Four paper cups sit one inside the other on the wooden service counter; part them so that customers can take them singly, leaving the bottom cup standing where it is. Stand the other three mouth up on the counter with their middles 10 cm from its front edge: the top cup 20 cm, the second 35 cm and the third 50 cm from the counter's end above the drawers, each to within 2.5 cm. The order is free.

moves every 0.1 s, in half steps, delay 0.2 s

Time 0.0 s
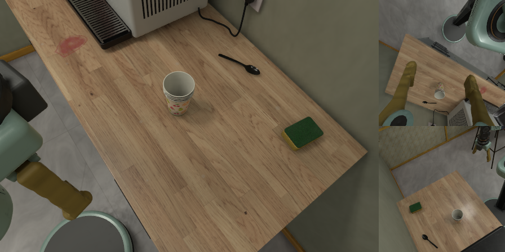C563 R464574271500600500421500561100e414521264

hold
R503506510498494498500
R511514523494484497500
R516522534491476493500
R519526542489470491500
R519526542487468490500
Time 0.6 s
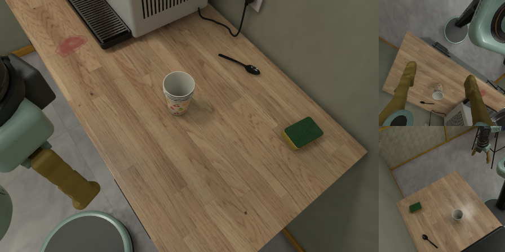C563 R466577275503600496415505553100e415521265

R519526542487466490500
R519524540487466492500
R519524538489466491500
R519522536489466489500
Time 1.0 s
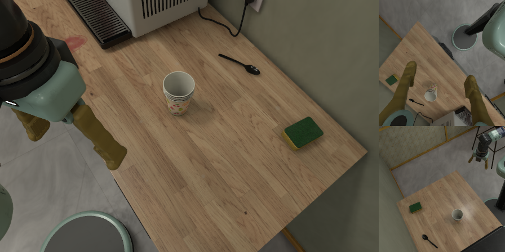C563 R470582284511598487406515529100e418522269

R519522536489466489500
R519522536489466489500
R516522534487466490500
R516520534487466490500
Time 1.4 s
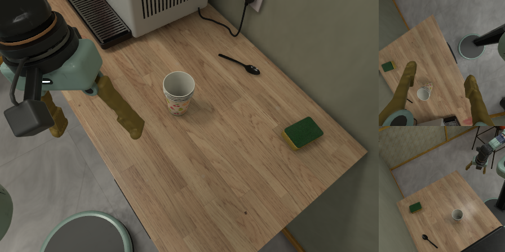C563 R475588293524595481403524500100e421523273

R516520534489466491500
R516520534489466491500
R516520532487466492500
R516518532487466490500
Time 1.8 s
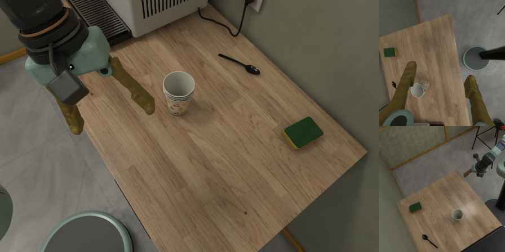C563 R478592299534592479407529476100e423524277

R516518534489466489500
R516518534489466491500
R516520534487466492500
R516520534487466490500
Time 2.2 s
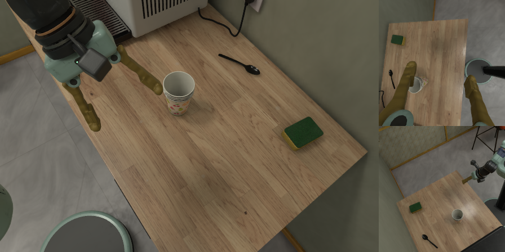C563 R481596306545587480419531451100e424526282

R516520534489466489500
R515518534489466491500
R516518534487466492500
R516520534487466490500
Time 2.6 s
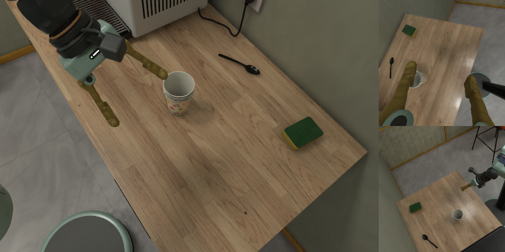C563 R485601315557581485439529427100e425528286

R516520534487466490500
R515520536489466491500
R515520536489466491500
R517520536487466492500
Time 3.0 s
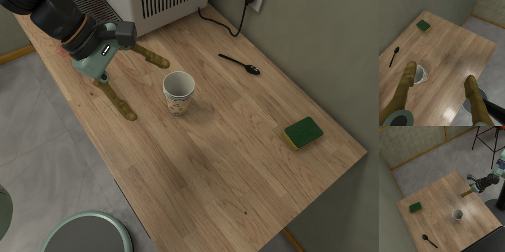C563 R488605321564576491458525413100e427532291

R517520538487466490500
R517522538487466490500
R517522540489466491500
R518522542489466491500
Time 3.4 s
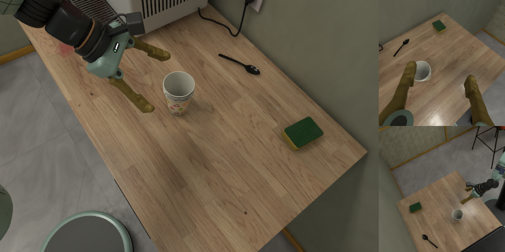C563 R492610330571571502486516402100e429536296

R518524542487466490500
R518524544487466490500
R518526548487466492500
R520524544489468491500
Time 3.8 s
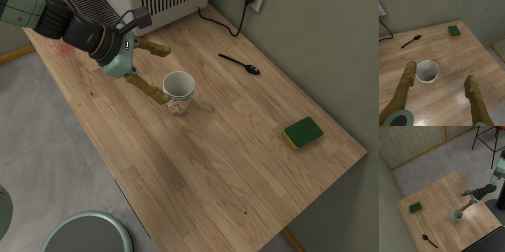C563 R496615338573567512509508401100e432541300

R517520536491474493500
R511512523496484497500
R505504509
hold
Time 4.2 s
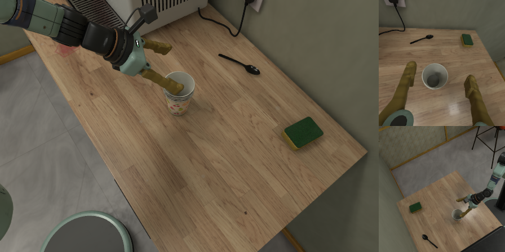C563 R499619346573565521527500404100e435547303

hold
R504512501
R509526505
R513542508500500498500
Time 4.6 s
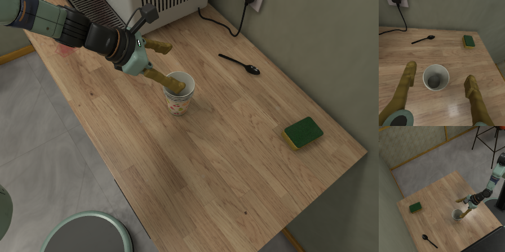C563 R500621347573565521527500404100e435548303

R515552510
R513552508
R509542505
R504530503
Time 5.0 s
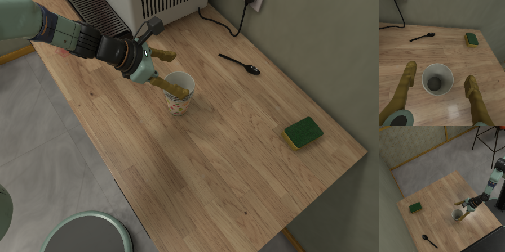C563 R502630348574564521527500404100e438557306

R502520502
R500510500
hold
hold
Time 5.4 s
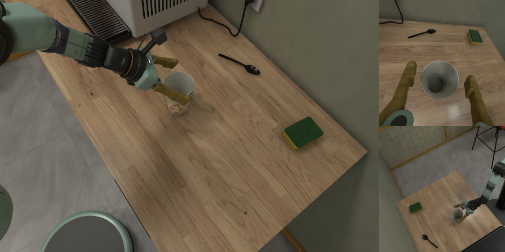C563 R503635349574564521527500404100e439561307

hold
R500500500500498500466
hold
R500500500500500500500
hold
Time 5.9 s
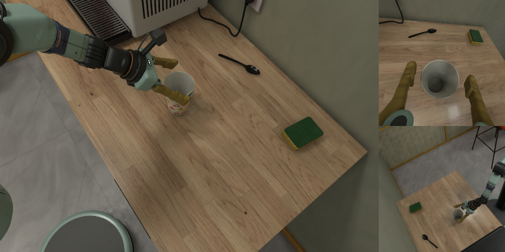C563 R503635349574564522528500404100e439561307

hold
hold
hold
hold
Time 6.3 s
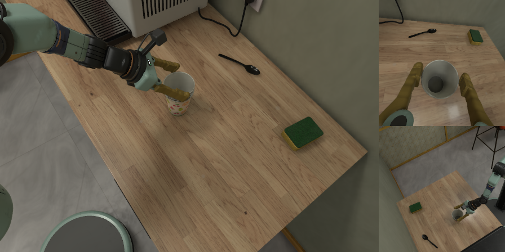C563 R503635349574564521528500404073e439561307

R502498500500496500500
R502498500500488500500
R500500500500484500500
R500500500500482500500
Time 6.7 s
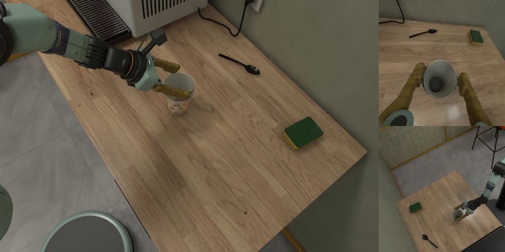C563 R503635349573564524532500405069e440560307

R498498500500486500500
R500496500500492500500
R500494500
R500492500
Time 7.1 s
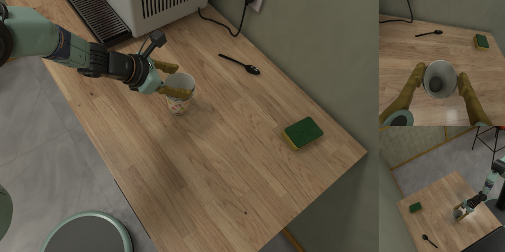C563 R503635349570564532541500409068e441558305

R500490500
R500488500
R500490500
R500494500
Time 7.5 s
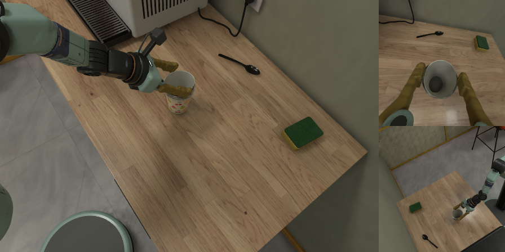C563 R503633349570564532541500409068e441556304

hold
hold
hold
R500510500
R500518500
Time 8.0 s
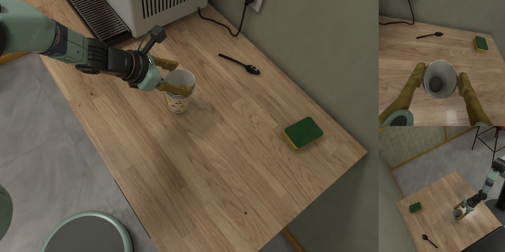C563 R503632349570564532541500409068e441556304

R500516500
R500512500500502500500
R500506498500510500500
R500502498500520500500
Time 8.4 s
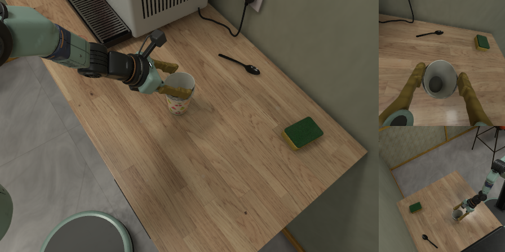C563 R503635349571564531540500408068e441559305

R502500498500524500500
R502500500500526500500
R500500500500526500500
R500500500500524500500
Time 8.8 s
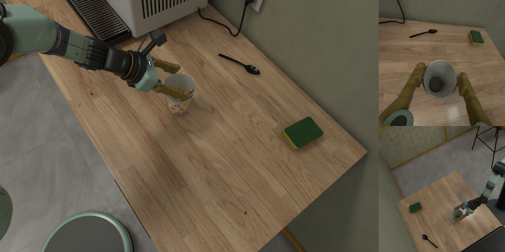C563 R503635349575564519525500403068e439562308

R500498498
R500496498
R500492500
R500490500
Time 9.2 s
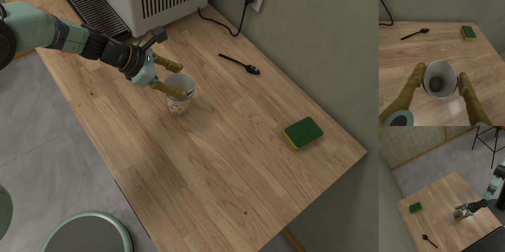C563 R503635349576564511515499401068e437564309

R500488500
R500488500500502500500
R500492500
hold
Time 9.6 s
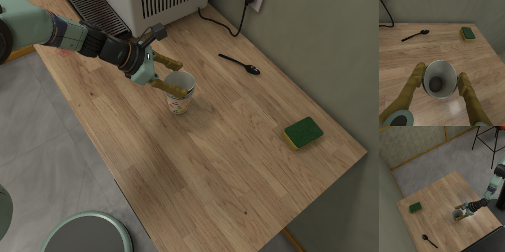C563 R503632349576564511514500401068e437562309

hold
R502504500500488500500
R502508500500476500500
R500508500500472500500
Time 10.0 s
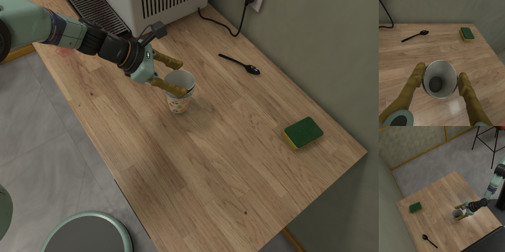C563 R503633349576564515520499402068e437562309

R500508500502472500500
R498510500500472502500
R498510500500474502526
R500506500500482500500
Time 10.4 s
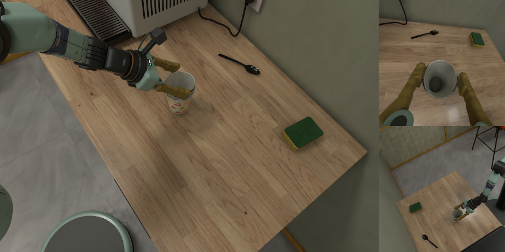C563 R503635349571564530539500408068e441558305

hold
hold
R500500502
hold
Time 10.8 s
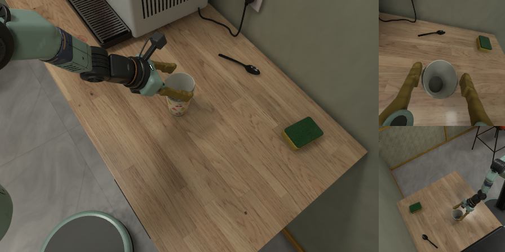C563 R503635349569564534544500410094e442558304

hold
hold
R502500500500514500500
R502500500500526500500
R500500498498532500500
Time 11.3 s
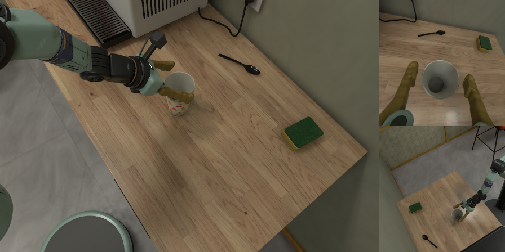C563 R503635349569564533543500410094e441559305

R500500498498530500500
R498502498500518502500
hold
hold
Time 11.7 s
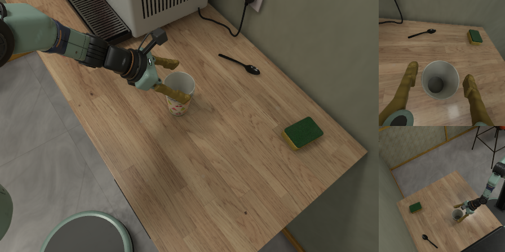C563 R503635349575564517523500403094e439562308

hold
R500500500500500500471
hold
hold
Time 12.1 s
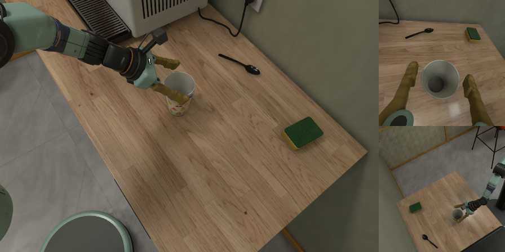C563 R503635349575564517523500403094e439562308

hold
hold
hold
R500500500500502500500
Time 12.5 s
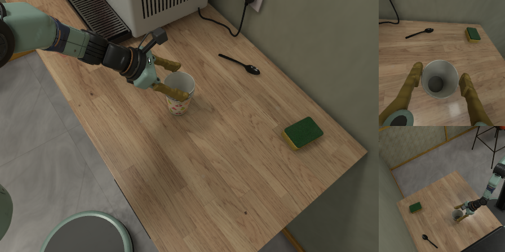C563 R503635349575564517523500403075e439562308

R502500500500510500500
R502500500500516500500
R500500500500520500500
R498500498500520500500
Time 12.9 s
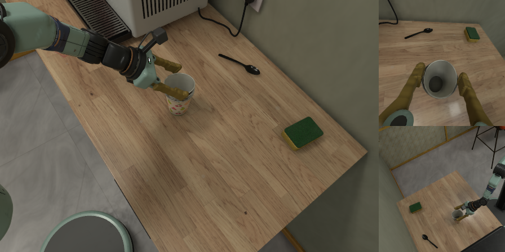C563 R503635349575564514518500402069e438564309

R500498498500512500500
R500494500
R500492500
R500490500
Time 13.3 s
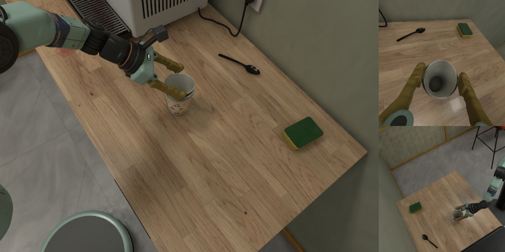C563 R503635349576564505507500400068e437567310

R500488500
R500488500
R500492500
hold
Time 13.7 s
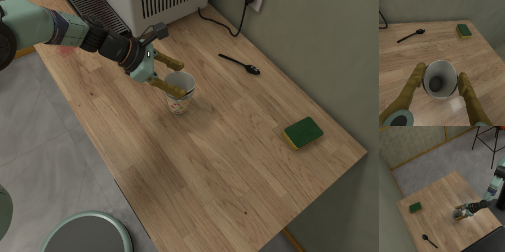C563 R503633349576564505507500400068e437565310

hold
hold
R500508500
R500514500
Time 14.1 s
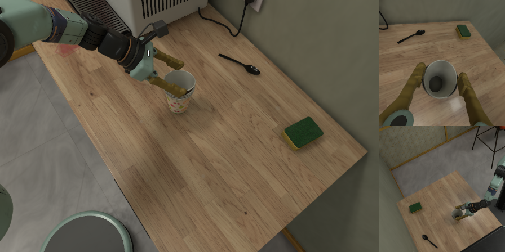C563 R503632349576564505507500400068e437564310

R500514500
R500512500
R500508500
R500504500
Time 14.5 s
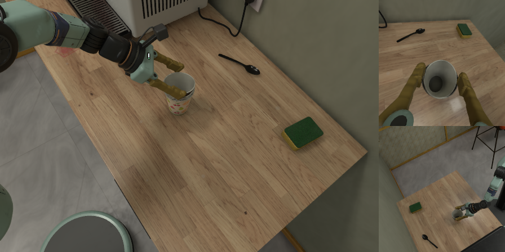C563 R503635349576564505507500400068e437567310

R502502500500490500500
R502502500500480500500
R500502500500476500500
R500502500500476500500
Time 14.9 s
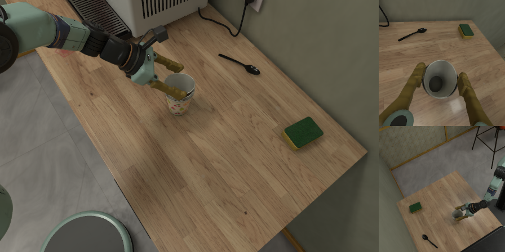C563 R503635349576564511514500401068e438565309

R500502500500474500500
R500502500500476500500
R500502500498486502500
hold
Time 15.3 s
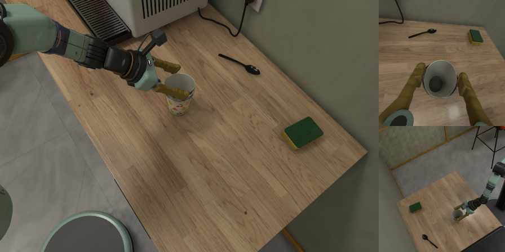C563 R503635349573564525532500405068e440560307

R502502502500500500500
hold
hold
R502500502500486500500
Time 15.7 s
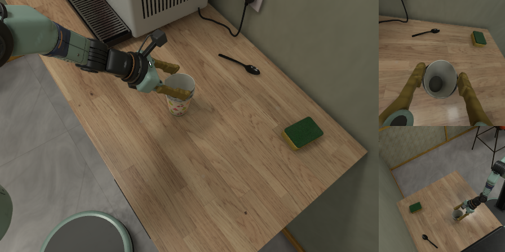C563 R503635349572564526534500406068e440560306

R502500502500470500500
R502500502500464500500
R500502500500466500526
R498502500500478500500
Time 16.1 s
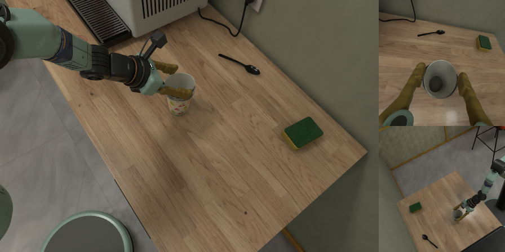C563 R503635349565564540552500415068e443558303

hold
hold
hold
hold
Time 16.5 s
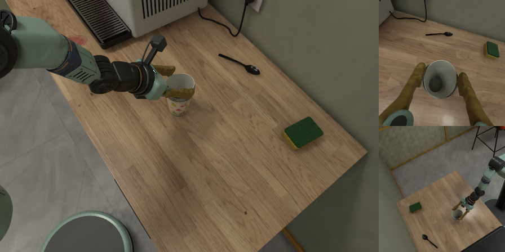C563 R503636349563564544558500418078e445557301

hold
hold
R502498500500516500500
R502498500500530500500
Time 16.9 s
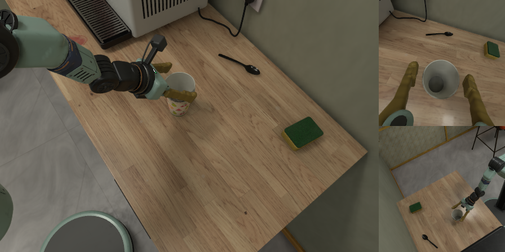C563 R503636349563564543556500417094e445557301

R500498500500536500500
R502498498500538498500
R501500496500540500500
R499500496500538500500
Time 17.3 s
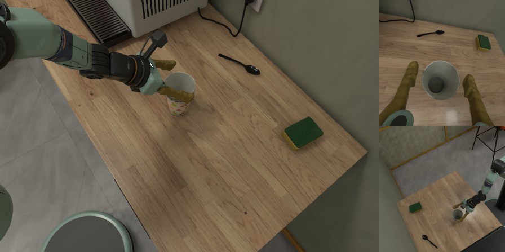C563 R503635349573564525532500405094e441559306

R499500496500538500500
R500500498500536500500
R498502498500522502500
hold
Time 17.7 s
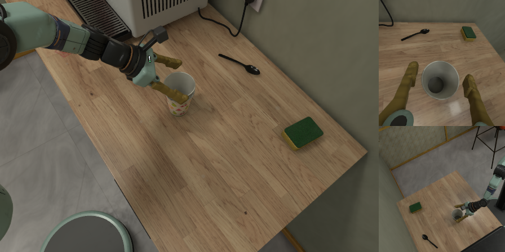C563 R503635349577564507509500400094e437566310

hold
hold
R500500500
R500500500500500500471
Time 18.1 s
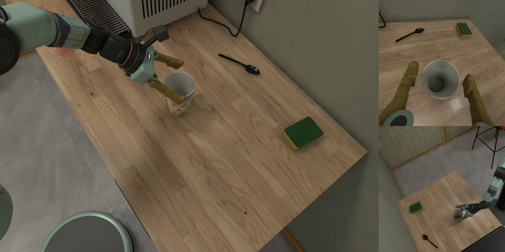C563 R503635348576564504506500400094e437567311

hold
R500500500
hold
hold
hold
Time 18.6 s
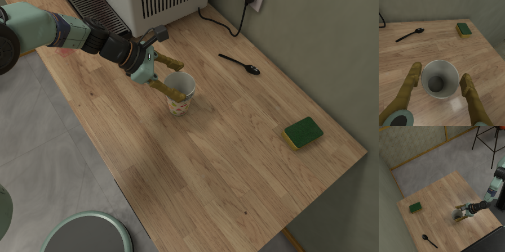C563 R503635349576564504506500400077e437567311

hold
R502498500500492500500
R500498500500486500500
R500500500500482500500
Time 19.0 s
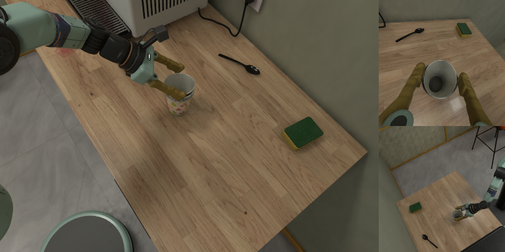C563 R503635349576564505506500400068e437567310

R500500500500482500500
R500498500
R500496500500496500500
R500492500
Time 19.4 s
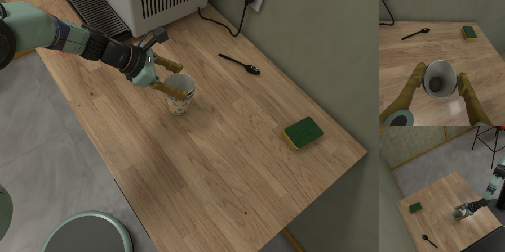C563 R503635349575564514519500402067e438563309

R500490500
R500488500
R500488500
R500492500
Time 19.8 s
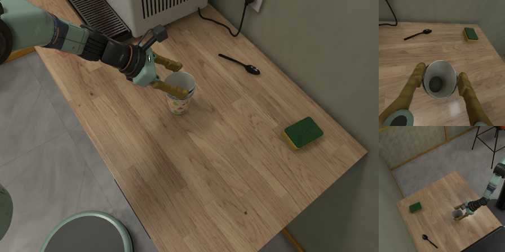C563 R503633349575564515520500402067e438561308

hold
hold
R502506500500486500500
R502512500500472500500
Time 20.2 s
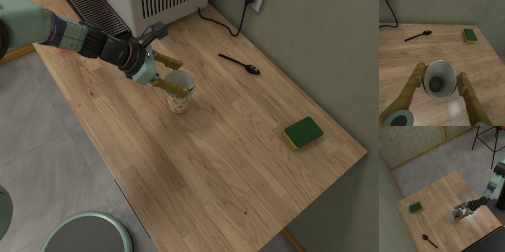C563 R503632349575564515520500402067e438560308

R500514500500466500500
R498514500500466500527
R496510501500478500500
hold
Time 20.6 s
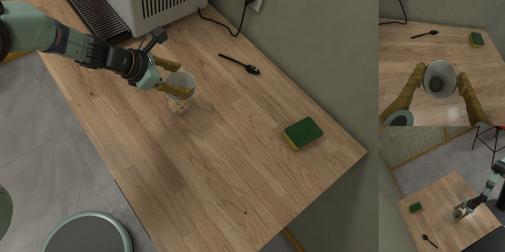C563 R503634349571564529538500408067e441558305

hold
hold
hold
R502500500
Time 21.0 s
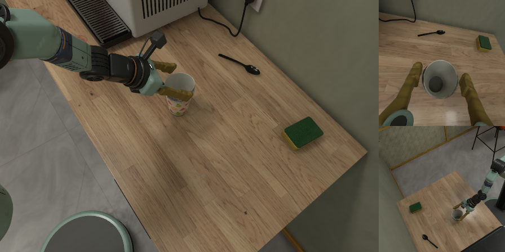C563 R503635349569564534544500410094e442558304

hold
hold
hold
R502498500500514500500
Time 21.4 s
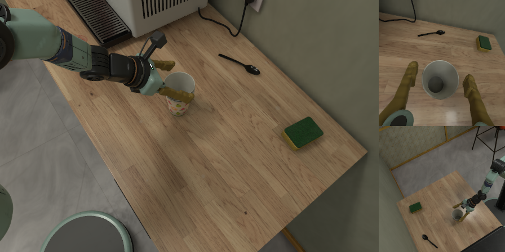C563 R503635349569564534544500410094e442558304

R502498500500528500500
R500502498500534500500
R500502498500534500500
R500502498500534502500
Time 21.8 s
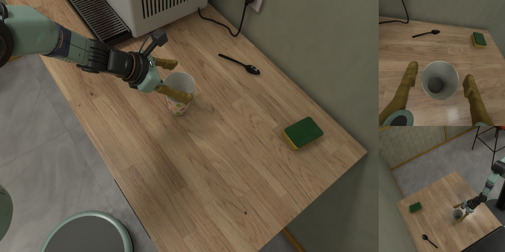C563 R503635349574564520526500403094e439561307

R498502498500532502500
R498502498500520502500
R498500498500508500500
hold
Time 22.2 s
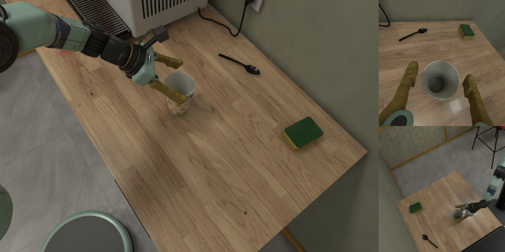C563 R503635349576565506508500400094e437567310

hold
R500500500500500500471
hold
hold
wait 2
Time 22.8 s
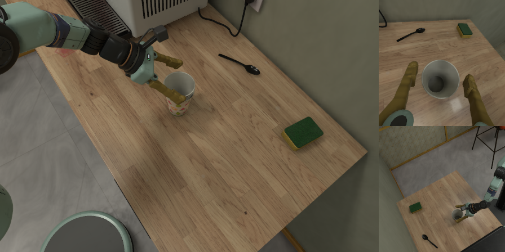C563 R503635349576564505507500400094e437567310

hold
R502500500500502500500
R502500500500510500500
R500500500500518500500
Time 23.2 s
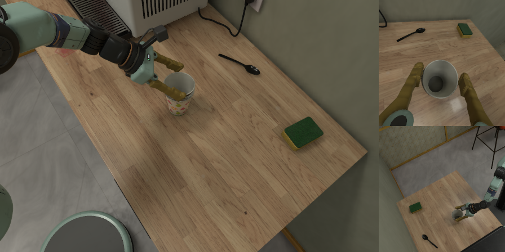C563 R503635349576564505507500400071e437567310

R500500500500522500500
R500500498500522500500
R500498498500514500500
R500496500
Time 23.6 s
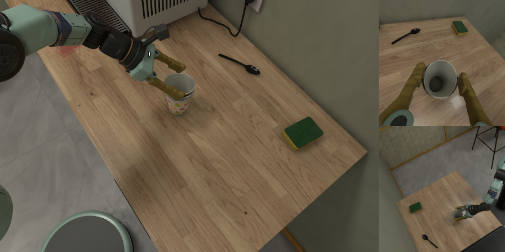C563 R503635349576564495494500400068e436575312

R500492500
R500490498
R500488500
R500488500
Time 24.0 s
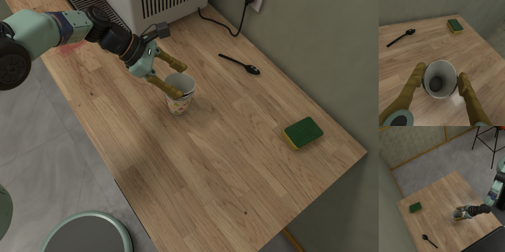C563 R503634348576564492490500401068e435576312

R500492500
hold
hold
R500506500
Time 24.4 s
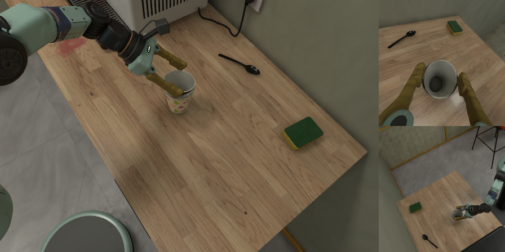C563 R503632349576564492490500401068e435574312

R500512500
R500514500
R500512500500500500526
R500508500
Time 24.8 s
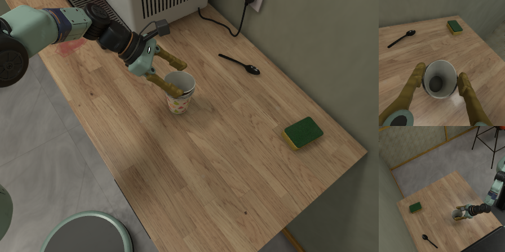C563 R503634349576564492490500401068e435576312

hold
hold
hold
hold
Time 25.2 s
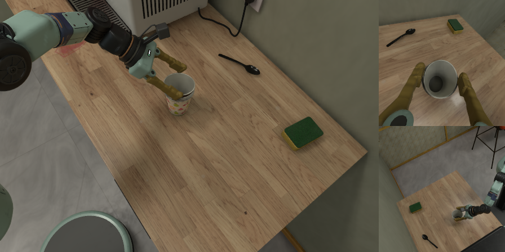C563 R503635349576564492490500401094e435577312

hold
hold
R504498499500486500500
R504498501500470500500
R500500500500462500500
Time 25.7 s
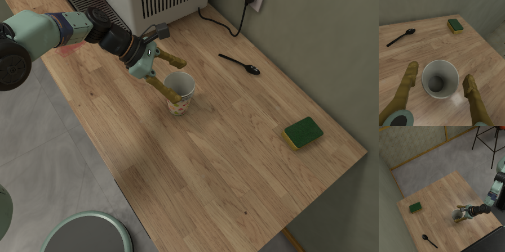C563 R504635349577564497497500400094e436574312

R500500500500462500500
R498500500500464500500
R498502502500464500500
R500502502500464502500
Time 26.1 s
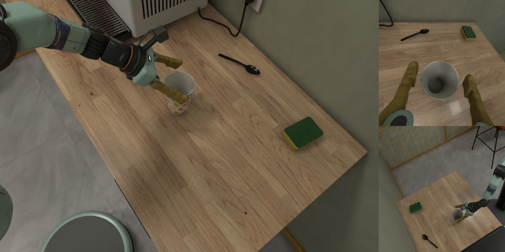C563 R503635349575564519524500403094e438563308

R500500502500464500500
R500500502500462500500
R498500500500464500500
R498500500498478500500
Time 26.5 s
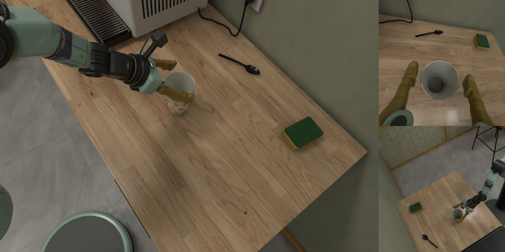C563 R503635349568564536546500411094e442558304

R498500502
hold
hold
R500500500500500500471
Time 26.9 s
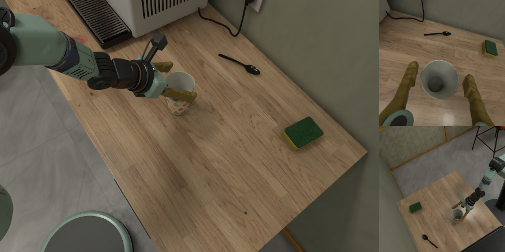C563 R503635349564565542555500416094e444557302

hold
hold
hold
hold
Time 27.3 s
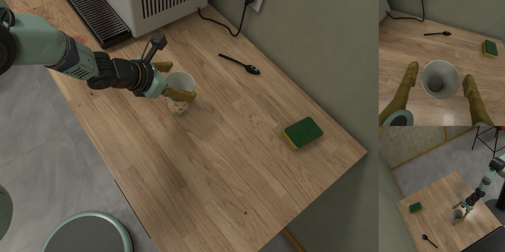C563 R503635349564565542555500416079e444557302

hold
R500500500502502500500
R502500500502510500500
R502500500500518500500
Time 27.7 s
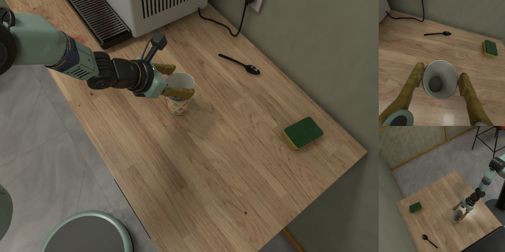C563 R503635349565564541553500415070e444557302

R500500500500522500500
R500500500500522500500
R500498500500514500500
R500494498
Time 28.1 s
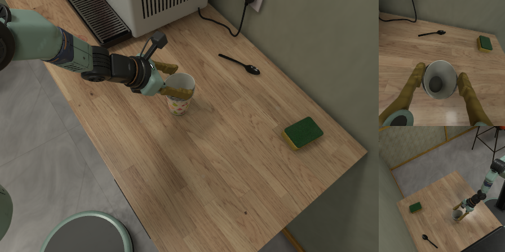C563 R503635349570564531540500408068e441559305

R500490498
R500490498
R500488500
R500488500
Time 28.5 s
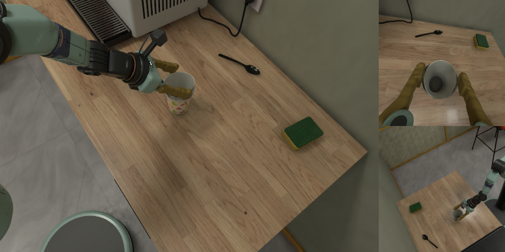C563 R503634349570564530539500408068e441557305

R500492500
hold
hold
hold
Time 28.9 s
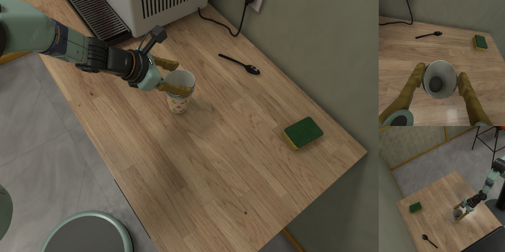C563 R503632349570564530539500408068e441556304

R502502500500514500500
R502506500500528500500
R500508500500534500500
R498508500500534500500
R498508498500532500500
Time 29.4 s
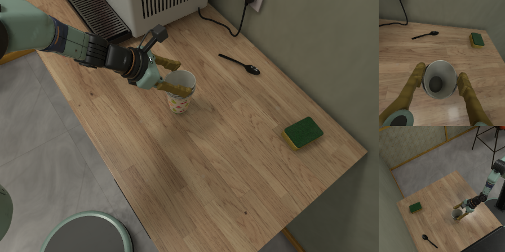C563 R504633349574564518524500403068e439560307

R499508496500532500500
R501506496500534500500
R500508498500532500526
R498506500500520500500
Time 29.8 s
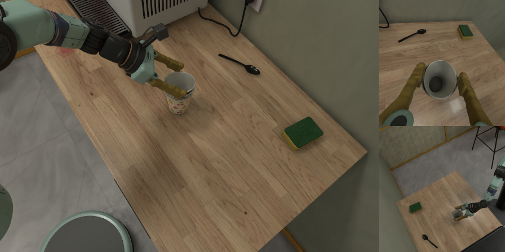C563 R503634349577564502503500400068e436570311

R498502500
hold
hold
hold
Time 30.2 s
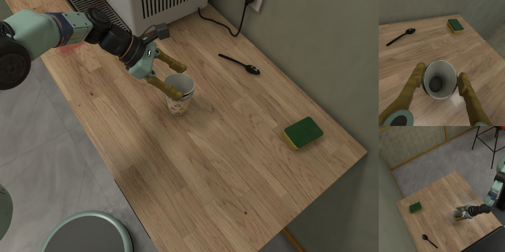C563 R503635348576564492490500400084e435576312

hold
hold
hold
R502498502500486500500
R504498501500470500500
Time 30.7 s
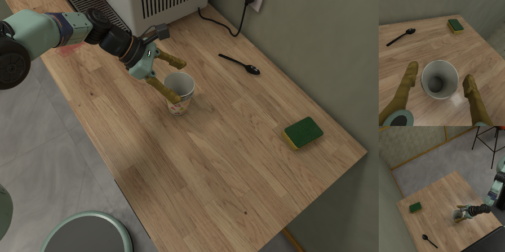C563 R503635348576564493491500400094e435576312

R502500502500464500500
R500500500500464502500
R498500502500464502500
R498500502500464500500
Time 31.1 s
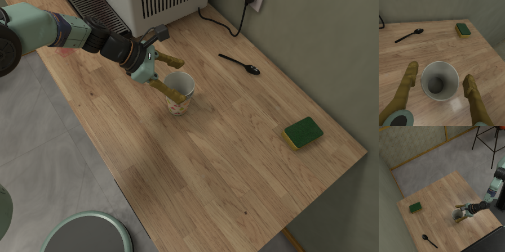C563 R504635349576564509511500401094e438565309

R498500502500464500500
R498500502500464500500
R498502502500462500500
R498502502500466500500
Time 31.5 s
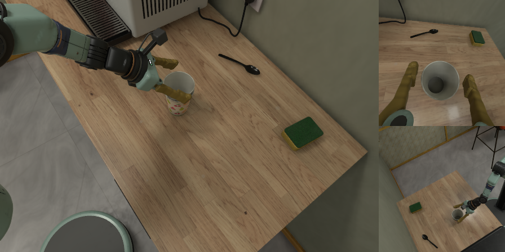C563 R503635349571564528537500407094e441559305

R500500500500478502500
hold
hold
R498500502
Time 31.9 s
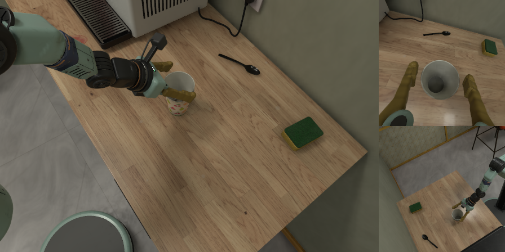C563 R503635349563565542555501416094e444557302

R498500502500500498472
R500500500
R502500498500500500500
hold
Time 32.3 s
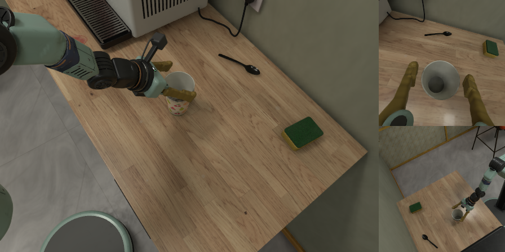C563 R503635350564564542555500416094e444557302

R500500500
hold
R500500500500502500500
R500500500500510500500
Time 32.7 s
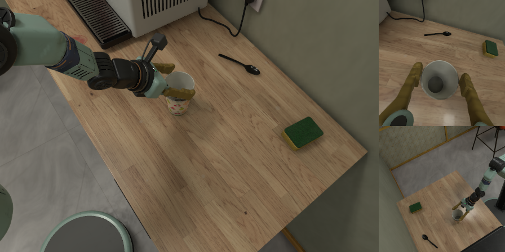C563 R503635349564565542555500416074e444557302

R500500500500518500500
R500500500500522500500
R500500500500522500500
R500498500500514500500
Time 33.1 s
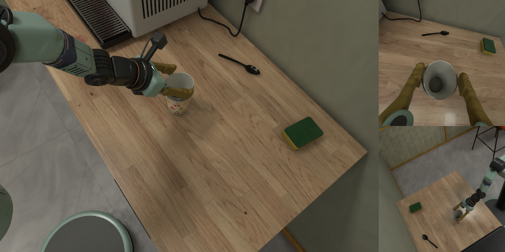C563 R503635349568565535545500411069e442558304

R500494498
R502490498
R502490498
R500488500
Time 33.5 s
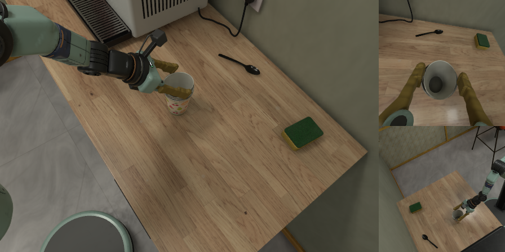C563 R503635349570565530540500408068e441558305

R500488502
R500492500
hold
hold
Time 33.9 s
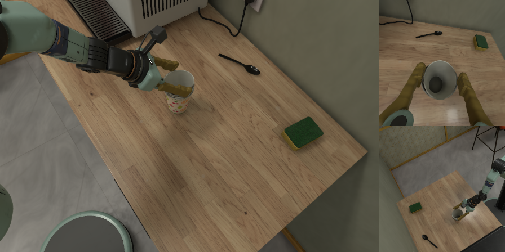C563 R503632349570565530540500408068e441556304

R500500500
hold
R500506500500496500500
R500512500500492500500
R500514500500492500500
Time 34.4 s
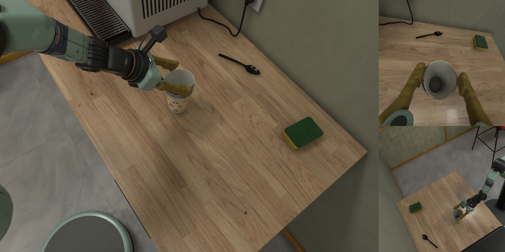C563 R503632349570564531541500409068e441556304

R500514500500492500526
R500510500500494500500
hold
hold
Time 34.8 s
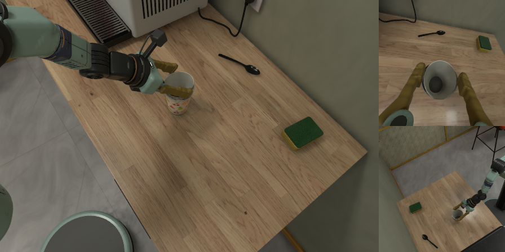C563 R503635349568564535545500411068e442558304

hold
hold
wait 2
R500502500500512500500
R502504500500524500500
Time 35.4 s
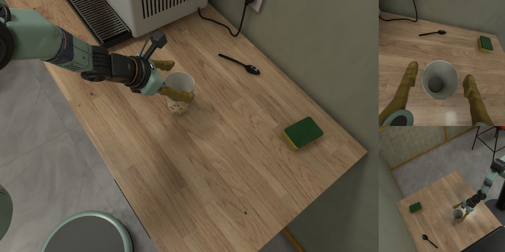C563 R503635349568564535546500411094e442558304

R500506500500528500500
R500506500500528500500
R500506498500528500500
R499506496500526500500
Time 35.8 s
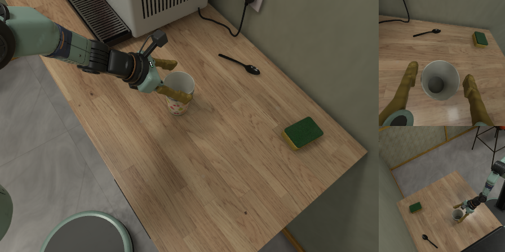C563 R503636349573564524531500405094e439562307

R498504498500516500500
hold
R500500500500502500500
hold
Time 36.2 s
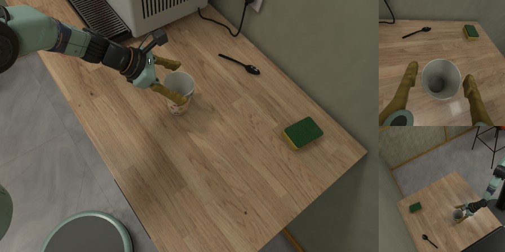C563 R503637349576564512516500401094e438565310

hold
R500500500500500500481
hold
hold
hold
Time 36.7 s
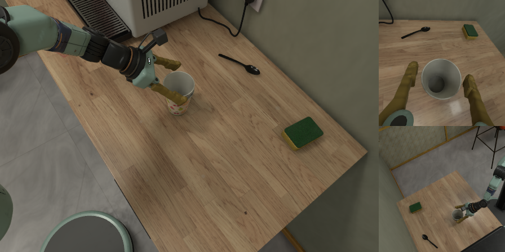C563 R503637349576564512516500401094e438566310

hold
hold
R500498500500500500496
hold
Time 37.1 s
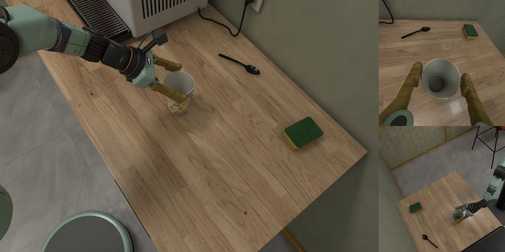C563 R503637349576564512516500401079e438566310

hold
hold
R500500498500500500490
R500500498500500500490
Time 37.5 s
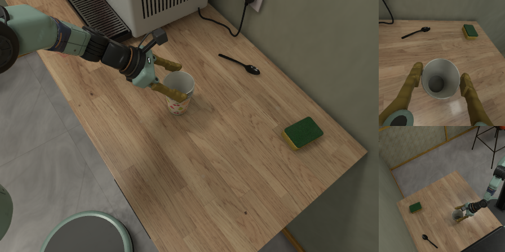C563 R503637349576564512516500401077e438566310

R500500500500500500490
hold
R502500500500504500500
R502500500500512500500
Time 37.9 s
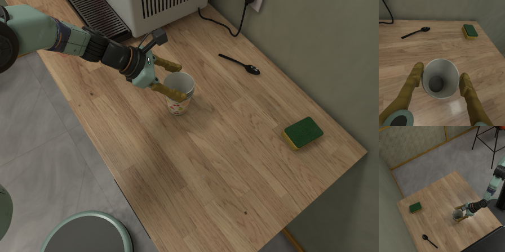C563 R503637349576564512516500401074e438566310

R502500500500516500500
R500500498500518500500
R498498498500514500500
R498496500
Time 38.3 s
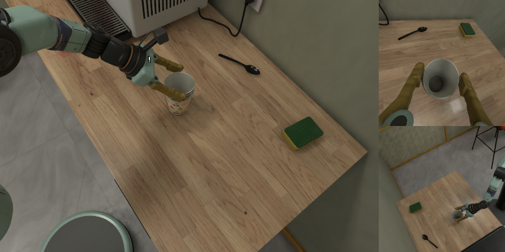C563 R503637349576564505507500400072e437570311

R500494500500502500500
R500492498
R500488500
R502486500
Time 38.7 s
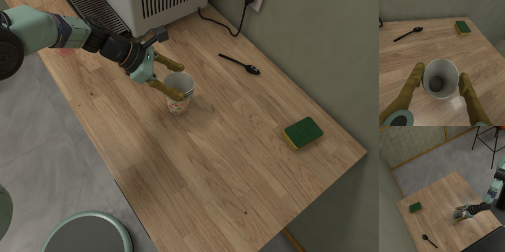C563 R503636349576565501502500400071e436570311

R502490500500500500504
R500496500
R500498500
hold
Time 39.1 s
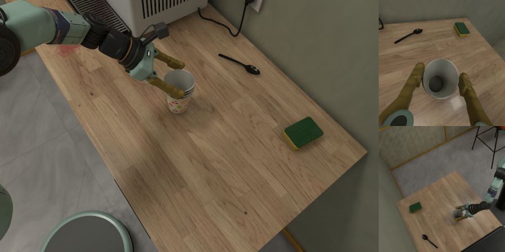C563 R503634349576565501502500400071e436568311

hold
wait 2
R500506500500506498500
R500512500500514498500
R502514500500518500500
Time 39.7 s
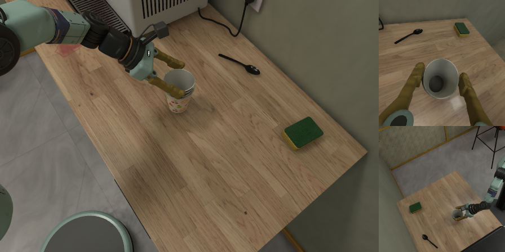C563 R503634349577564501501500400071e436570311

R500514500500516502523
R498510498
hold
hold
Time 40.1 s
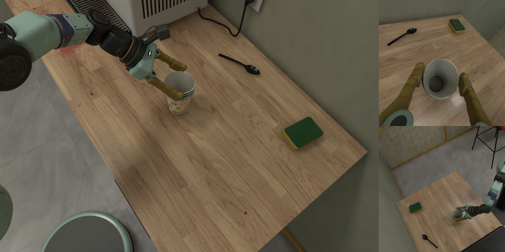C563 R503637349576565492490500401071e435580312

hold
hold
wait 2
R502498500500488498500
R502496502502476498500
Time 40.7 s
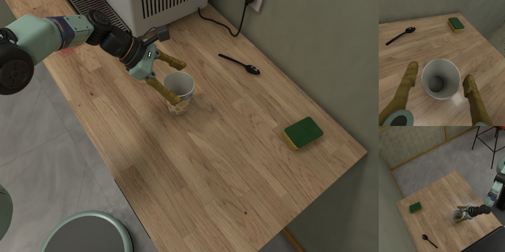C563 R503637349576565492490500401094e435579312

R500496500502468500500
R500496500500464500500
R500498500498462502500
R498500500500462502500
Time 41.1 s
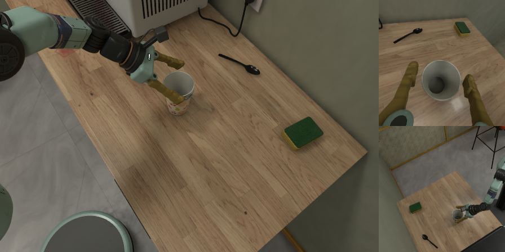C563 R503636349577563507508501400094e437566310

R498498502500462500500
R498498502500462500500
R500498500500462500500
R500496500500462500500
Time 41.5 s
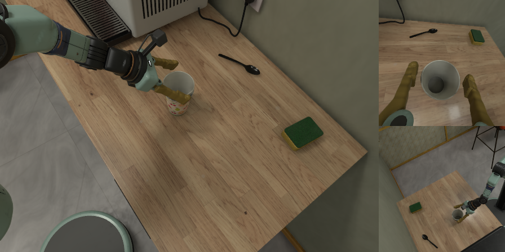C563 R503636349572564528536501407094e441559305

R498498500500470500500
R498498502500484500500
hold
hold
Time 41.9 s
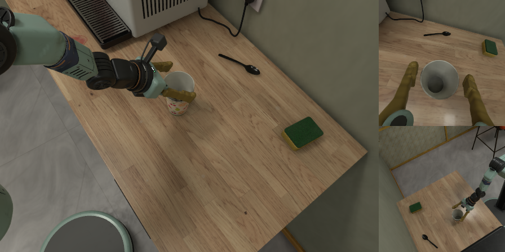C563 R503635349563564544556501417094e444557301

hold
R500500500
R500500500500500500471
hold
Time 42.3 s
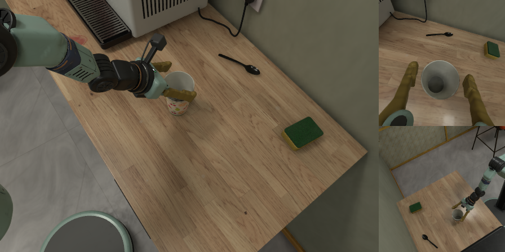C563 R503635350563564544557501418094e444557301

hold
hold
hold
hold
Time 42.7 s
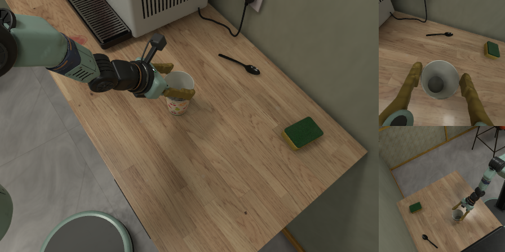C563 R503635350563564544557501418077e444557301

R502500500500502500500
R502500500500510500500
R500500500500518500500
R500500498500522500500
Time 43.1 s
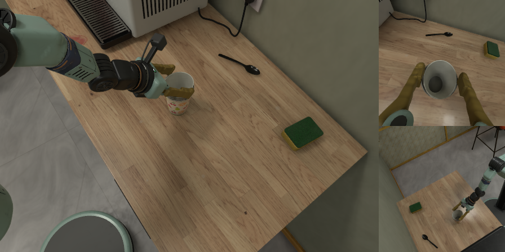C563 R503635350564564542555501416069e444557302

R500500498500522498500
R500498498500514500500
R500494500
R502492500
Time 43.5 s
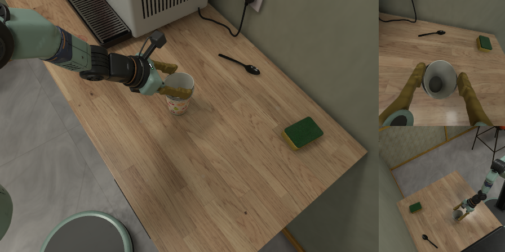C563 R503635349569564533542500409068e441558305

R502490500
R500488498
R500488500
R500492500
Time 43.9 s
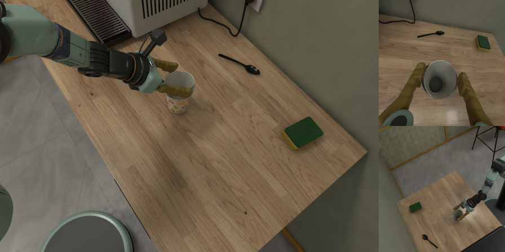C563 R503633349569564533542501409068e441556304

R500496500
hold
hold
R500504500500512498500
R502508500500524498500
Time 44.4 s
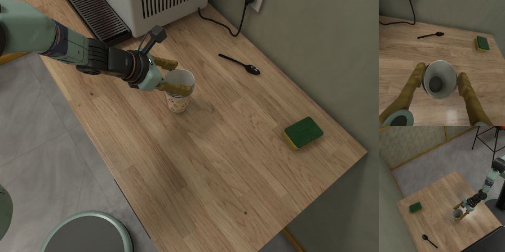C563 R503632349569564533542501409067e441556304

R500510500500528500500
R500510498500528500500
R500510498500528500500
R500510498500526500527
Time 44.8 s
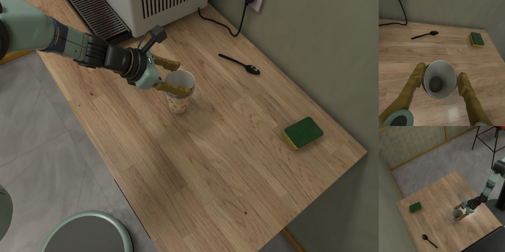C563 R503634349574564521527500404067e439561308

R500506498500518502500
hold
hold
hold
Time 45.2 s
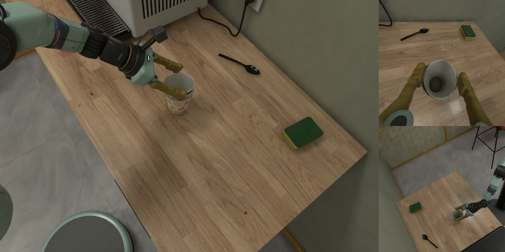C563 R503635349576564509511500401079e437565310

hold
hold
hold
R500500500500486498500
R500500500500474498500
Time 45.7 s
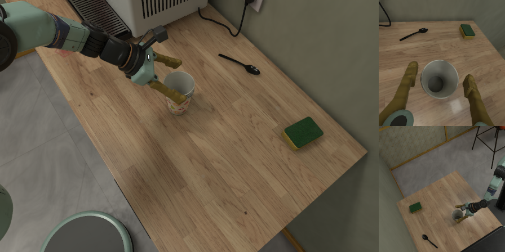C563 R503635349576564510513500401095e437565310

R500500500500470500500
R500500500500468500500
R500500502500468500500
R498500502500470500500
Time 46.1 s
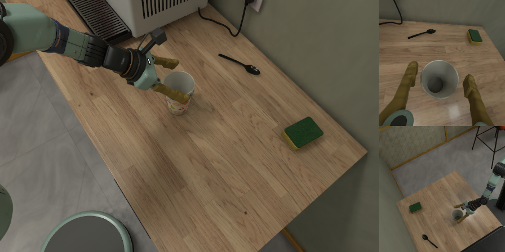C563 R503635349572564527535500406095e440560307

R498500502500470500500
R498500500500470500500
R500500500500480500500
hold
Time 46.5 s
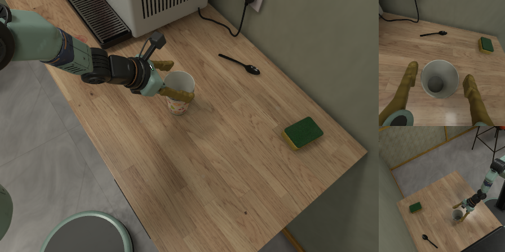C563 R503635349565564541554500416095e443557302

hold
hold
R498500500500500500471
R500500500
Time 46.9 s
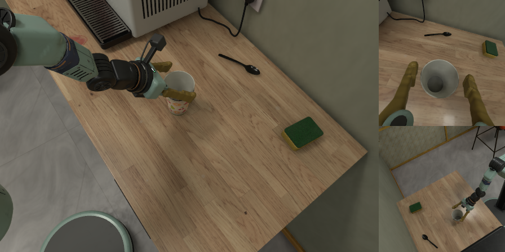C563 R503635349564564542555500416095e444557302

hold
hold
hold
hold
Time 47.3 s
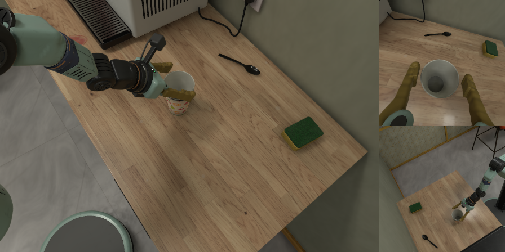C563 R503635349564564542555500416079e444557302

R500500500500506500500
R500498500500514500500
R500500500500520500500
R500500498500524500500
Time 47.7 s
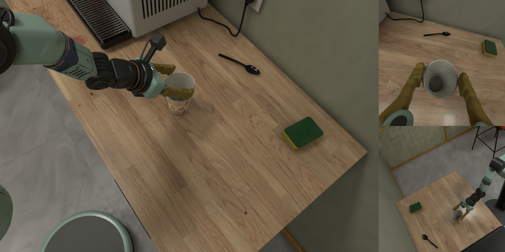C563 R503635349566564539551500414069e443557303

R500498498500518500496
R500496500500508500500
R500494500
R500492498
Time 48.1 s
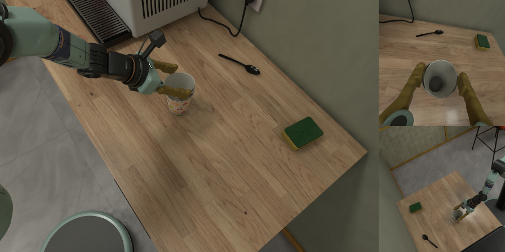C563 R503635349571564531540500408068e441558305

R500490498
R500486500
R500488500
hold
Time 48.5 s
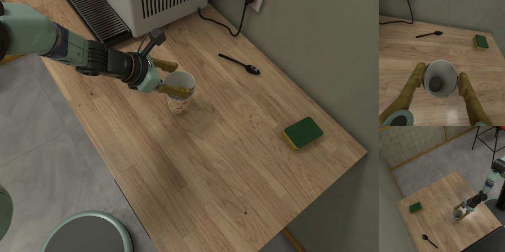C563 R503632349571564531540500408068e441557305

hold
hold
R502504500500512500500
R502508500500524500500
R500510500500528500500
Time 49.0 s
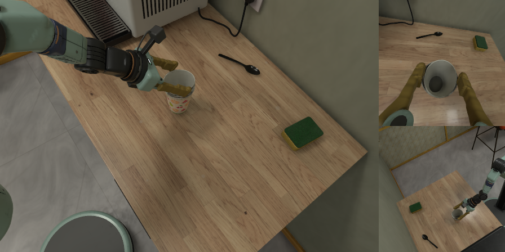C563 R503632349571564530539500408068e440557305

R498510500500526500500
R500510500500526500500
R500510498500526500526
R500506498500516500500
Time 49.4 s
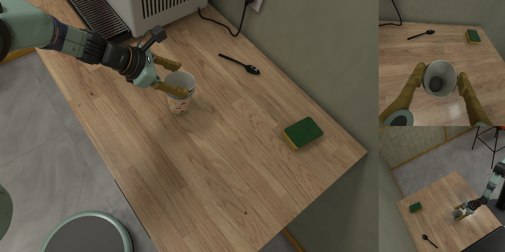C563 R503634349575564516520500402068e438563309

hold
R500500500
hold
hold
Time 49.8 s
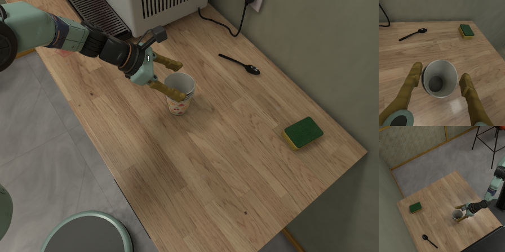C563 R503635349577564508511500401094e437566310

hold
hold
R502500500500488500500
R502500502500476500500
R502500500498472500500
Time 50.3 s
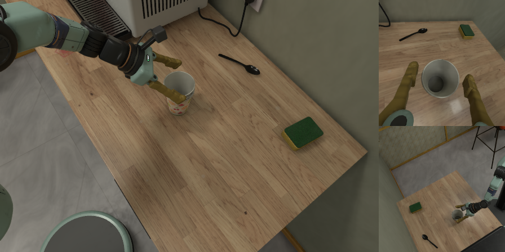C563 R503635349576564513517500401094e437565310

R500500500498470500500
R500500500500470502500
R500500502500470502500
R500500502500472500500
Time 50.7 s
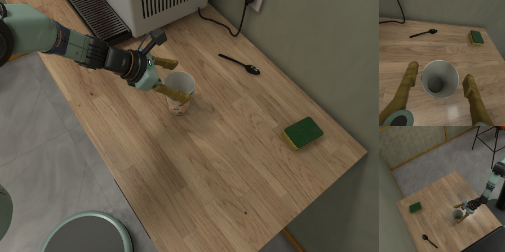C563 R503635349571564529538500407094e440560306

R500500502500474500500
R498500500500482500500
hold
hold
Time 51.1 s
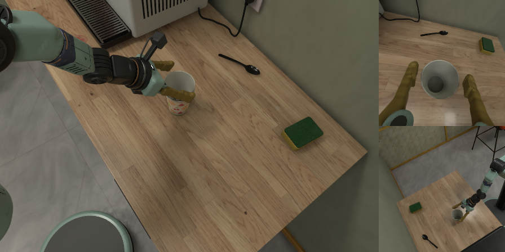C563 R503635349566564539551500414094e443557303

hold
R500500502500500500471
hold
R502500500
hold
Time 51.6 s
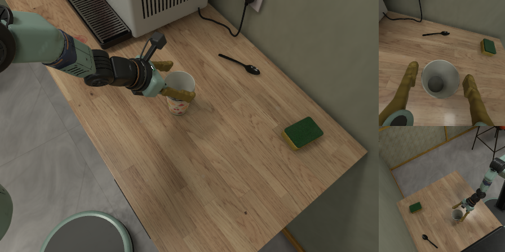C563 R503635350566564539552500414094e443557303

hold
hold
R500500500500502500500
R500500500500510500500
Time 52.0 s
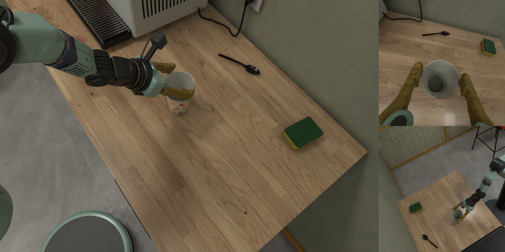C563 R503635350566564539552500414074e443557303

R500500500500518500500
R500500498500522500500
R500500498500522500500
R500498498500514500500
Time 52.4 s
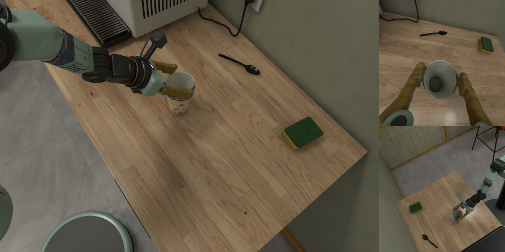C563 R503635350569564533544500410068e441559305

R500494500
R502492500
R500490500
R500488500
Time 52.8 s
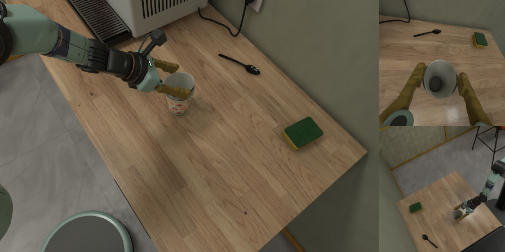C563 R503634349571564528536500407068e440559306

R500488500
R500492498
hold
hold
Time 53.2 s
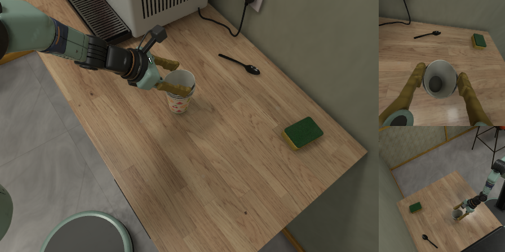C563 R503632349571564528536500407068e440557305

hold
R502506502500486500500
R500512502500474500500
R500514500500468500500
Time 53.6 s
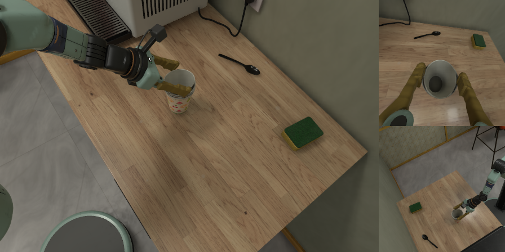C563 R503633350570564532542500409067e441557305

R500514500500470500526
R498510500500480500500
hold
hold
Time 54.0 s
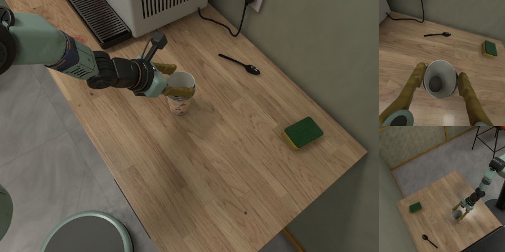C563 R503635349563564543557500418067e444557301

hold
hold
hold
hold
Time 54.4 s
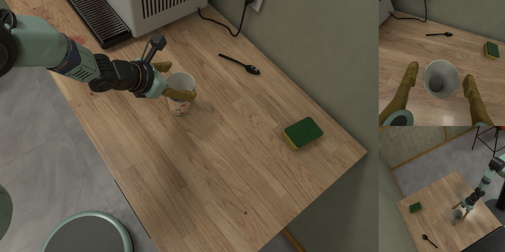C563 R503635350563564544557500418094e444557301

R502500502507508491500
R504500501514514480500
R504500501515518476500
R504500501513518476500
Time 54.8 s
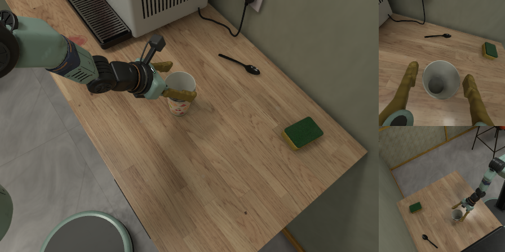C563 R503635350571555543552500414094e444559303

R504498501513518474500
R504498499513518472500
R504498499513518472500
R504498499511518474500
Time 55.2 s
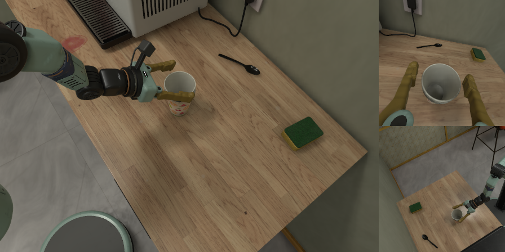C563 R504635350586536537540500408094e441567308

R504496501509518475500
R506496499509516473500
R506496499508516471500
R504496499507516473500
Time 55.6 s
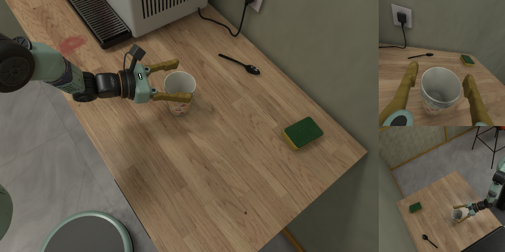C563 R505635350594519528529500404094e437580311

R500498498504512483500
hold
hold
hold
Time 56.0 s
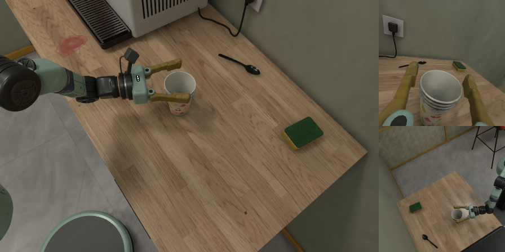C563 R505634350598505520520500402094e434590311

R502500498
R504500498500498500471
hold
hold
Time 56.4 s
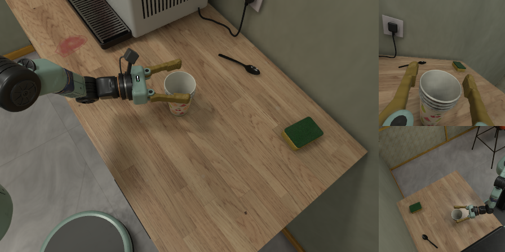C563 R506634350598505521521500402094e434590311

R500500498
hold
hold
hold
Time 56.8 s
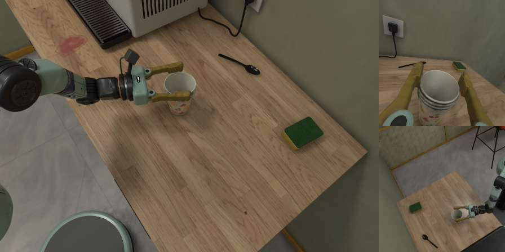C563 R506634349598505521521500402070e434589311

hold
hold
hold
R500500500500494500500
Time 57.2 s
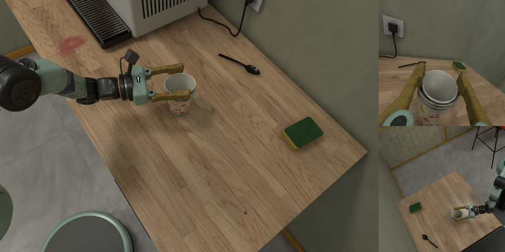C563 R506634349598505521521500402067e434589311

R500502502502480500500
R501502504502470502500
R499504504500468502500
R501506504499476504500
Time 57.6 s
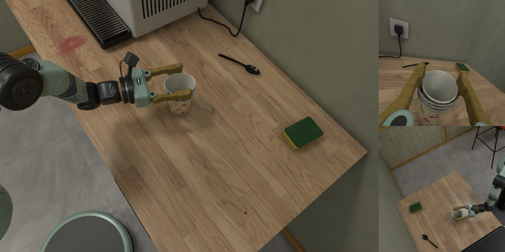C563 R506634350594505533534500406067e438586310

R500506502493488511500
R502506502490496517500
R502506502490500519500
R502506502490500519500
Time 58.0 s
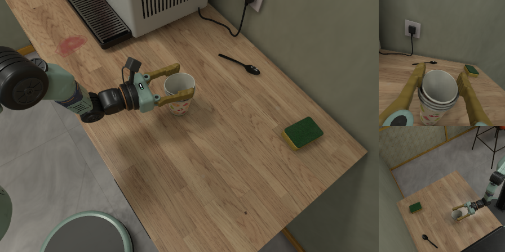C563 R506634350589513544544500410067e441580308

R502504502490500519500
R502506500492500517500
R502506500492500517500
R500506500492500515500
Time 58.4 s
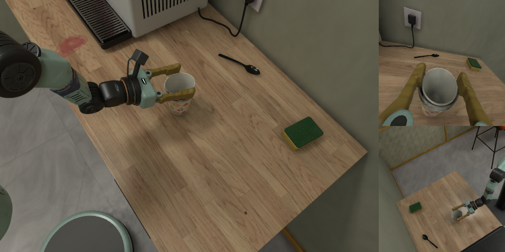C563 R506635350586527542544500410067e442573308

hold
hold
hold
hold
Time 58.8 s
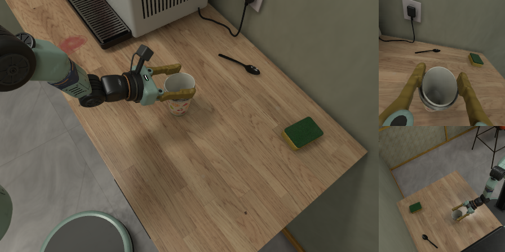C563 R506635350584534541544500410067e442570307

hold
R502502500499500504500
R502504500495500511500
R502504500492500517500
R500506500490500519500
R500506500490500519500
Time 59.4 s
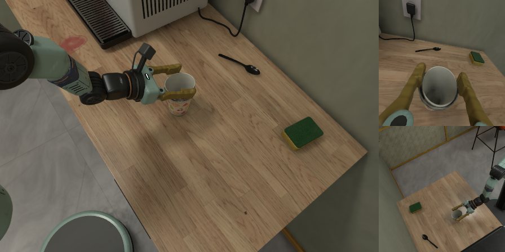C563 R506635350582541540544500410067e442567307

R500508500490500519500
R500508500490500519500
R500508500488500520500
R500508500489500522500
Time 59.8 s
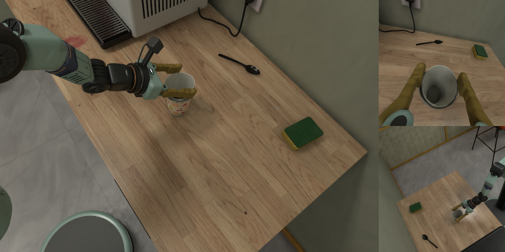C563 R506636350575556536544500410068e443563305

R500508500491500521500
R500508502494500515500
R500508502497500508500
hold
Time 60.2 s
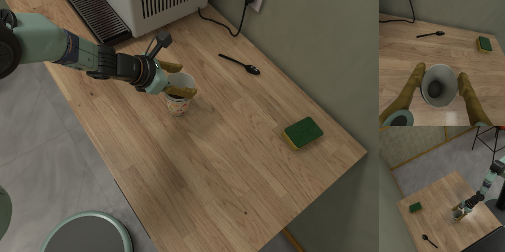C563 R506636350568566533544500410068e443561304

hold
R500502502
R500500502
R502498500
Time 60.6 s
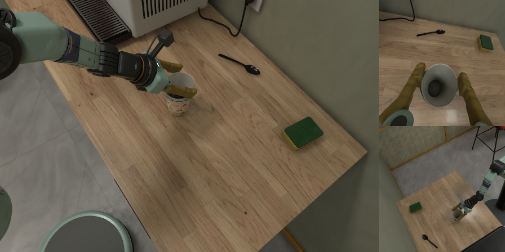C563 R506636350567566533544500410068e443560304

R502494500
R500490500
R500488500
hold
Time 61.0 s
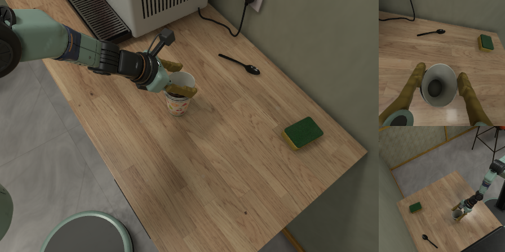C563 R506635350567567533544500410067e443559304

hold
hold
R500480500
R500458500
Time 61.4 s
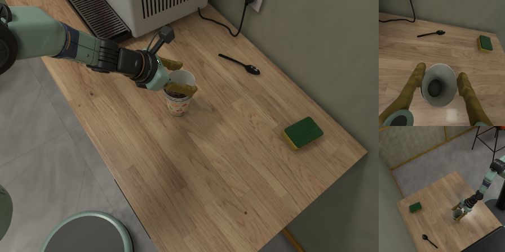C563 R506634350567567533544500410067e443559304

R500430498
R499408496
R500402484500504500500
R502410467500508500500
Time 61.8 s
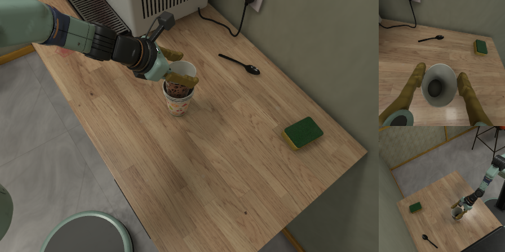C563 R506617350567567533544500410067e440549300

R503440433500514500500
R505472401498518500500
R505492384498520500500
R505500382500522500500
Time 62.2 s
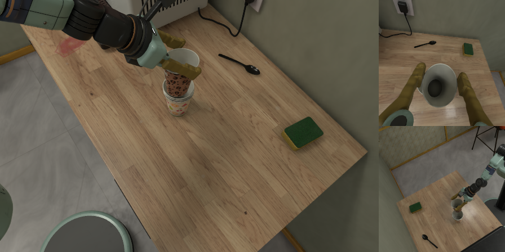C563 R506606334570567526534500406067e436537292

R503504383500526500500
R503504383498526500500
R503504383498526500500
R503506381498526500500
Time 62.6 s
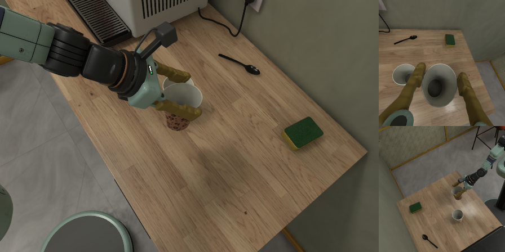C563 R507606313573567516520501402067e435531282

R503518385498526500500
R502536393498526500500
R502566419500524500500
R501594447500524500500
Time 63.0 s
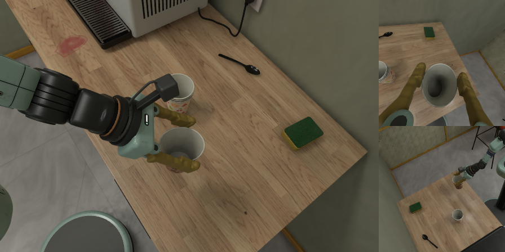C563 R507609289574567502503500400067e436529275

R499610474498522500500
R499610492498518500500
R498594498500512500500
R498572498500508500500
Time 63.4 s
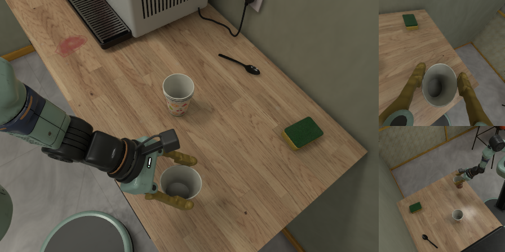C563 R508631282574567491488500401067e449543281

R498548498
R498530500
R498514500
hold
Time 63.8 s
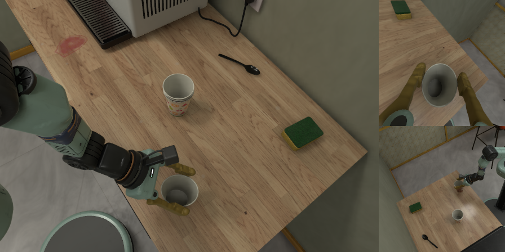C563 R507642282573567488484500401067e454553284

hold
hold
R502502500500500500500
hold
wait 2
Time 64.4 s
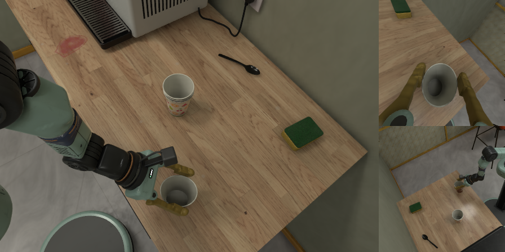C563 R507642282574566488484500401067e455553284

R500500500
hold
hold
hold
R500500500500500500529
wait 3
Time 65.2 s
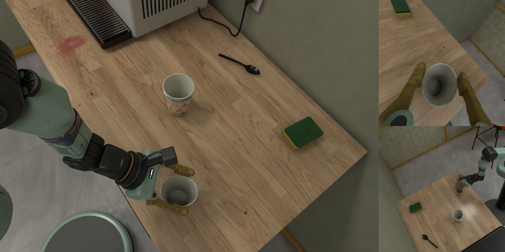C563 R507642282574567488484500401067e454553284

hold
hold
hold
hold
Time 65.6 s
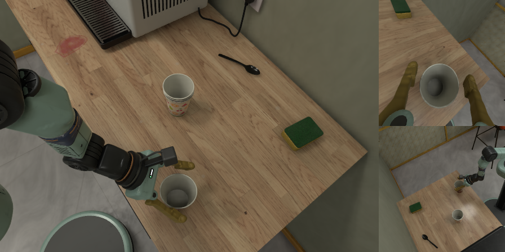C563 R507642282574567488484500401096e454553284

R500484500
R501466504
R499450522501496494500
R498444547500490486500
R496458577499488480500
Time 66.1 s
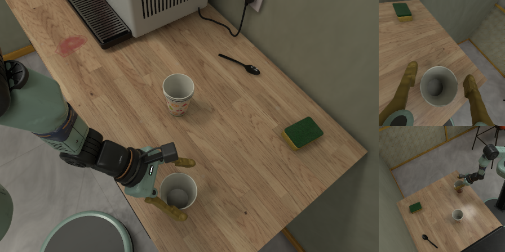C563 R507636283575566489485501401096e451548284

R493478600501486476500
R492492610501484474500
R492494612500484472500
R490494610500482472500
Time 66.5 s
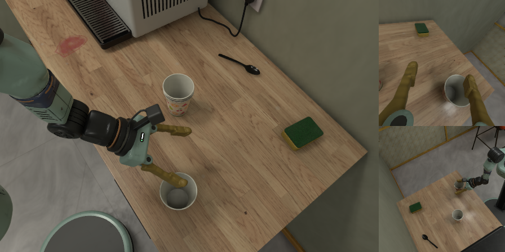C563 R506630303585552497495502400096e445550296

R490494610500482472500
R490496610502482471500
R490496610503482473500
R489496604501484478500
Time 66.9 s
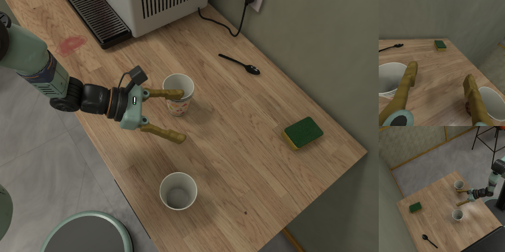C563 R503628329595531509509502400096e439561308

R492496594500486482500
R495496571500490486500
R496498547501494492500
R499500522501496496500
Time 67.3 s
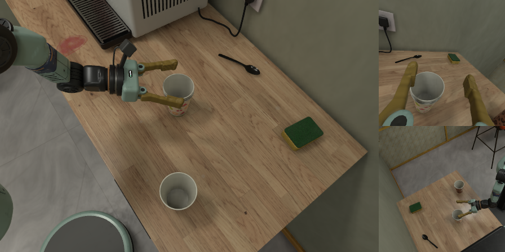C563 R502627346597520516516500401096e433572313

hold
hold
hold
R506510501499500496500
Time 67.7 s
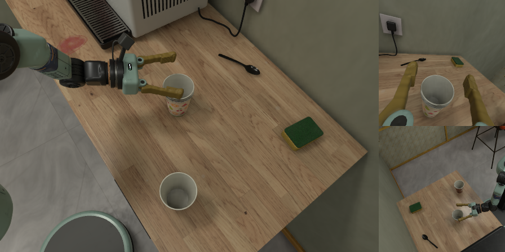C563 R502627349597518517518500402096e432574314

R514522502501500492500
R518532502502498488500
R518534500502498486500
R512528498502500488500
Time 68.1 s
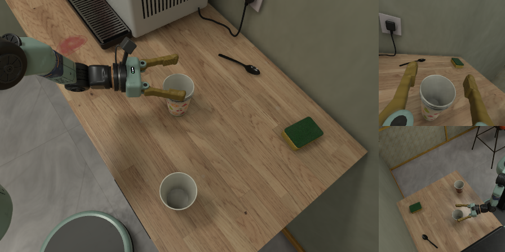C563 R504631349598512518518500402096e433582313

R504520499501500492500
R500512500
hold
hold
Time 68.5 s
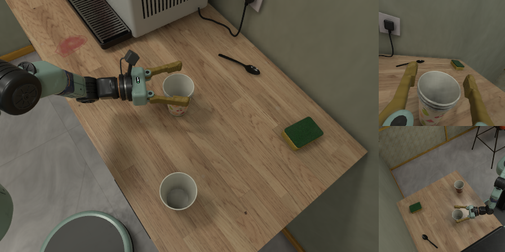C563 R506636349598505518518500402096e433593310

R500500500500500500470
hold
hold
hold
hold
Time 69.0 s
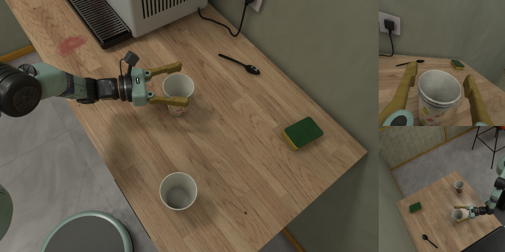C563 R505636349598505518518499402092e433593310

hold
hold
hold
hold
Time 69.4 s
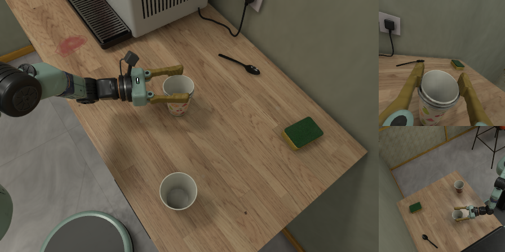C563 R505636349598505518518499402069e433593310

hold
hold
R500500500502494500500
R500500502502482500500
R500502502500474500500
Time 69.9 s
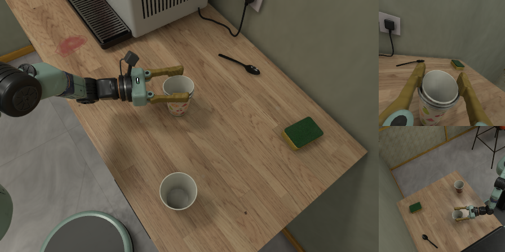C563 R505636349598505518518500402068e433592310

R500504502500472500500
R501504504500472500500
R501502504500472500500
R501504504497478506500
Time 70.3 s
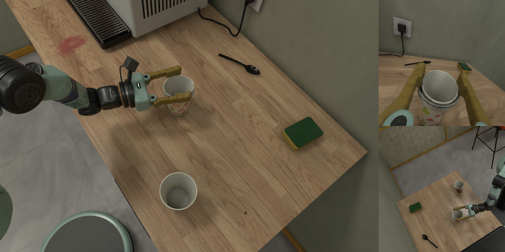C563 R505636350592505539539500408068e439588309

R500506502494490515500
R502506500488498520500
R502506500487500522500
R502506500487500522500
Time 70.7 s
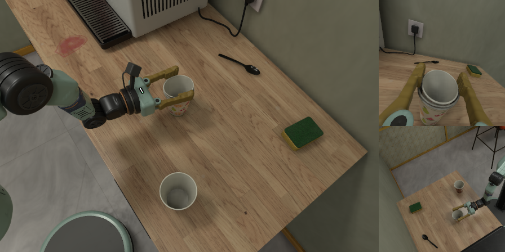C563 R505637350587512547548501412068e442581307

R502506500489500522500
R500504500489500524500
R500504500487500524500
R500506502487500522500
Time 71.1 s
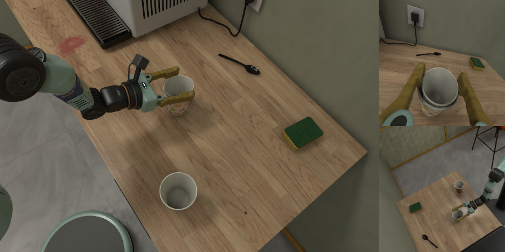C563 R505638350583532545548501412068e443572307

R500506500489500522500
R502506500487500522500
R502508500487500522500
R500506500487500522500
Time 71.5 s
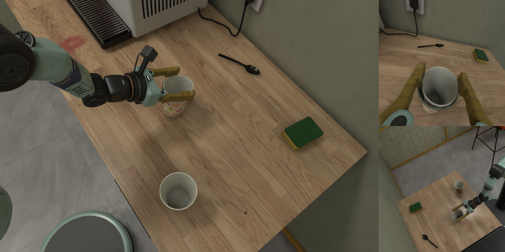C563 R505638350577549542548500412068e443565305

R500506500487500524500
R500504502492500517500
R500502502497500508500
hold
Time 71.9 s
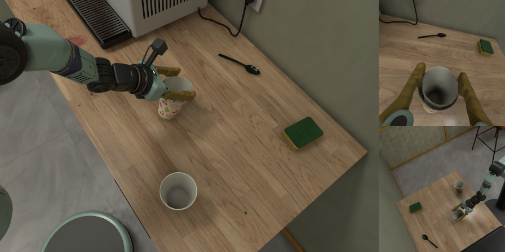C563 R505639350568563537548500412068e444562304

hold
hold
R500496500
R502492500
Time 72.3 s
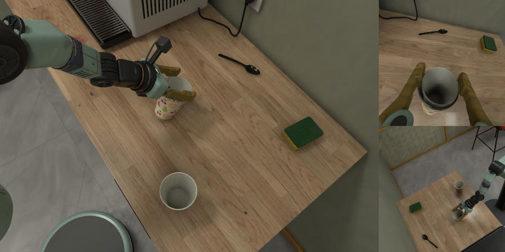C563 R505639350567564537547501412069e444562304

R502490500
R500488500
R500486500
R500486500
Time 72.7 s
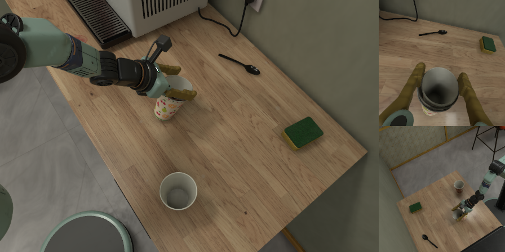C563 R505637350567564537547501412069e444560303

hold
hold
R500500500
hold
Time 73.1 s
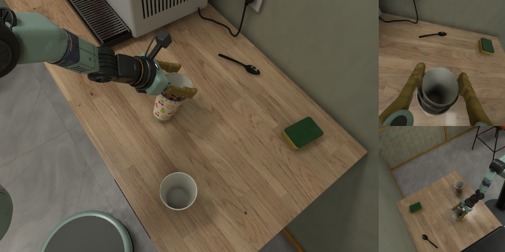C563 R505635350567564537547501412069e443559303

R500500500500500498500
R500500500503500492500
R500502500508500485500
R502502500511500478500
R500502500513500476500
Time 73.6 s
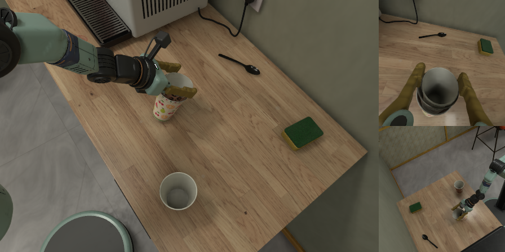C563 R505635350571559538547500412069e443560304

R500500500515500474500
R500500500513500474500
R498500500513500476500
R500500500511500478500
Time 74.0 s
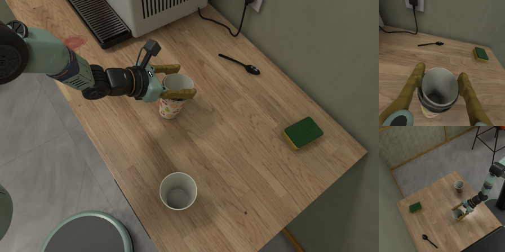C563 R506636350579543543547500412069e443566306

R500502500510500481500
R500504500508500485500
R500504500505500491500
hold
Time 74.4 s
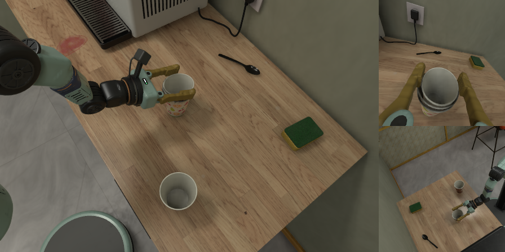C563 R505636350585527545547500412069e443574307

hold
hold
R500506500
R500512500
R500512500
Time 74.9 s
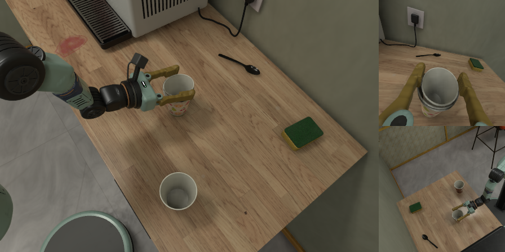C563 R505636350585524546547500412069e443575307

R500510498
hold
hold
R502508500497500506500
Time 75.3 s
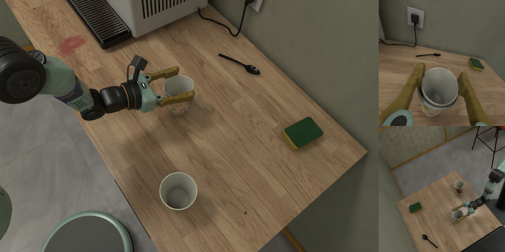C563 R505637350586523546547500412068e443577307

R502508500494500513500
R502508500492500515500
R500508500492500513500
R500508500492500513500
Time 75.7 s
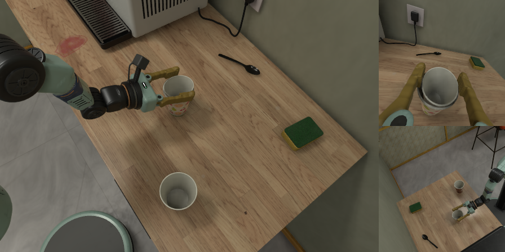C563 R505638350584530545547501412068e443574307

R500510500492500515500
R500510498492500515500
R500510498492500513500
hold
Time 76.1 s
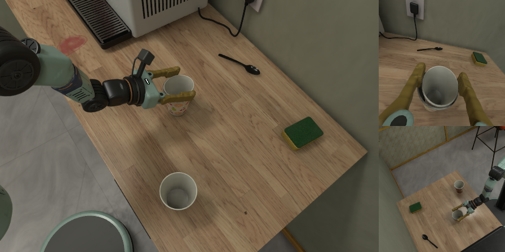C563 R506638350581538544547501412068e443570306

R500512498497500506500
hold
hold
hold
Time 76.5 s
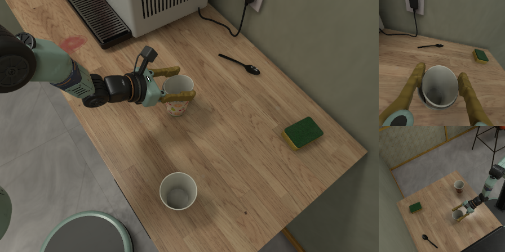C563 R505638350579543543547501412068e443568306

R502500502
R502498500
R502494500
R500490498
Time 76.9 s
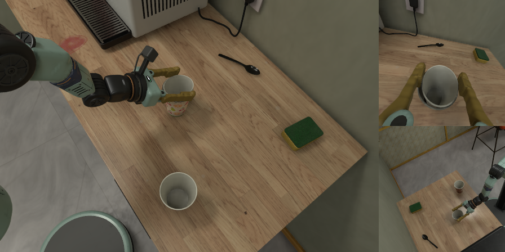C563 R506638350579544543547501412068e443568306

R500484498
R500484500
R500490500
hold
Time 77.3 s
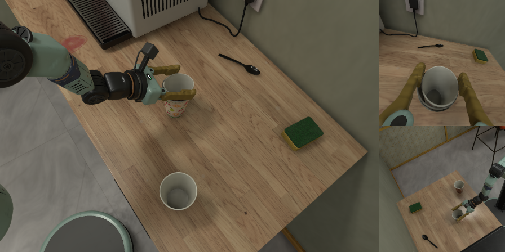C563 R506635350579544543547501412069e443565306

hold
R502506500501500494500
R500512500504500487500
R498514500506498487500
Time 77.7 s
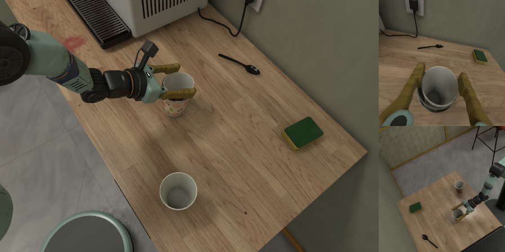C563 R506635350580543543547500412069e443565306

R498510500505498491500
R500506498503500496500
hold
hold
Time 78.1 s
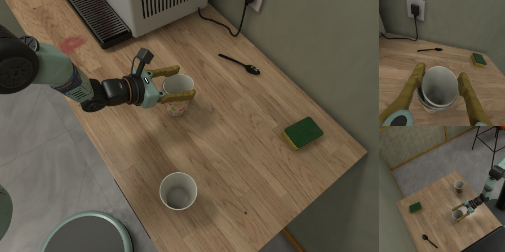C563 R505637350582535545548500412068e443570307

hold
hold
R500506500
hold
hold
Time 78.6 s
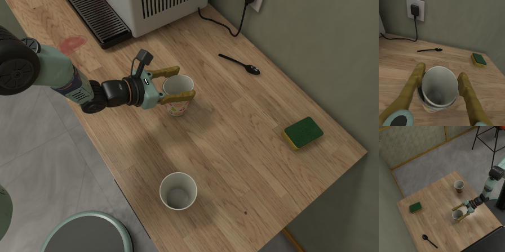C563 R505637350582535545548500412068e443571307

R502506502498500502500
R502506502495500505500
R500506500493502509500
R500508500492502513500
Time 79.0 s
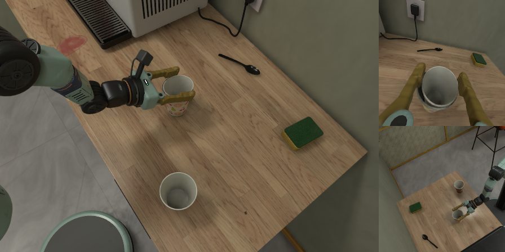C563 R505638350582535545548500412068e443571307

R500508500492500513500
R500508500492500513500
R500510498492500515500
R500510498492500515500
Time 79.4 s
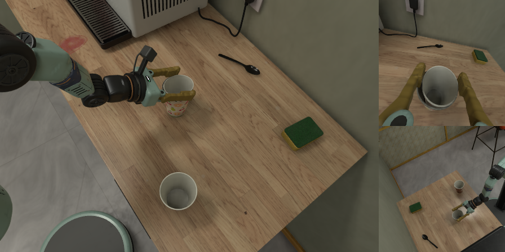C563 R505638350580543542547499412068e443567306

R500510498492500513500
R500510500492500513500
R498510500490498515500
R498510500490498515500
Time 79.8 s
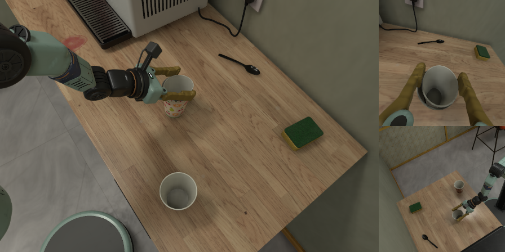C563 R506638350575552540547500412068e443565305

R500510498492500515500
R500510498492500515500
R498510500492500513500
R498508500492500513500
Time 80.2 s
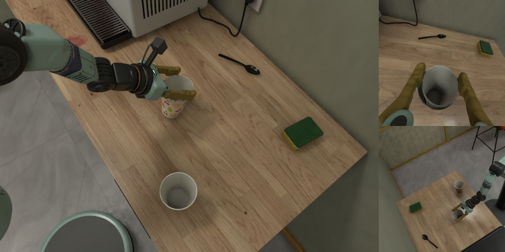C563 R505638350570560538547500412068e444562304

R498508500492500513500
hold
R500506500499500504500
hold
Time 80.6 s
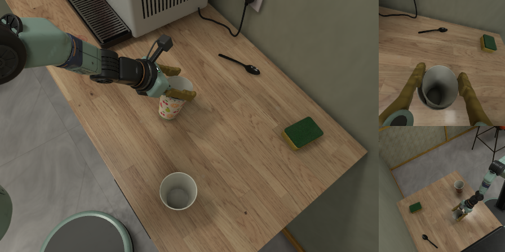C563 R505639350565568534547499412068e444562304

hold
R500498502505500493500
R500494502508500485500
R501494504513500478500
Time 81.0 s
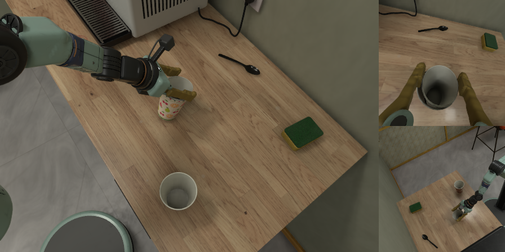C563 R505639350565568534547499412068e444562304

R498496502515500474500
R498498502515500474500
R500500502515500474500
R500504502513500476500
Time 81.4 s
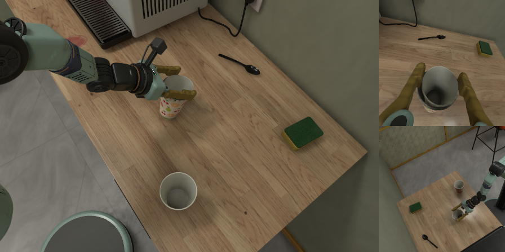C563 R505637350576550541547500412068e443565306

R500506502512498480500
R500508502507486489500
R501508504501480496500
R501506504498486500500
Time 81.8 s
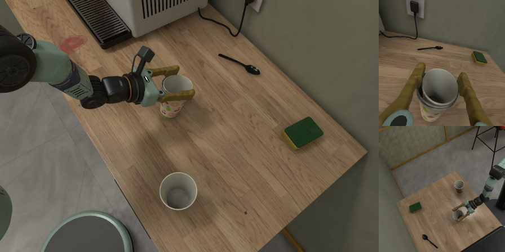C563 R505637351582535546549500413068e444571306

R502502502
R502496500
R502490500
R502484500
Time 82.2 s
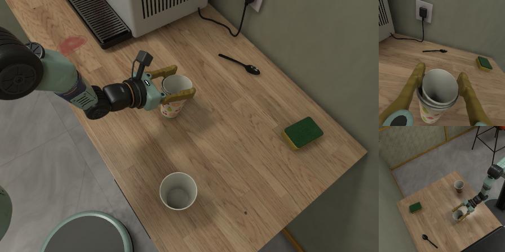C563 R505637351577535553556500417068e445569305

R500484498
R500488498
hold
hold
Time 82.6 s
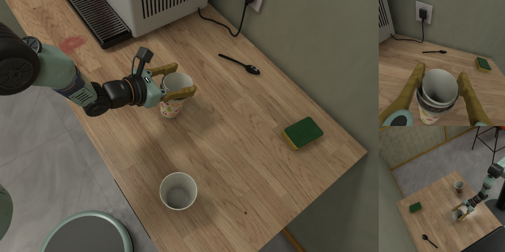C563 R505634351578535552556500417068e445567304

hold
R500500500505502493500
R502500500510504487500
R502502498514504482500
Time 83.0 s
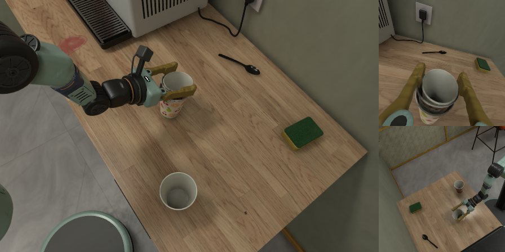C563 R505634351578535552556500417068e445568305

R502502498514504480500
R502500500510504483500
R502500500508504487500
hold
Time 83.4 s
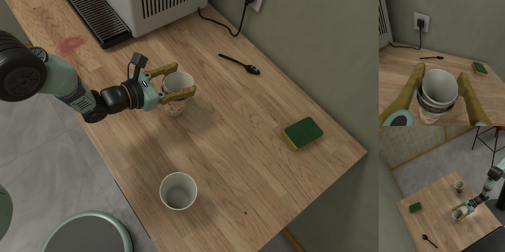C563 R505634351583519552553500415068e444576306

R500500498502502498500
hold
hold
R500482500
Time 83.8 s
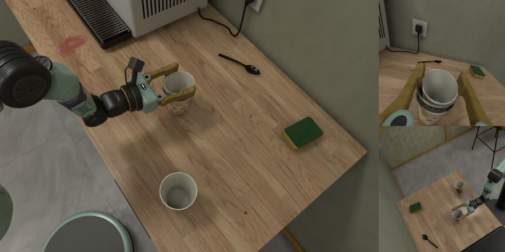C563 R505634351585514551552500414068e444578306

R500460500
R500432500
R498412500
R492400499500504498500
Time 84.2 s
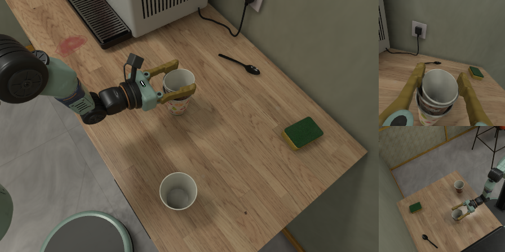C563 R505626351585514551552500414068e444570306

R479404497500510498500
R446434491502518500500
R413468485502526500500
R397488481500532498500
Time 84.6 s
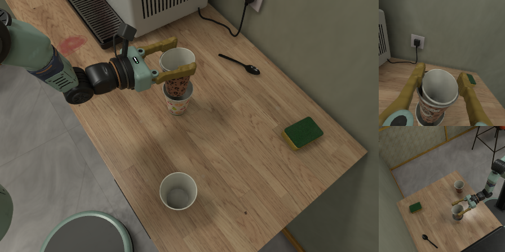C563 R502608350587514547548500412068e436552306

R393498482500534498500
R394508479500536498500
R398520479500536500500
R417550480500536500500
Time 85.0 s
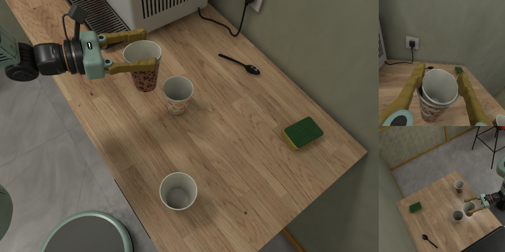C563 R477606346596513524524500403068e417551312

R437580484498536500500
R464600490498532500500
R485604494500526502500
R497590494500518502500
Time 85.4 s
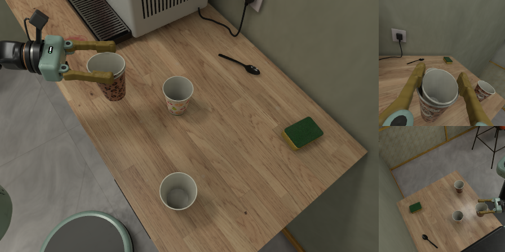C563 R463620343599513499499500400068e406569318

R499570496500508502500
R500546498500502502500
R500528500
hold
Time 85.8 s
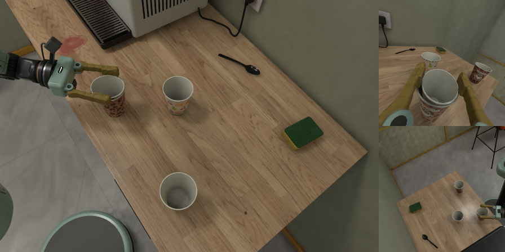C563 R463635342599513490490500401068e406587318

R500504502
hold
hold
hold
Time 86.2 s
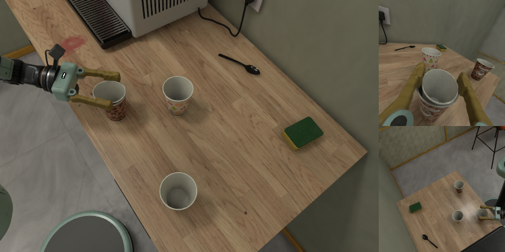C563 R463637342599513490490500401068e406589317

R500502500500500500530
hold
hold
hold
hold
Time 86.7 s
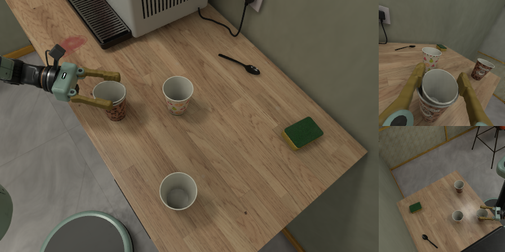C563 R463638342599513490490500401068e406589317

hold
hold
hold
hold
hold
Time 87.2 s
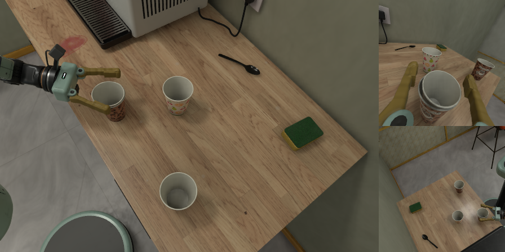C563 R463638342599513490490500401098e406589317

hold
hold
hold
R502500502500486498500
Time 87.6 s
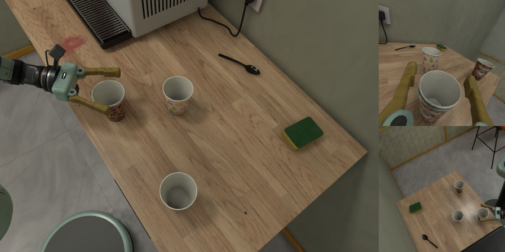C563 R463638342599513490490500401098e406589317

R502500504500470498500
R501500504502464498500
R499500504501464496500
R499500504499464496500
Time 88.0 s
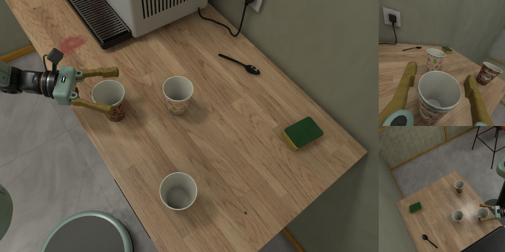C563 R463638343599512507507500400098e406584318

R501500504499464496500
R501502504501464496500
R501500504502464498500
R501500504502464498500
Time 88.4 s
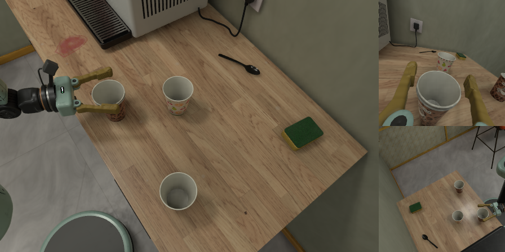C563 R463638344592508537537500407098e408582319

R499500504501464496500
R499502504501464496500
R497502504502466498500
R498500502502478498500
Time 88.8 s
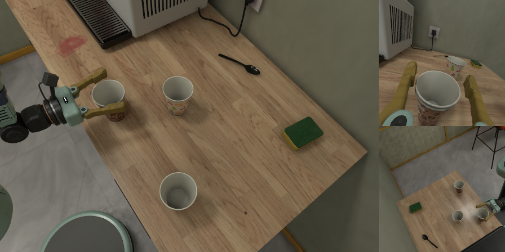C563 R462638345579506560561500420098e415584318

hold
hold
hold
R494500501
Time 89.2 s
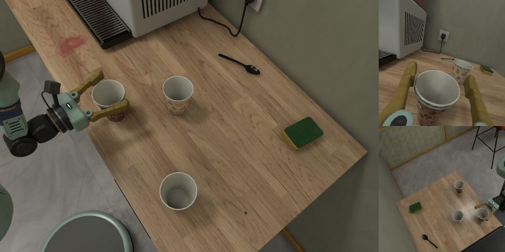C563 R462638345575505566566500425098e420585317

R492500501500500500467
R494500501
hold
hold
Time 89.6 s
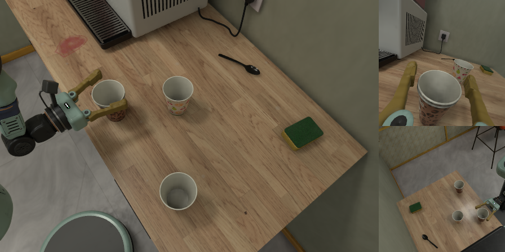C563 R461638345575505566566500425098e419585317

hold
hold
hold
hold
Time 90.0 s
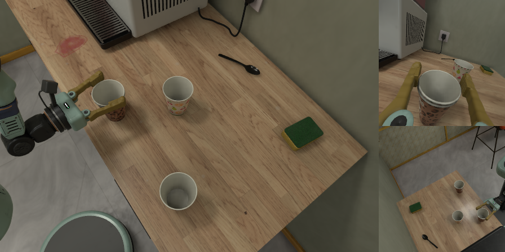C563 R461638345575505566566500425078e418585317

R500500500500502500500
R502500500500510500500
R502500500500518500500
R502500498500522500500
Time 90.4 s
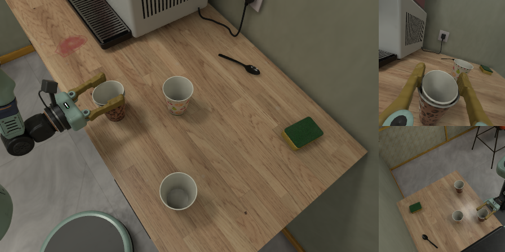C563 R461638345578505562562500421068e417585318

R500500498500522500500
R500498498500514502500
R500494498
R502492498
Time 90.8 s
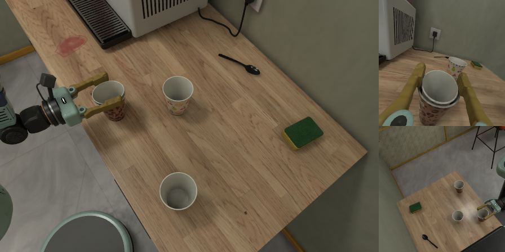C563 R461638345585505552552500414068e411584318

R502490500
R500490500
R500488500
hold
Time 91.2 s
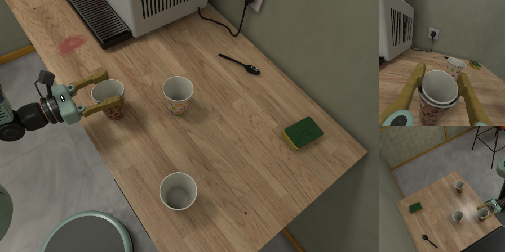C563 R461636345585506552552500414068e411582319

hold
hold
R500508500
R500514500
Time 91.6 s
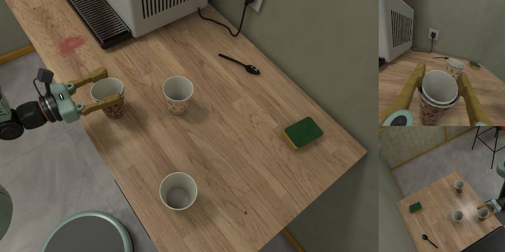C563 R461635345585506552552500414068e411581319

R500514500
R500512500
hold
hold
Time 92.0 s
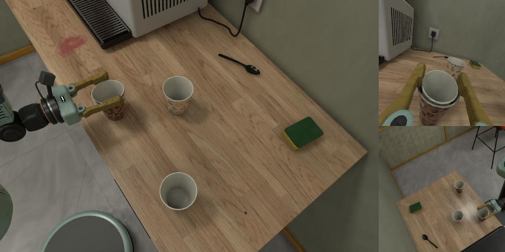C563 R461638345585505552552500414068e411584318

hold
R500502500
R500506500
R500508498
R502508500
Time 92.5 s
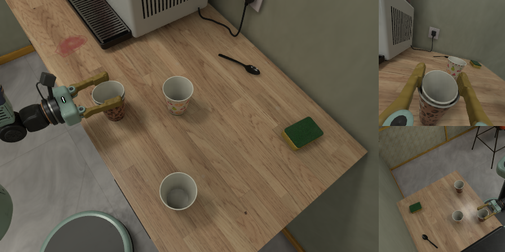C563 R461638345585505552552500414068e411584318

hold
R502510500
R502510500496500502500
R504510499495500507500
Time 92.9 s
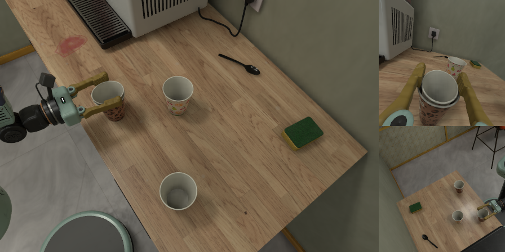C563 R461638345585505552552500414068e411585318

R504508499493500509500
R504508499493500509500
R504508499493502509500
R502508500493502509500
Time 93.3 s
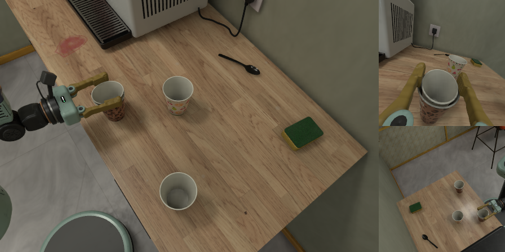C563 R461639345585512551552500415068e411582319

R502508500493500509500
R504508499493500511500
R504508499493500511500
R502508500495500509500
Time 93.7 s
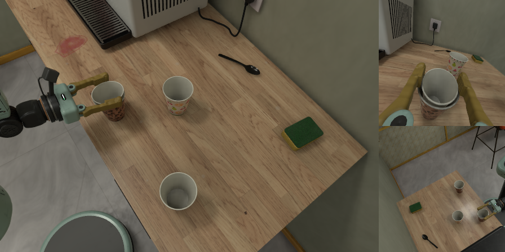C563 R461639345584518551552500414067e412578319

R502508500495500509500
R502510500493500511500
hold
R502508500497500504500
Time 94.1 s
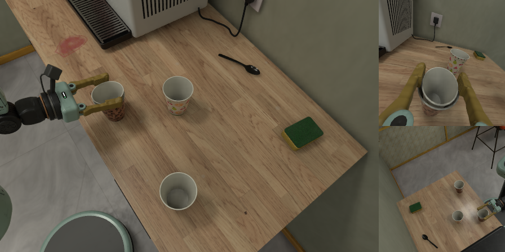C563 R461640345583526550552500414067e413574319

hold
hold
R504508499497500504500
R504508499493500509500
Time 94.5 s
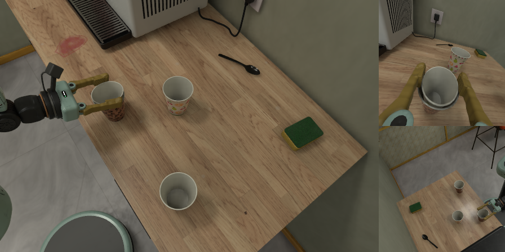C563 R461640345582527550552500414067e413573319

R504508499493500511500
R504506499493500511500
R504506501493500511500
R502506500493502511500
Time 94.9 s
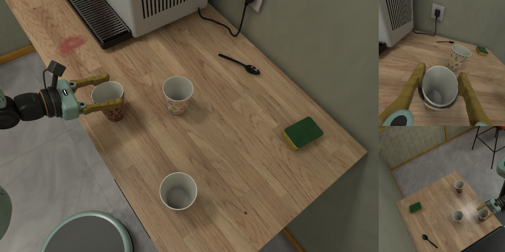C563 R461640345580534549552500415067e414569318

R502506500493502511500
R502506500491500511500
R502508500491500511500
R502510500491500511500
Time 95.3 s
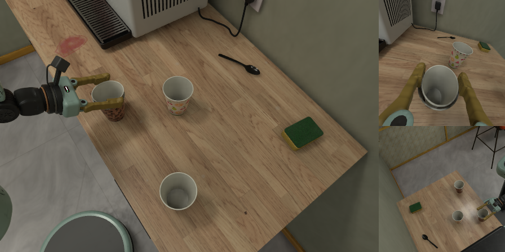C563 R461640345578542547552500414068e416565317

R502510500494500513500
R500510500494500513500
R500512500493500509500
hold
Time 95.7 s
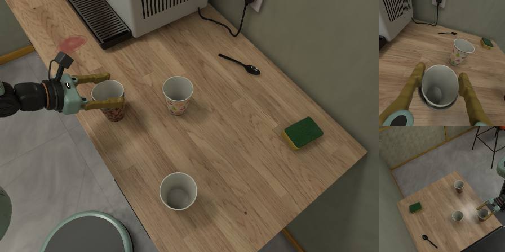C563 R461640345575548545552500414069e417561316

hold
R502512500
hold
R502512500495500509500
R502512500492500513500
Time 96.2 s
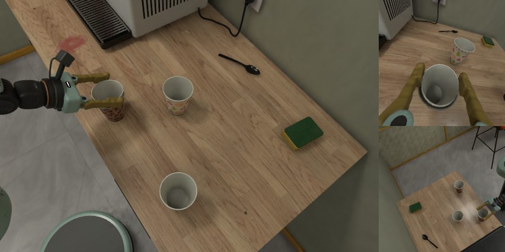C563 R461640345575549545552500414070e417560316

R502512500490500517500
R502512500490500517500
R502512500490500517500
R500512500490500515500
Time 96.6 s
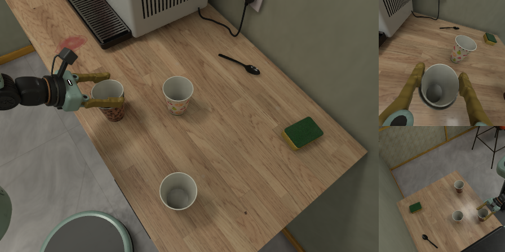C563 R461640345570558542552500415071e419556314

R500512498490500515500
R500512498490500515500
R502510498494502513500
hold
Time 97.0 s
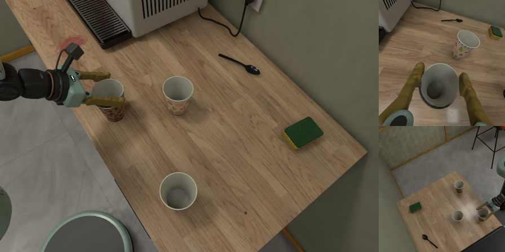C563 R461640345564566539552499415072e421552312

hold
hold
R500506500500500500504
R500502500501500496500
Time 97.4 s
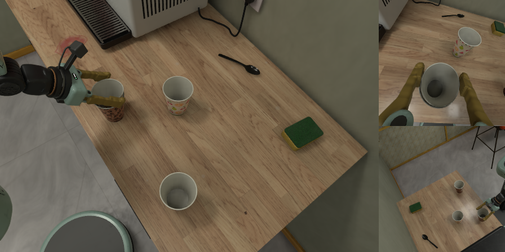C563 R461640345563567538552500414072e421551311

R502496502503500494500
R502492502505500493500
R502488500503500496504
R500486498
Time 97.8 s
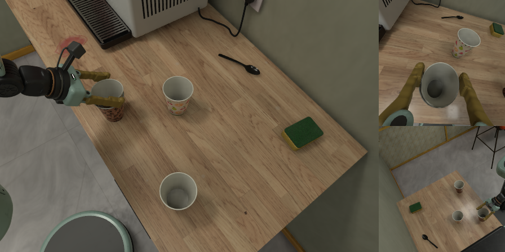C563 R461639345566565539552500414070e420551312

R500486500
R500488500
R500492500
hold
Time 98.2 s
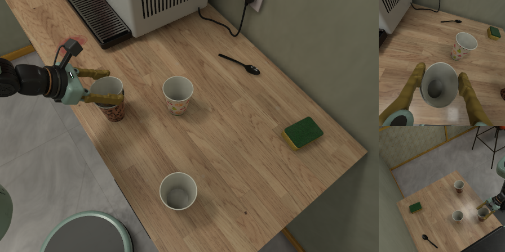C563 R461636345566563540552500414067e420549311

hold
hold
hold
R502482500
R502458500
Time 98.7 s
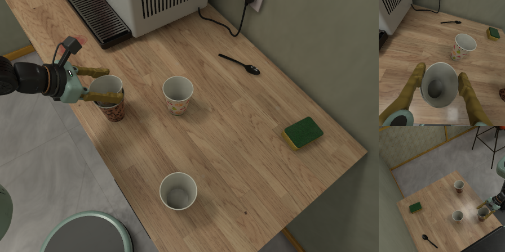C563 R461636345566563540552500414067e420549311

R500430500
R503412496
R517412478500504498500
R535428455500510498500
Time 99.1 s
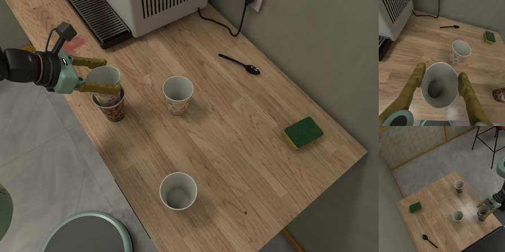C563 R461622345566564540552500414067e418538302

R554458433500514500500
R568486417500518500500
R573502408500518498500
R569516410500520498500
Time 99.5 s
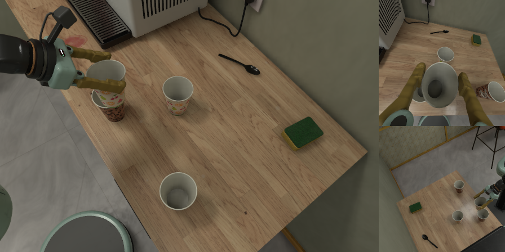C563 R471612332569564535544501410067e421529290

R557544424498520498500
R543576440498518498500
R526598464500516500500
R510606485500516500500
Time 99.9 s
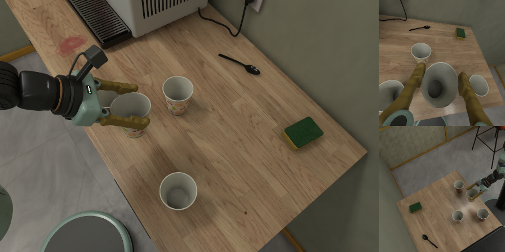C563 R484621315574563525533500405067e432534291

R501592496
R498572498500506500500
R498550498500502502500
R498530498
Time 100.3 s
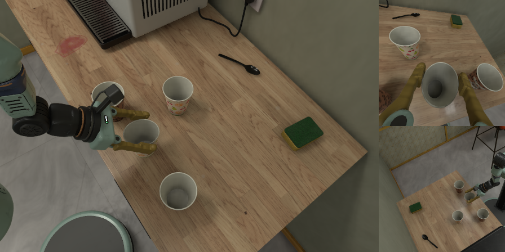C563 R485640314576562519525500403067e440552302

R500514498
hold
hold
R500502500500500500529
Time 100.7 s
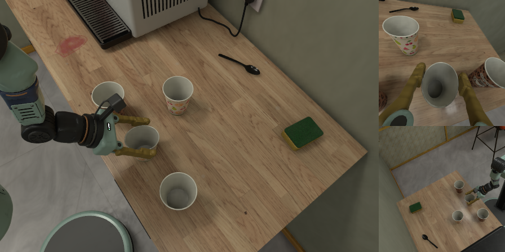C563 R485644313575563519525500403067e442556303

hold
hold
hold
hold
hold
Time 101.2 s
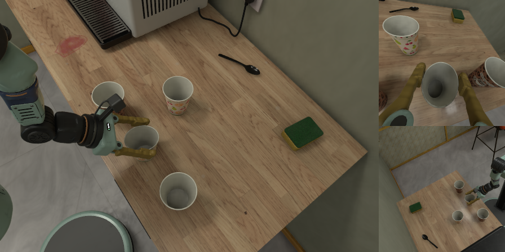C563 R485644313575563519525500403079e442556303

hold
hold
R500484500
R502464502
R508448513498504500500
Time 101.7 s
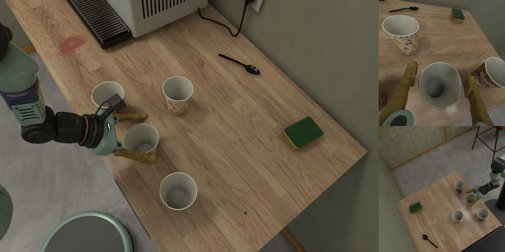C563 R485643314575563519525500403096e441555303

R516440530498506500500
R526456557500508500500
R537478582500512500500
R542492593500512502500
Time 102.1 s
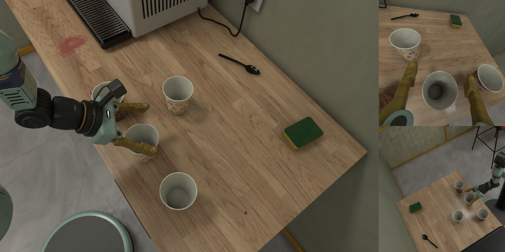C563 R488632320576563516521499402096e436545301

R541498596500512502500
R538498588500510500500
R532498579502508500500
R524500557
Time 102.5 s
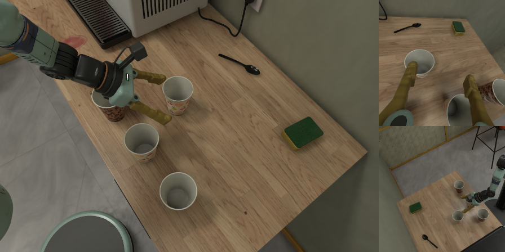C563 R496631337576564509512499401096e435553307

R515500536500502502500
R508500517
hold
hold
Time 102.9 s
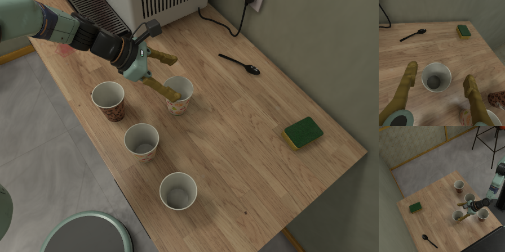C563 R500630349576565506509500400096e435561310

hold
hold
R502500500
R504500499
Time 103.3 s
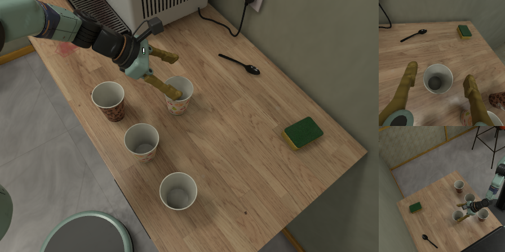C563 R500631349576565507509500400096e435561310

hold
hold
hold
R502514500500500498500
R506530499
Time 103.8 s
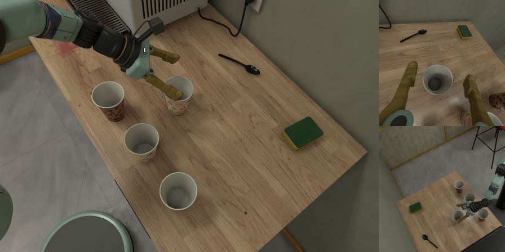C563 R501631349576565507509500400096e436561310

R508542501
R508544501502500500500
R504536501
R502524500
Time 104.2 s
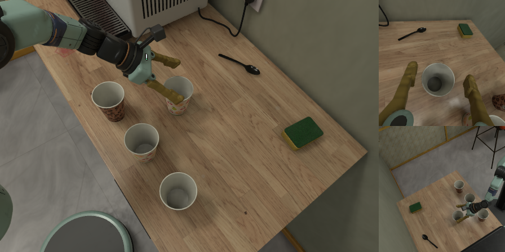C563 R502637349576564506509499400096e437569311

R500512500
hold
hold
R500500500500500500477
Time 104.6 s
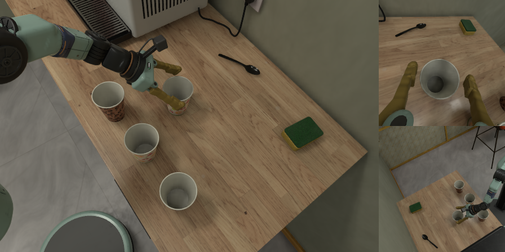C563 R503642349576564507509500400096e437572311

hold
hold
hold
hold
hold
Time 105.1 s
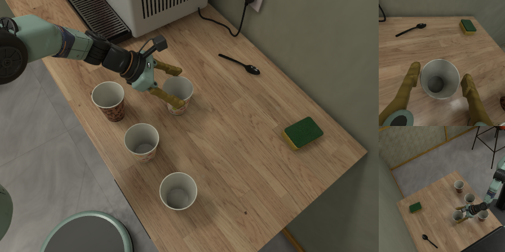C563 R503642349577564507509500400079e437572311

R500500500500498500500
R502498500500488500500
R502498502500478498500
R502498500500470498500
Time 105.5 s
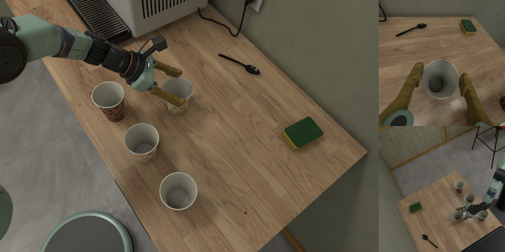C563 R503642349576564510513500401075e438570310

R502500500500464500500
R500500500500462502500
R500500502500464502500
R500500502500466500500
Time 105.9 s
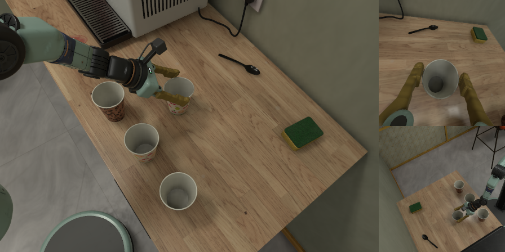C563 R503641349572564528537500407074e441564307

R500500500500470500500
R498500500500482500500
hold
R500500502
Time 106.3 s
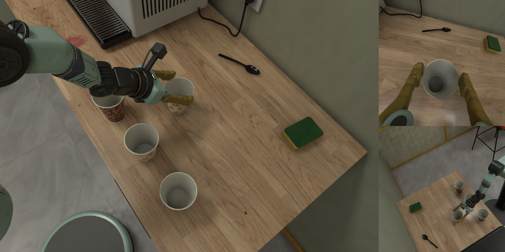C563 R503642349564564542554500416074e445562303

hold
R500500500500500500524
hold
hold
hold
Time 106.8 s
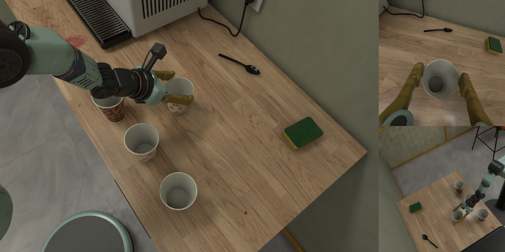C563 R503642349564564542555500416074e445562303

hold
hold
R500498500
R500484500
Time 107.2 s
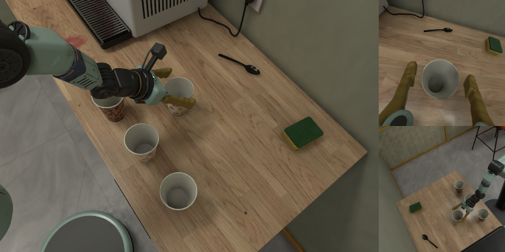C563 R503642349564564542555500416098e445562303

R498464498
R485444490
R469430480
R456432469
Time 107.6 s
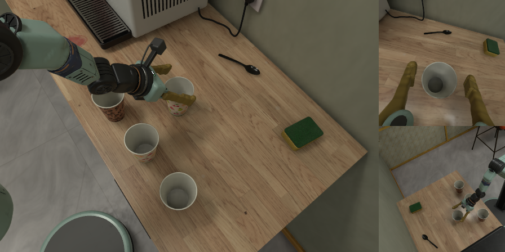C563 R501633348564564542555500416098e443555301

R449442466
R458458473
R473474481
R489488491
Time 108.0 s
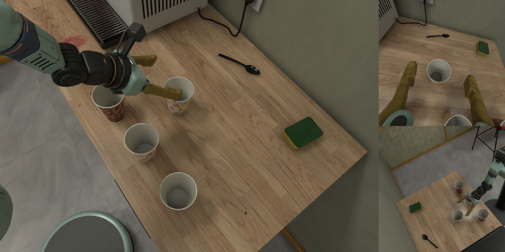C563 R492622342564564542555500416098e437541297

hold
hold
R500500500
hold
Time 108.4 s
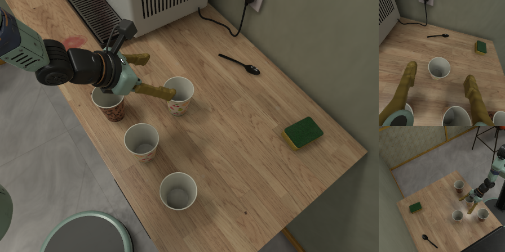C563 R490620341564564542555500416098e435539296

hold
hold
hold
hold
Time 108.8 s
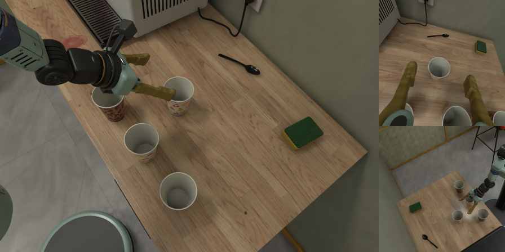C563 R490620341564564542555500416098e435539295

hold
hold
hold
hold
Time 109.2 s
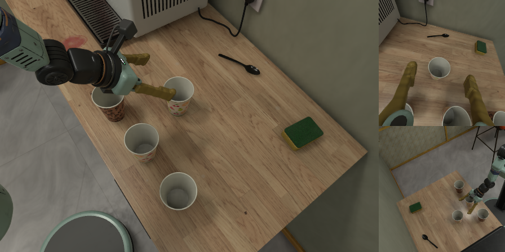C563 R490620341564564542555500416098e435539296

done
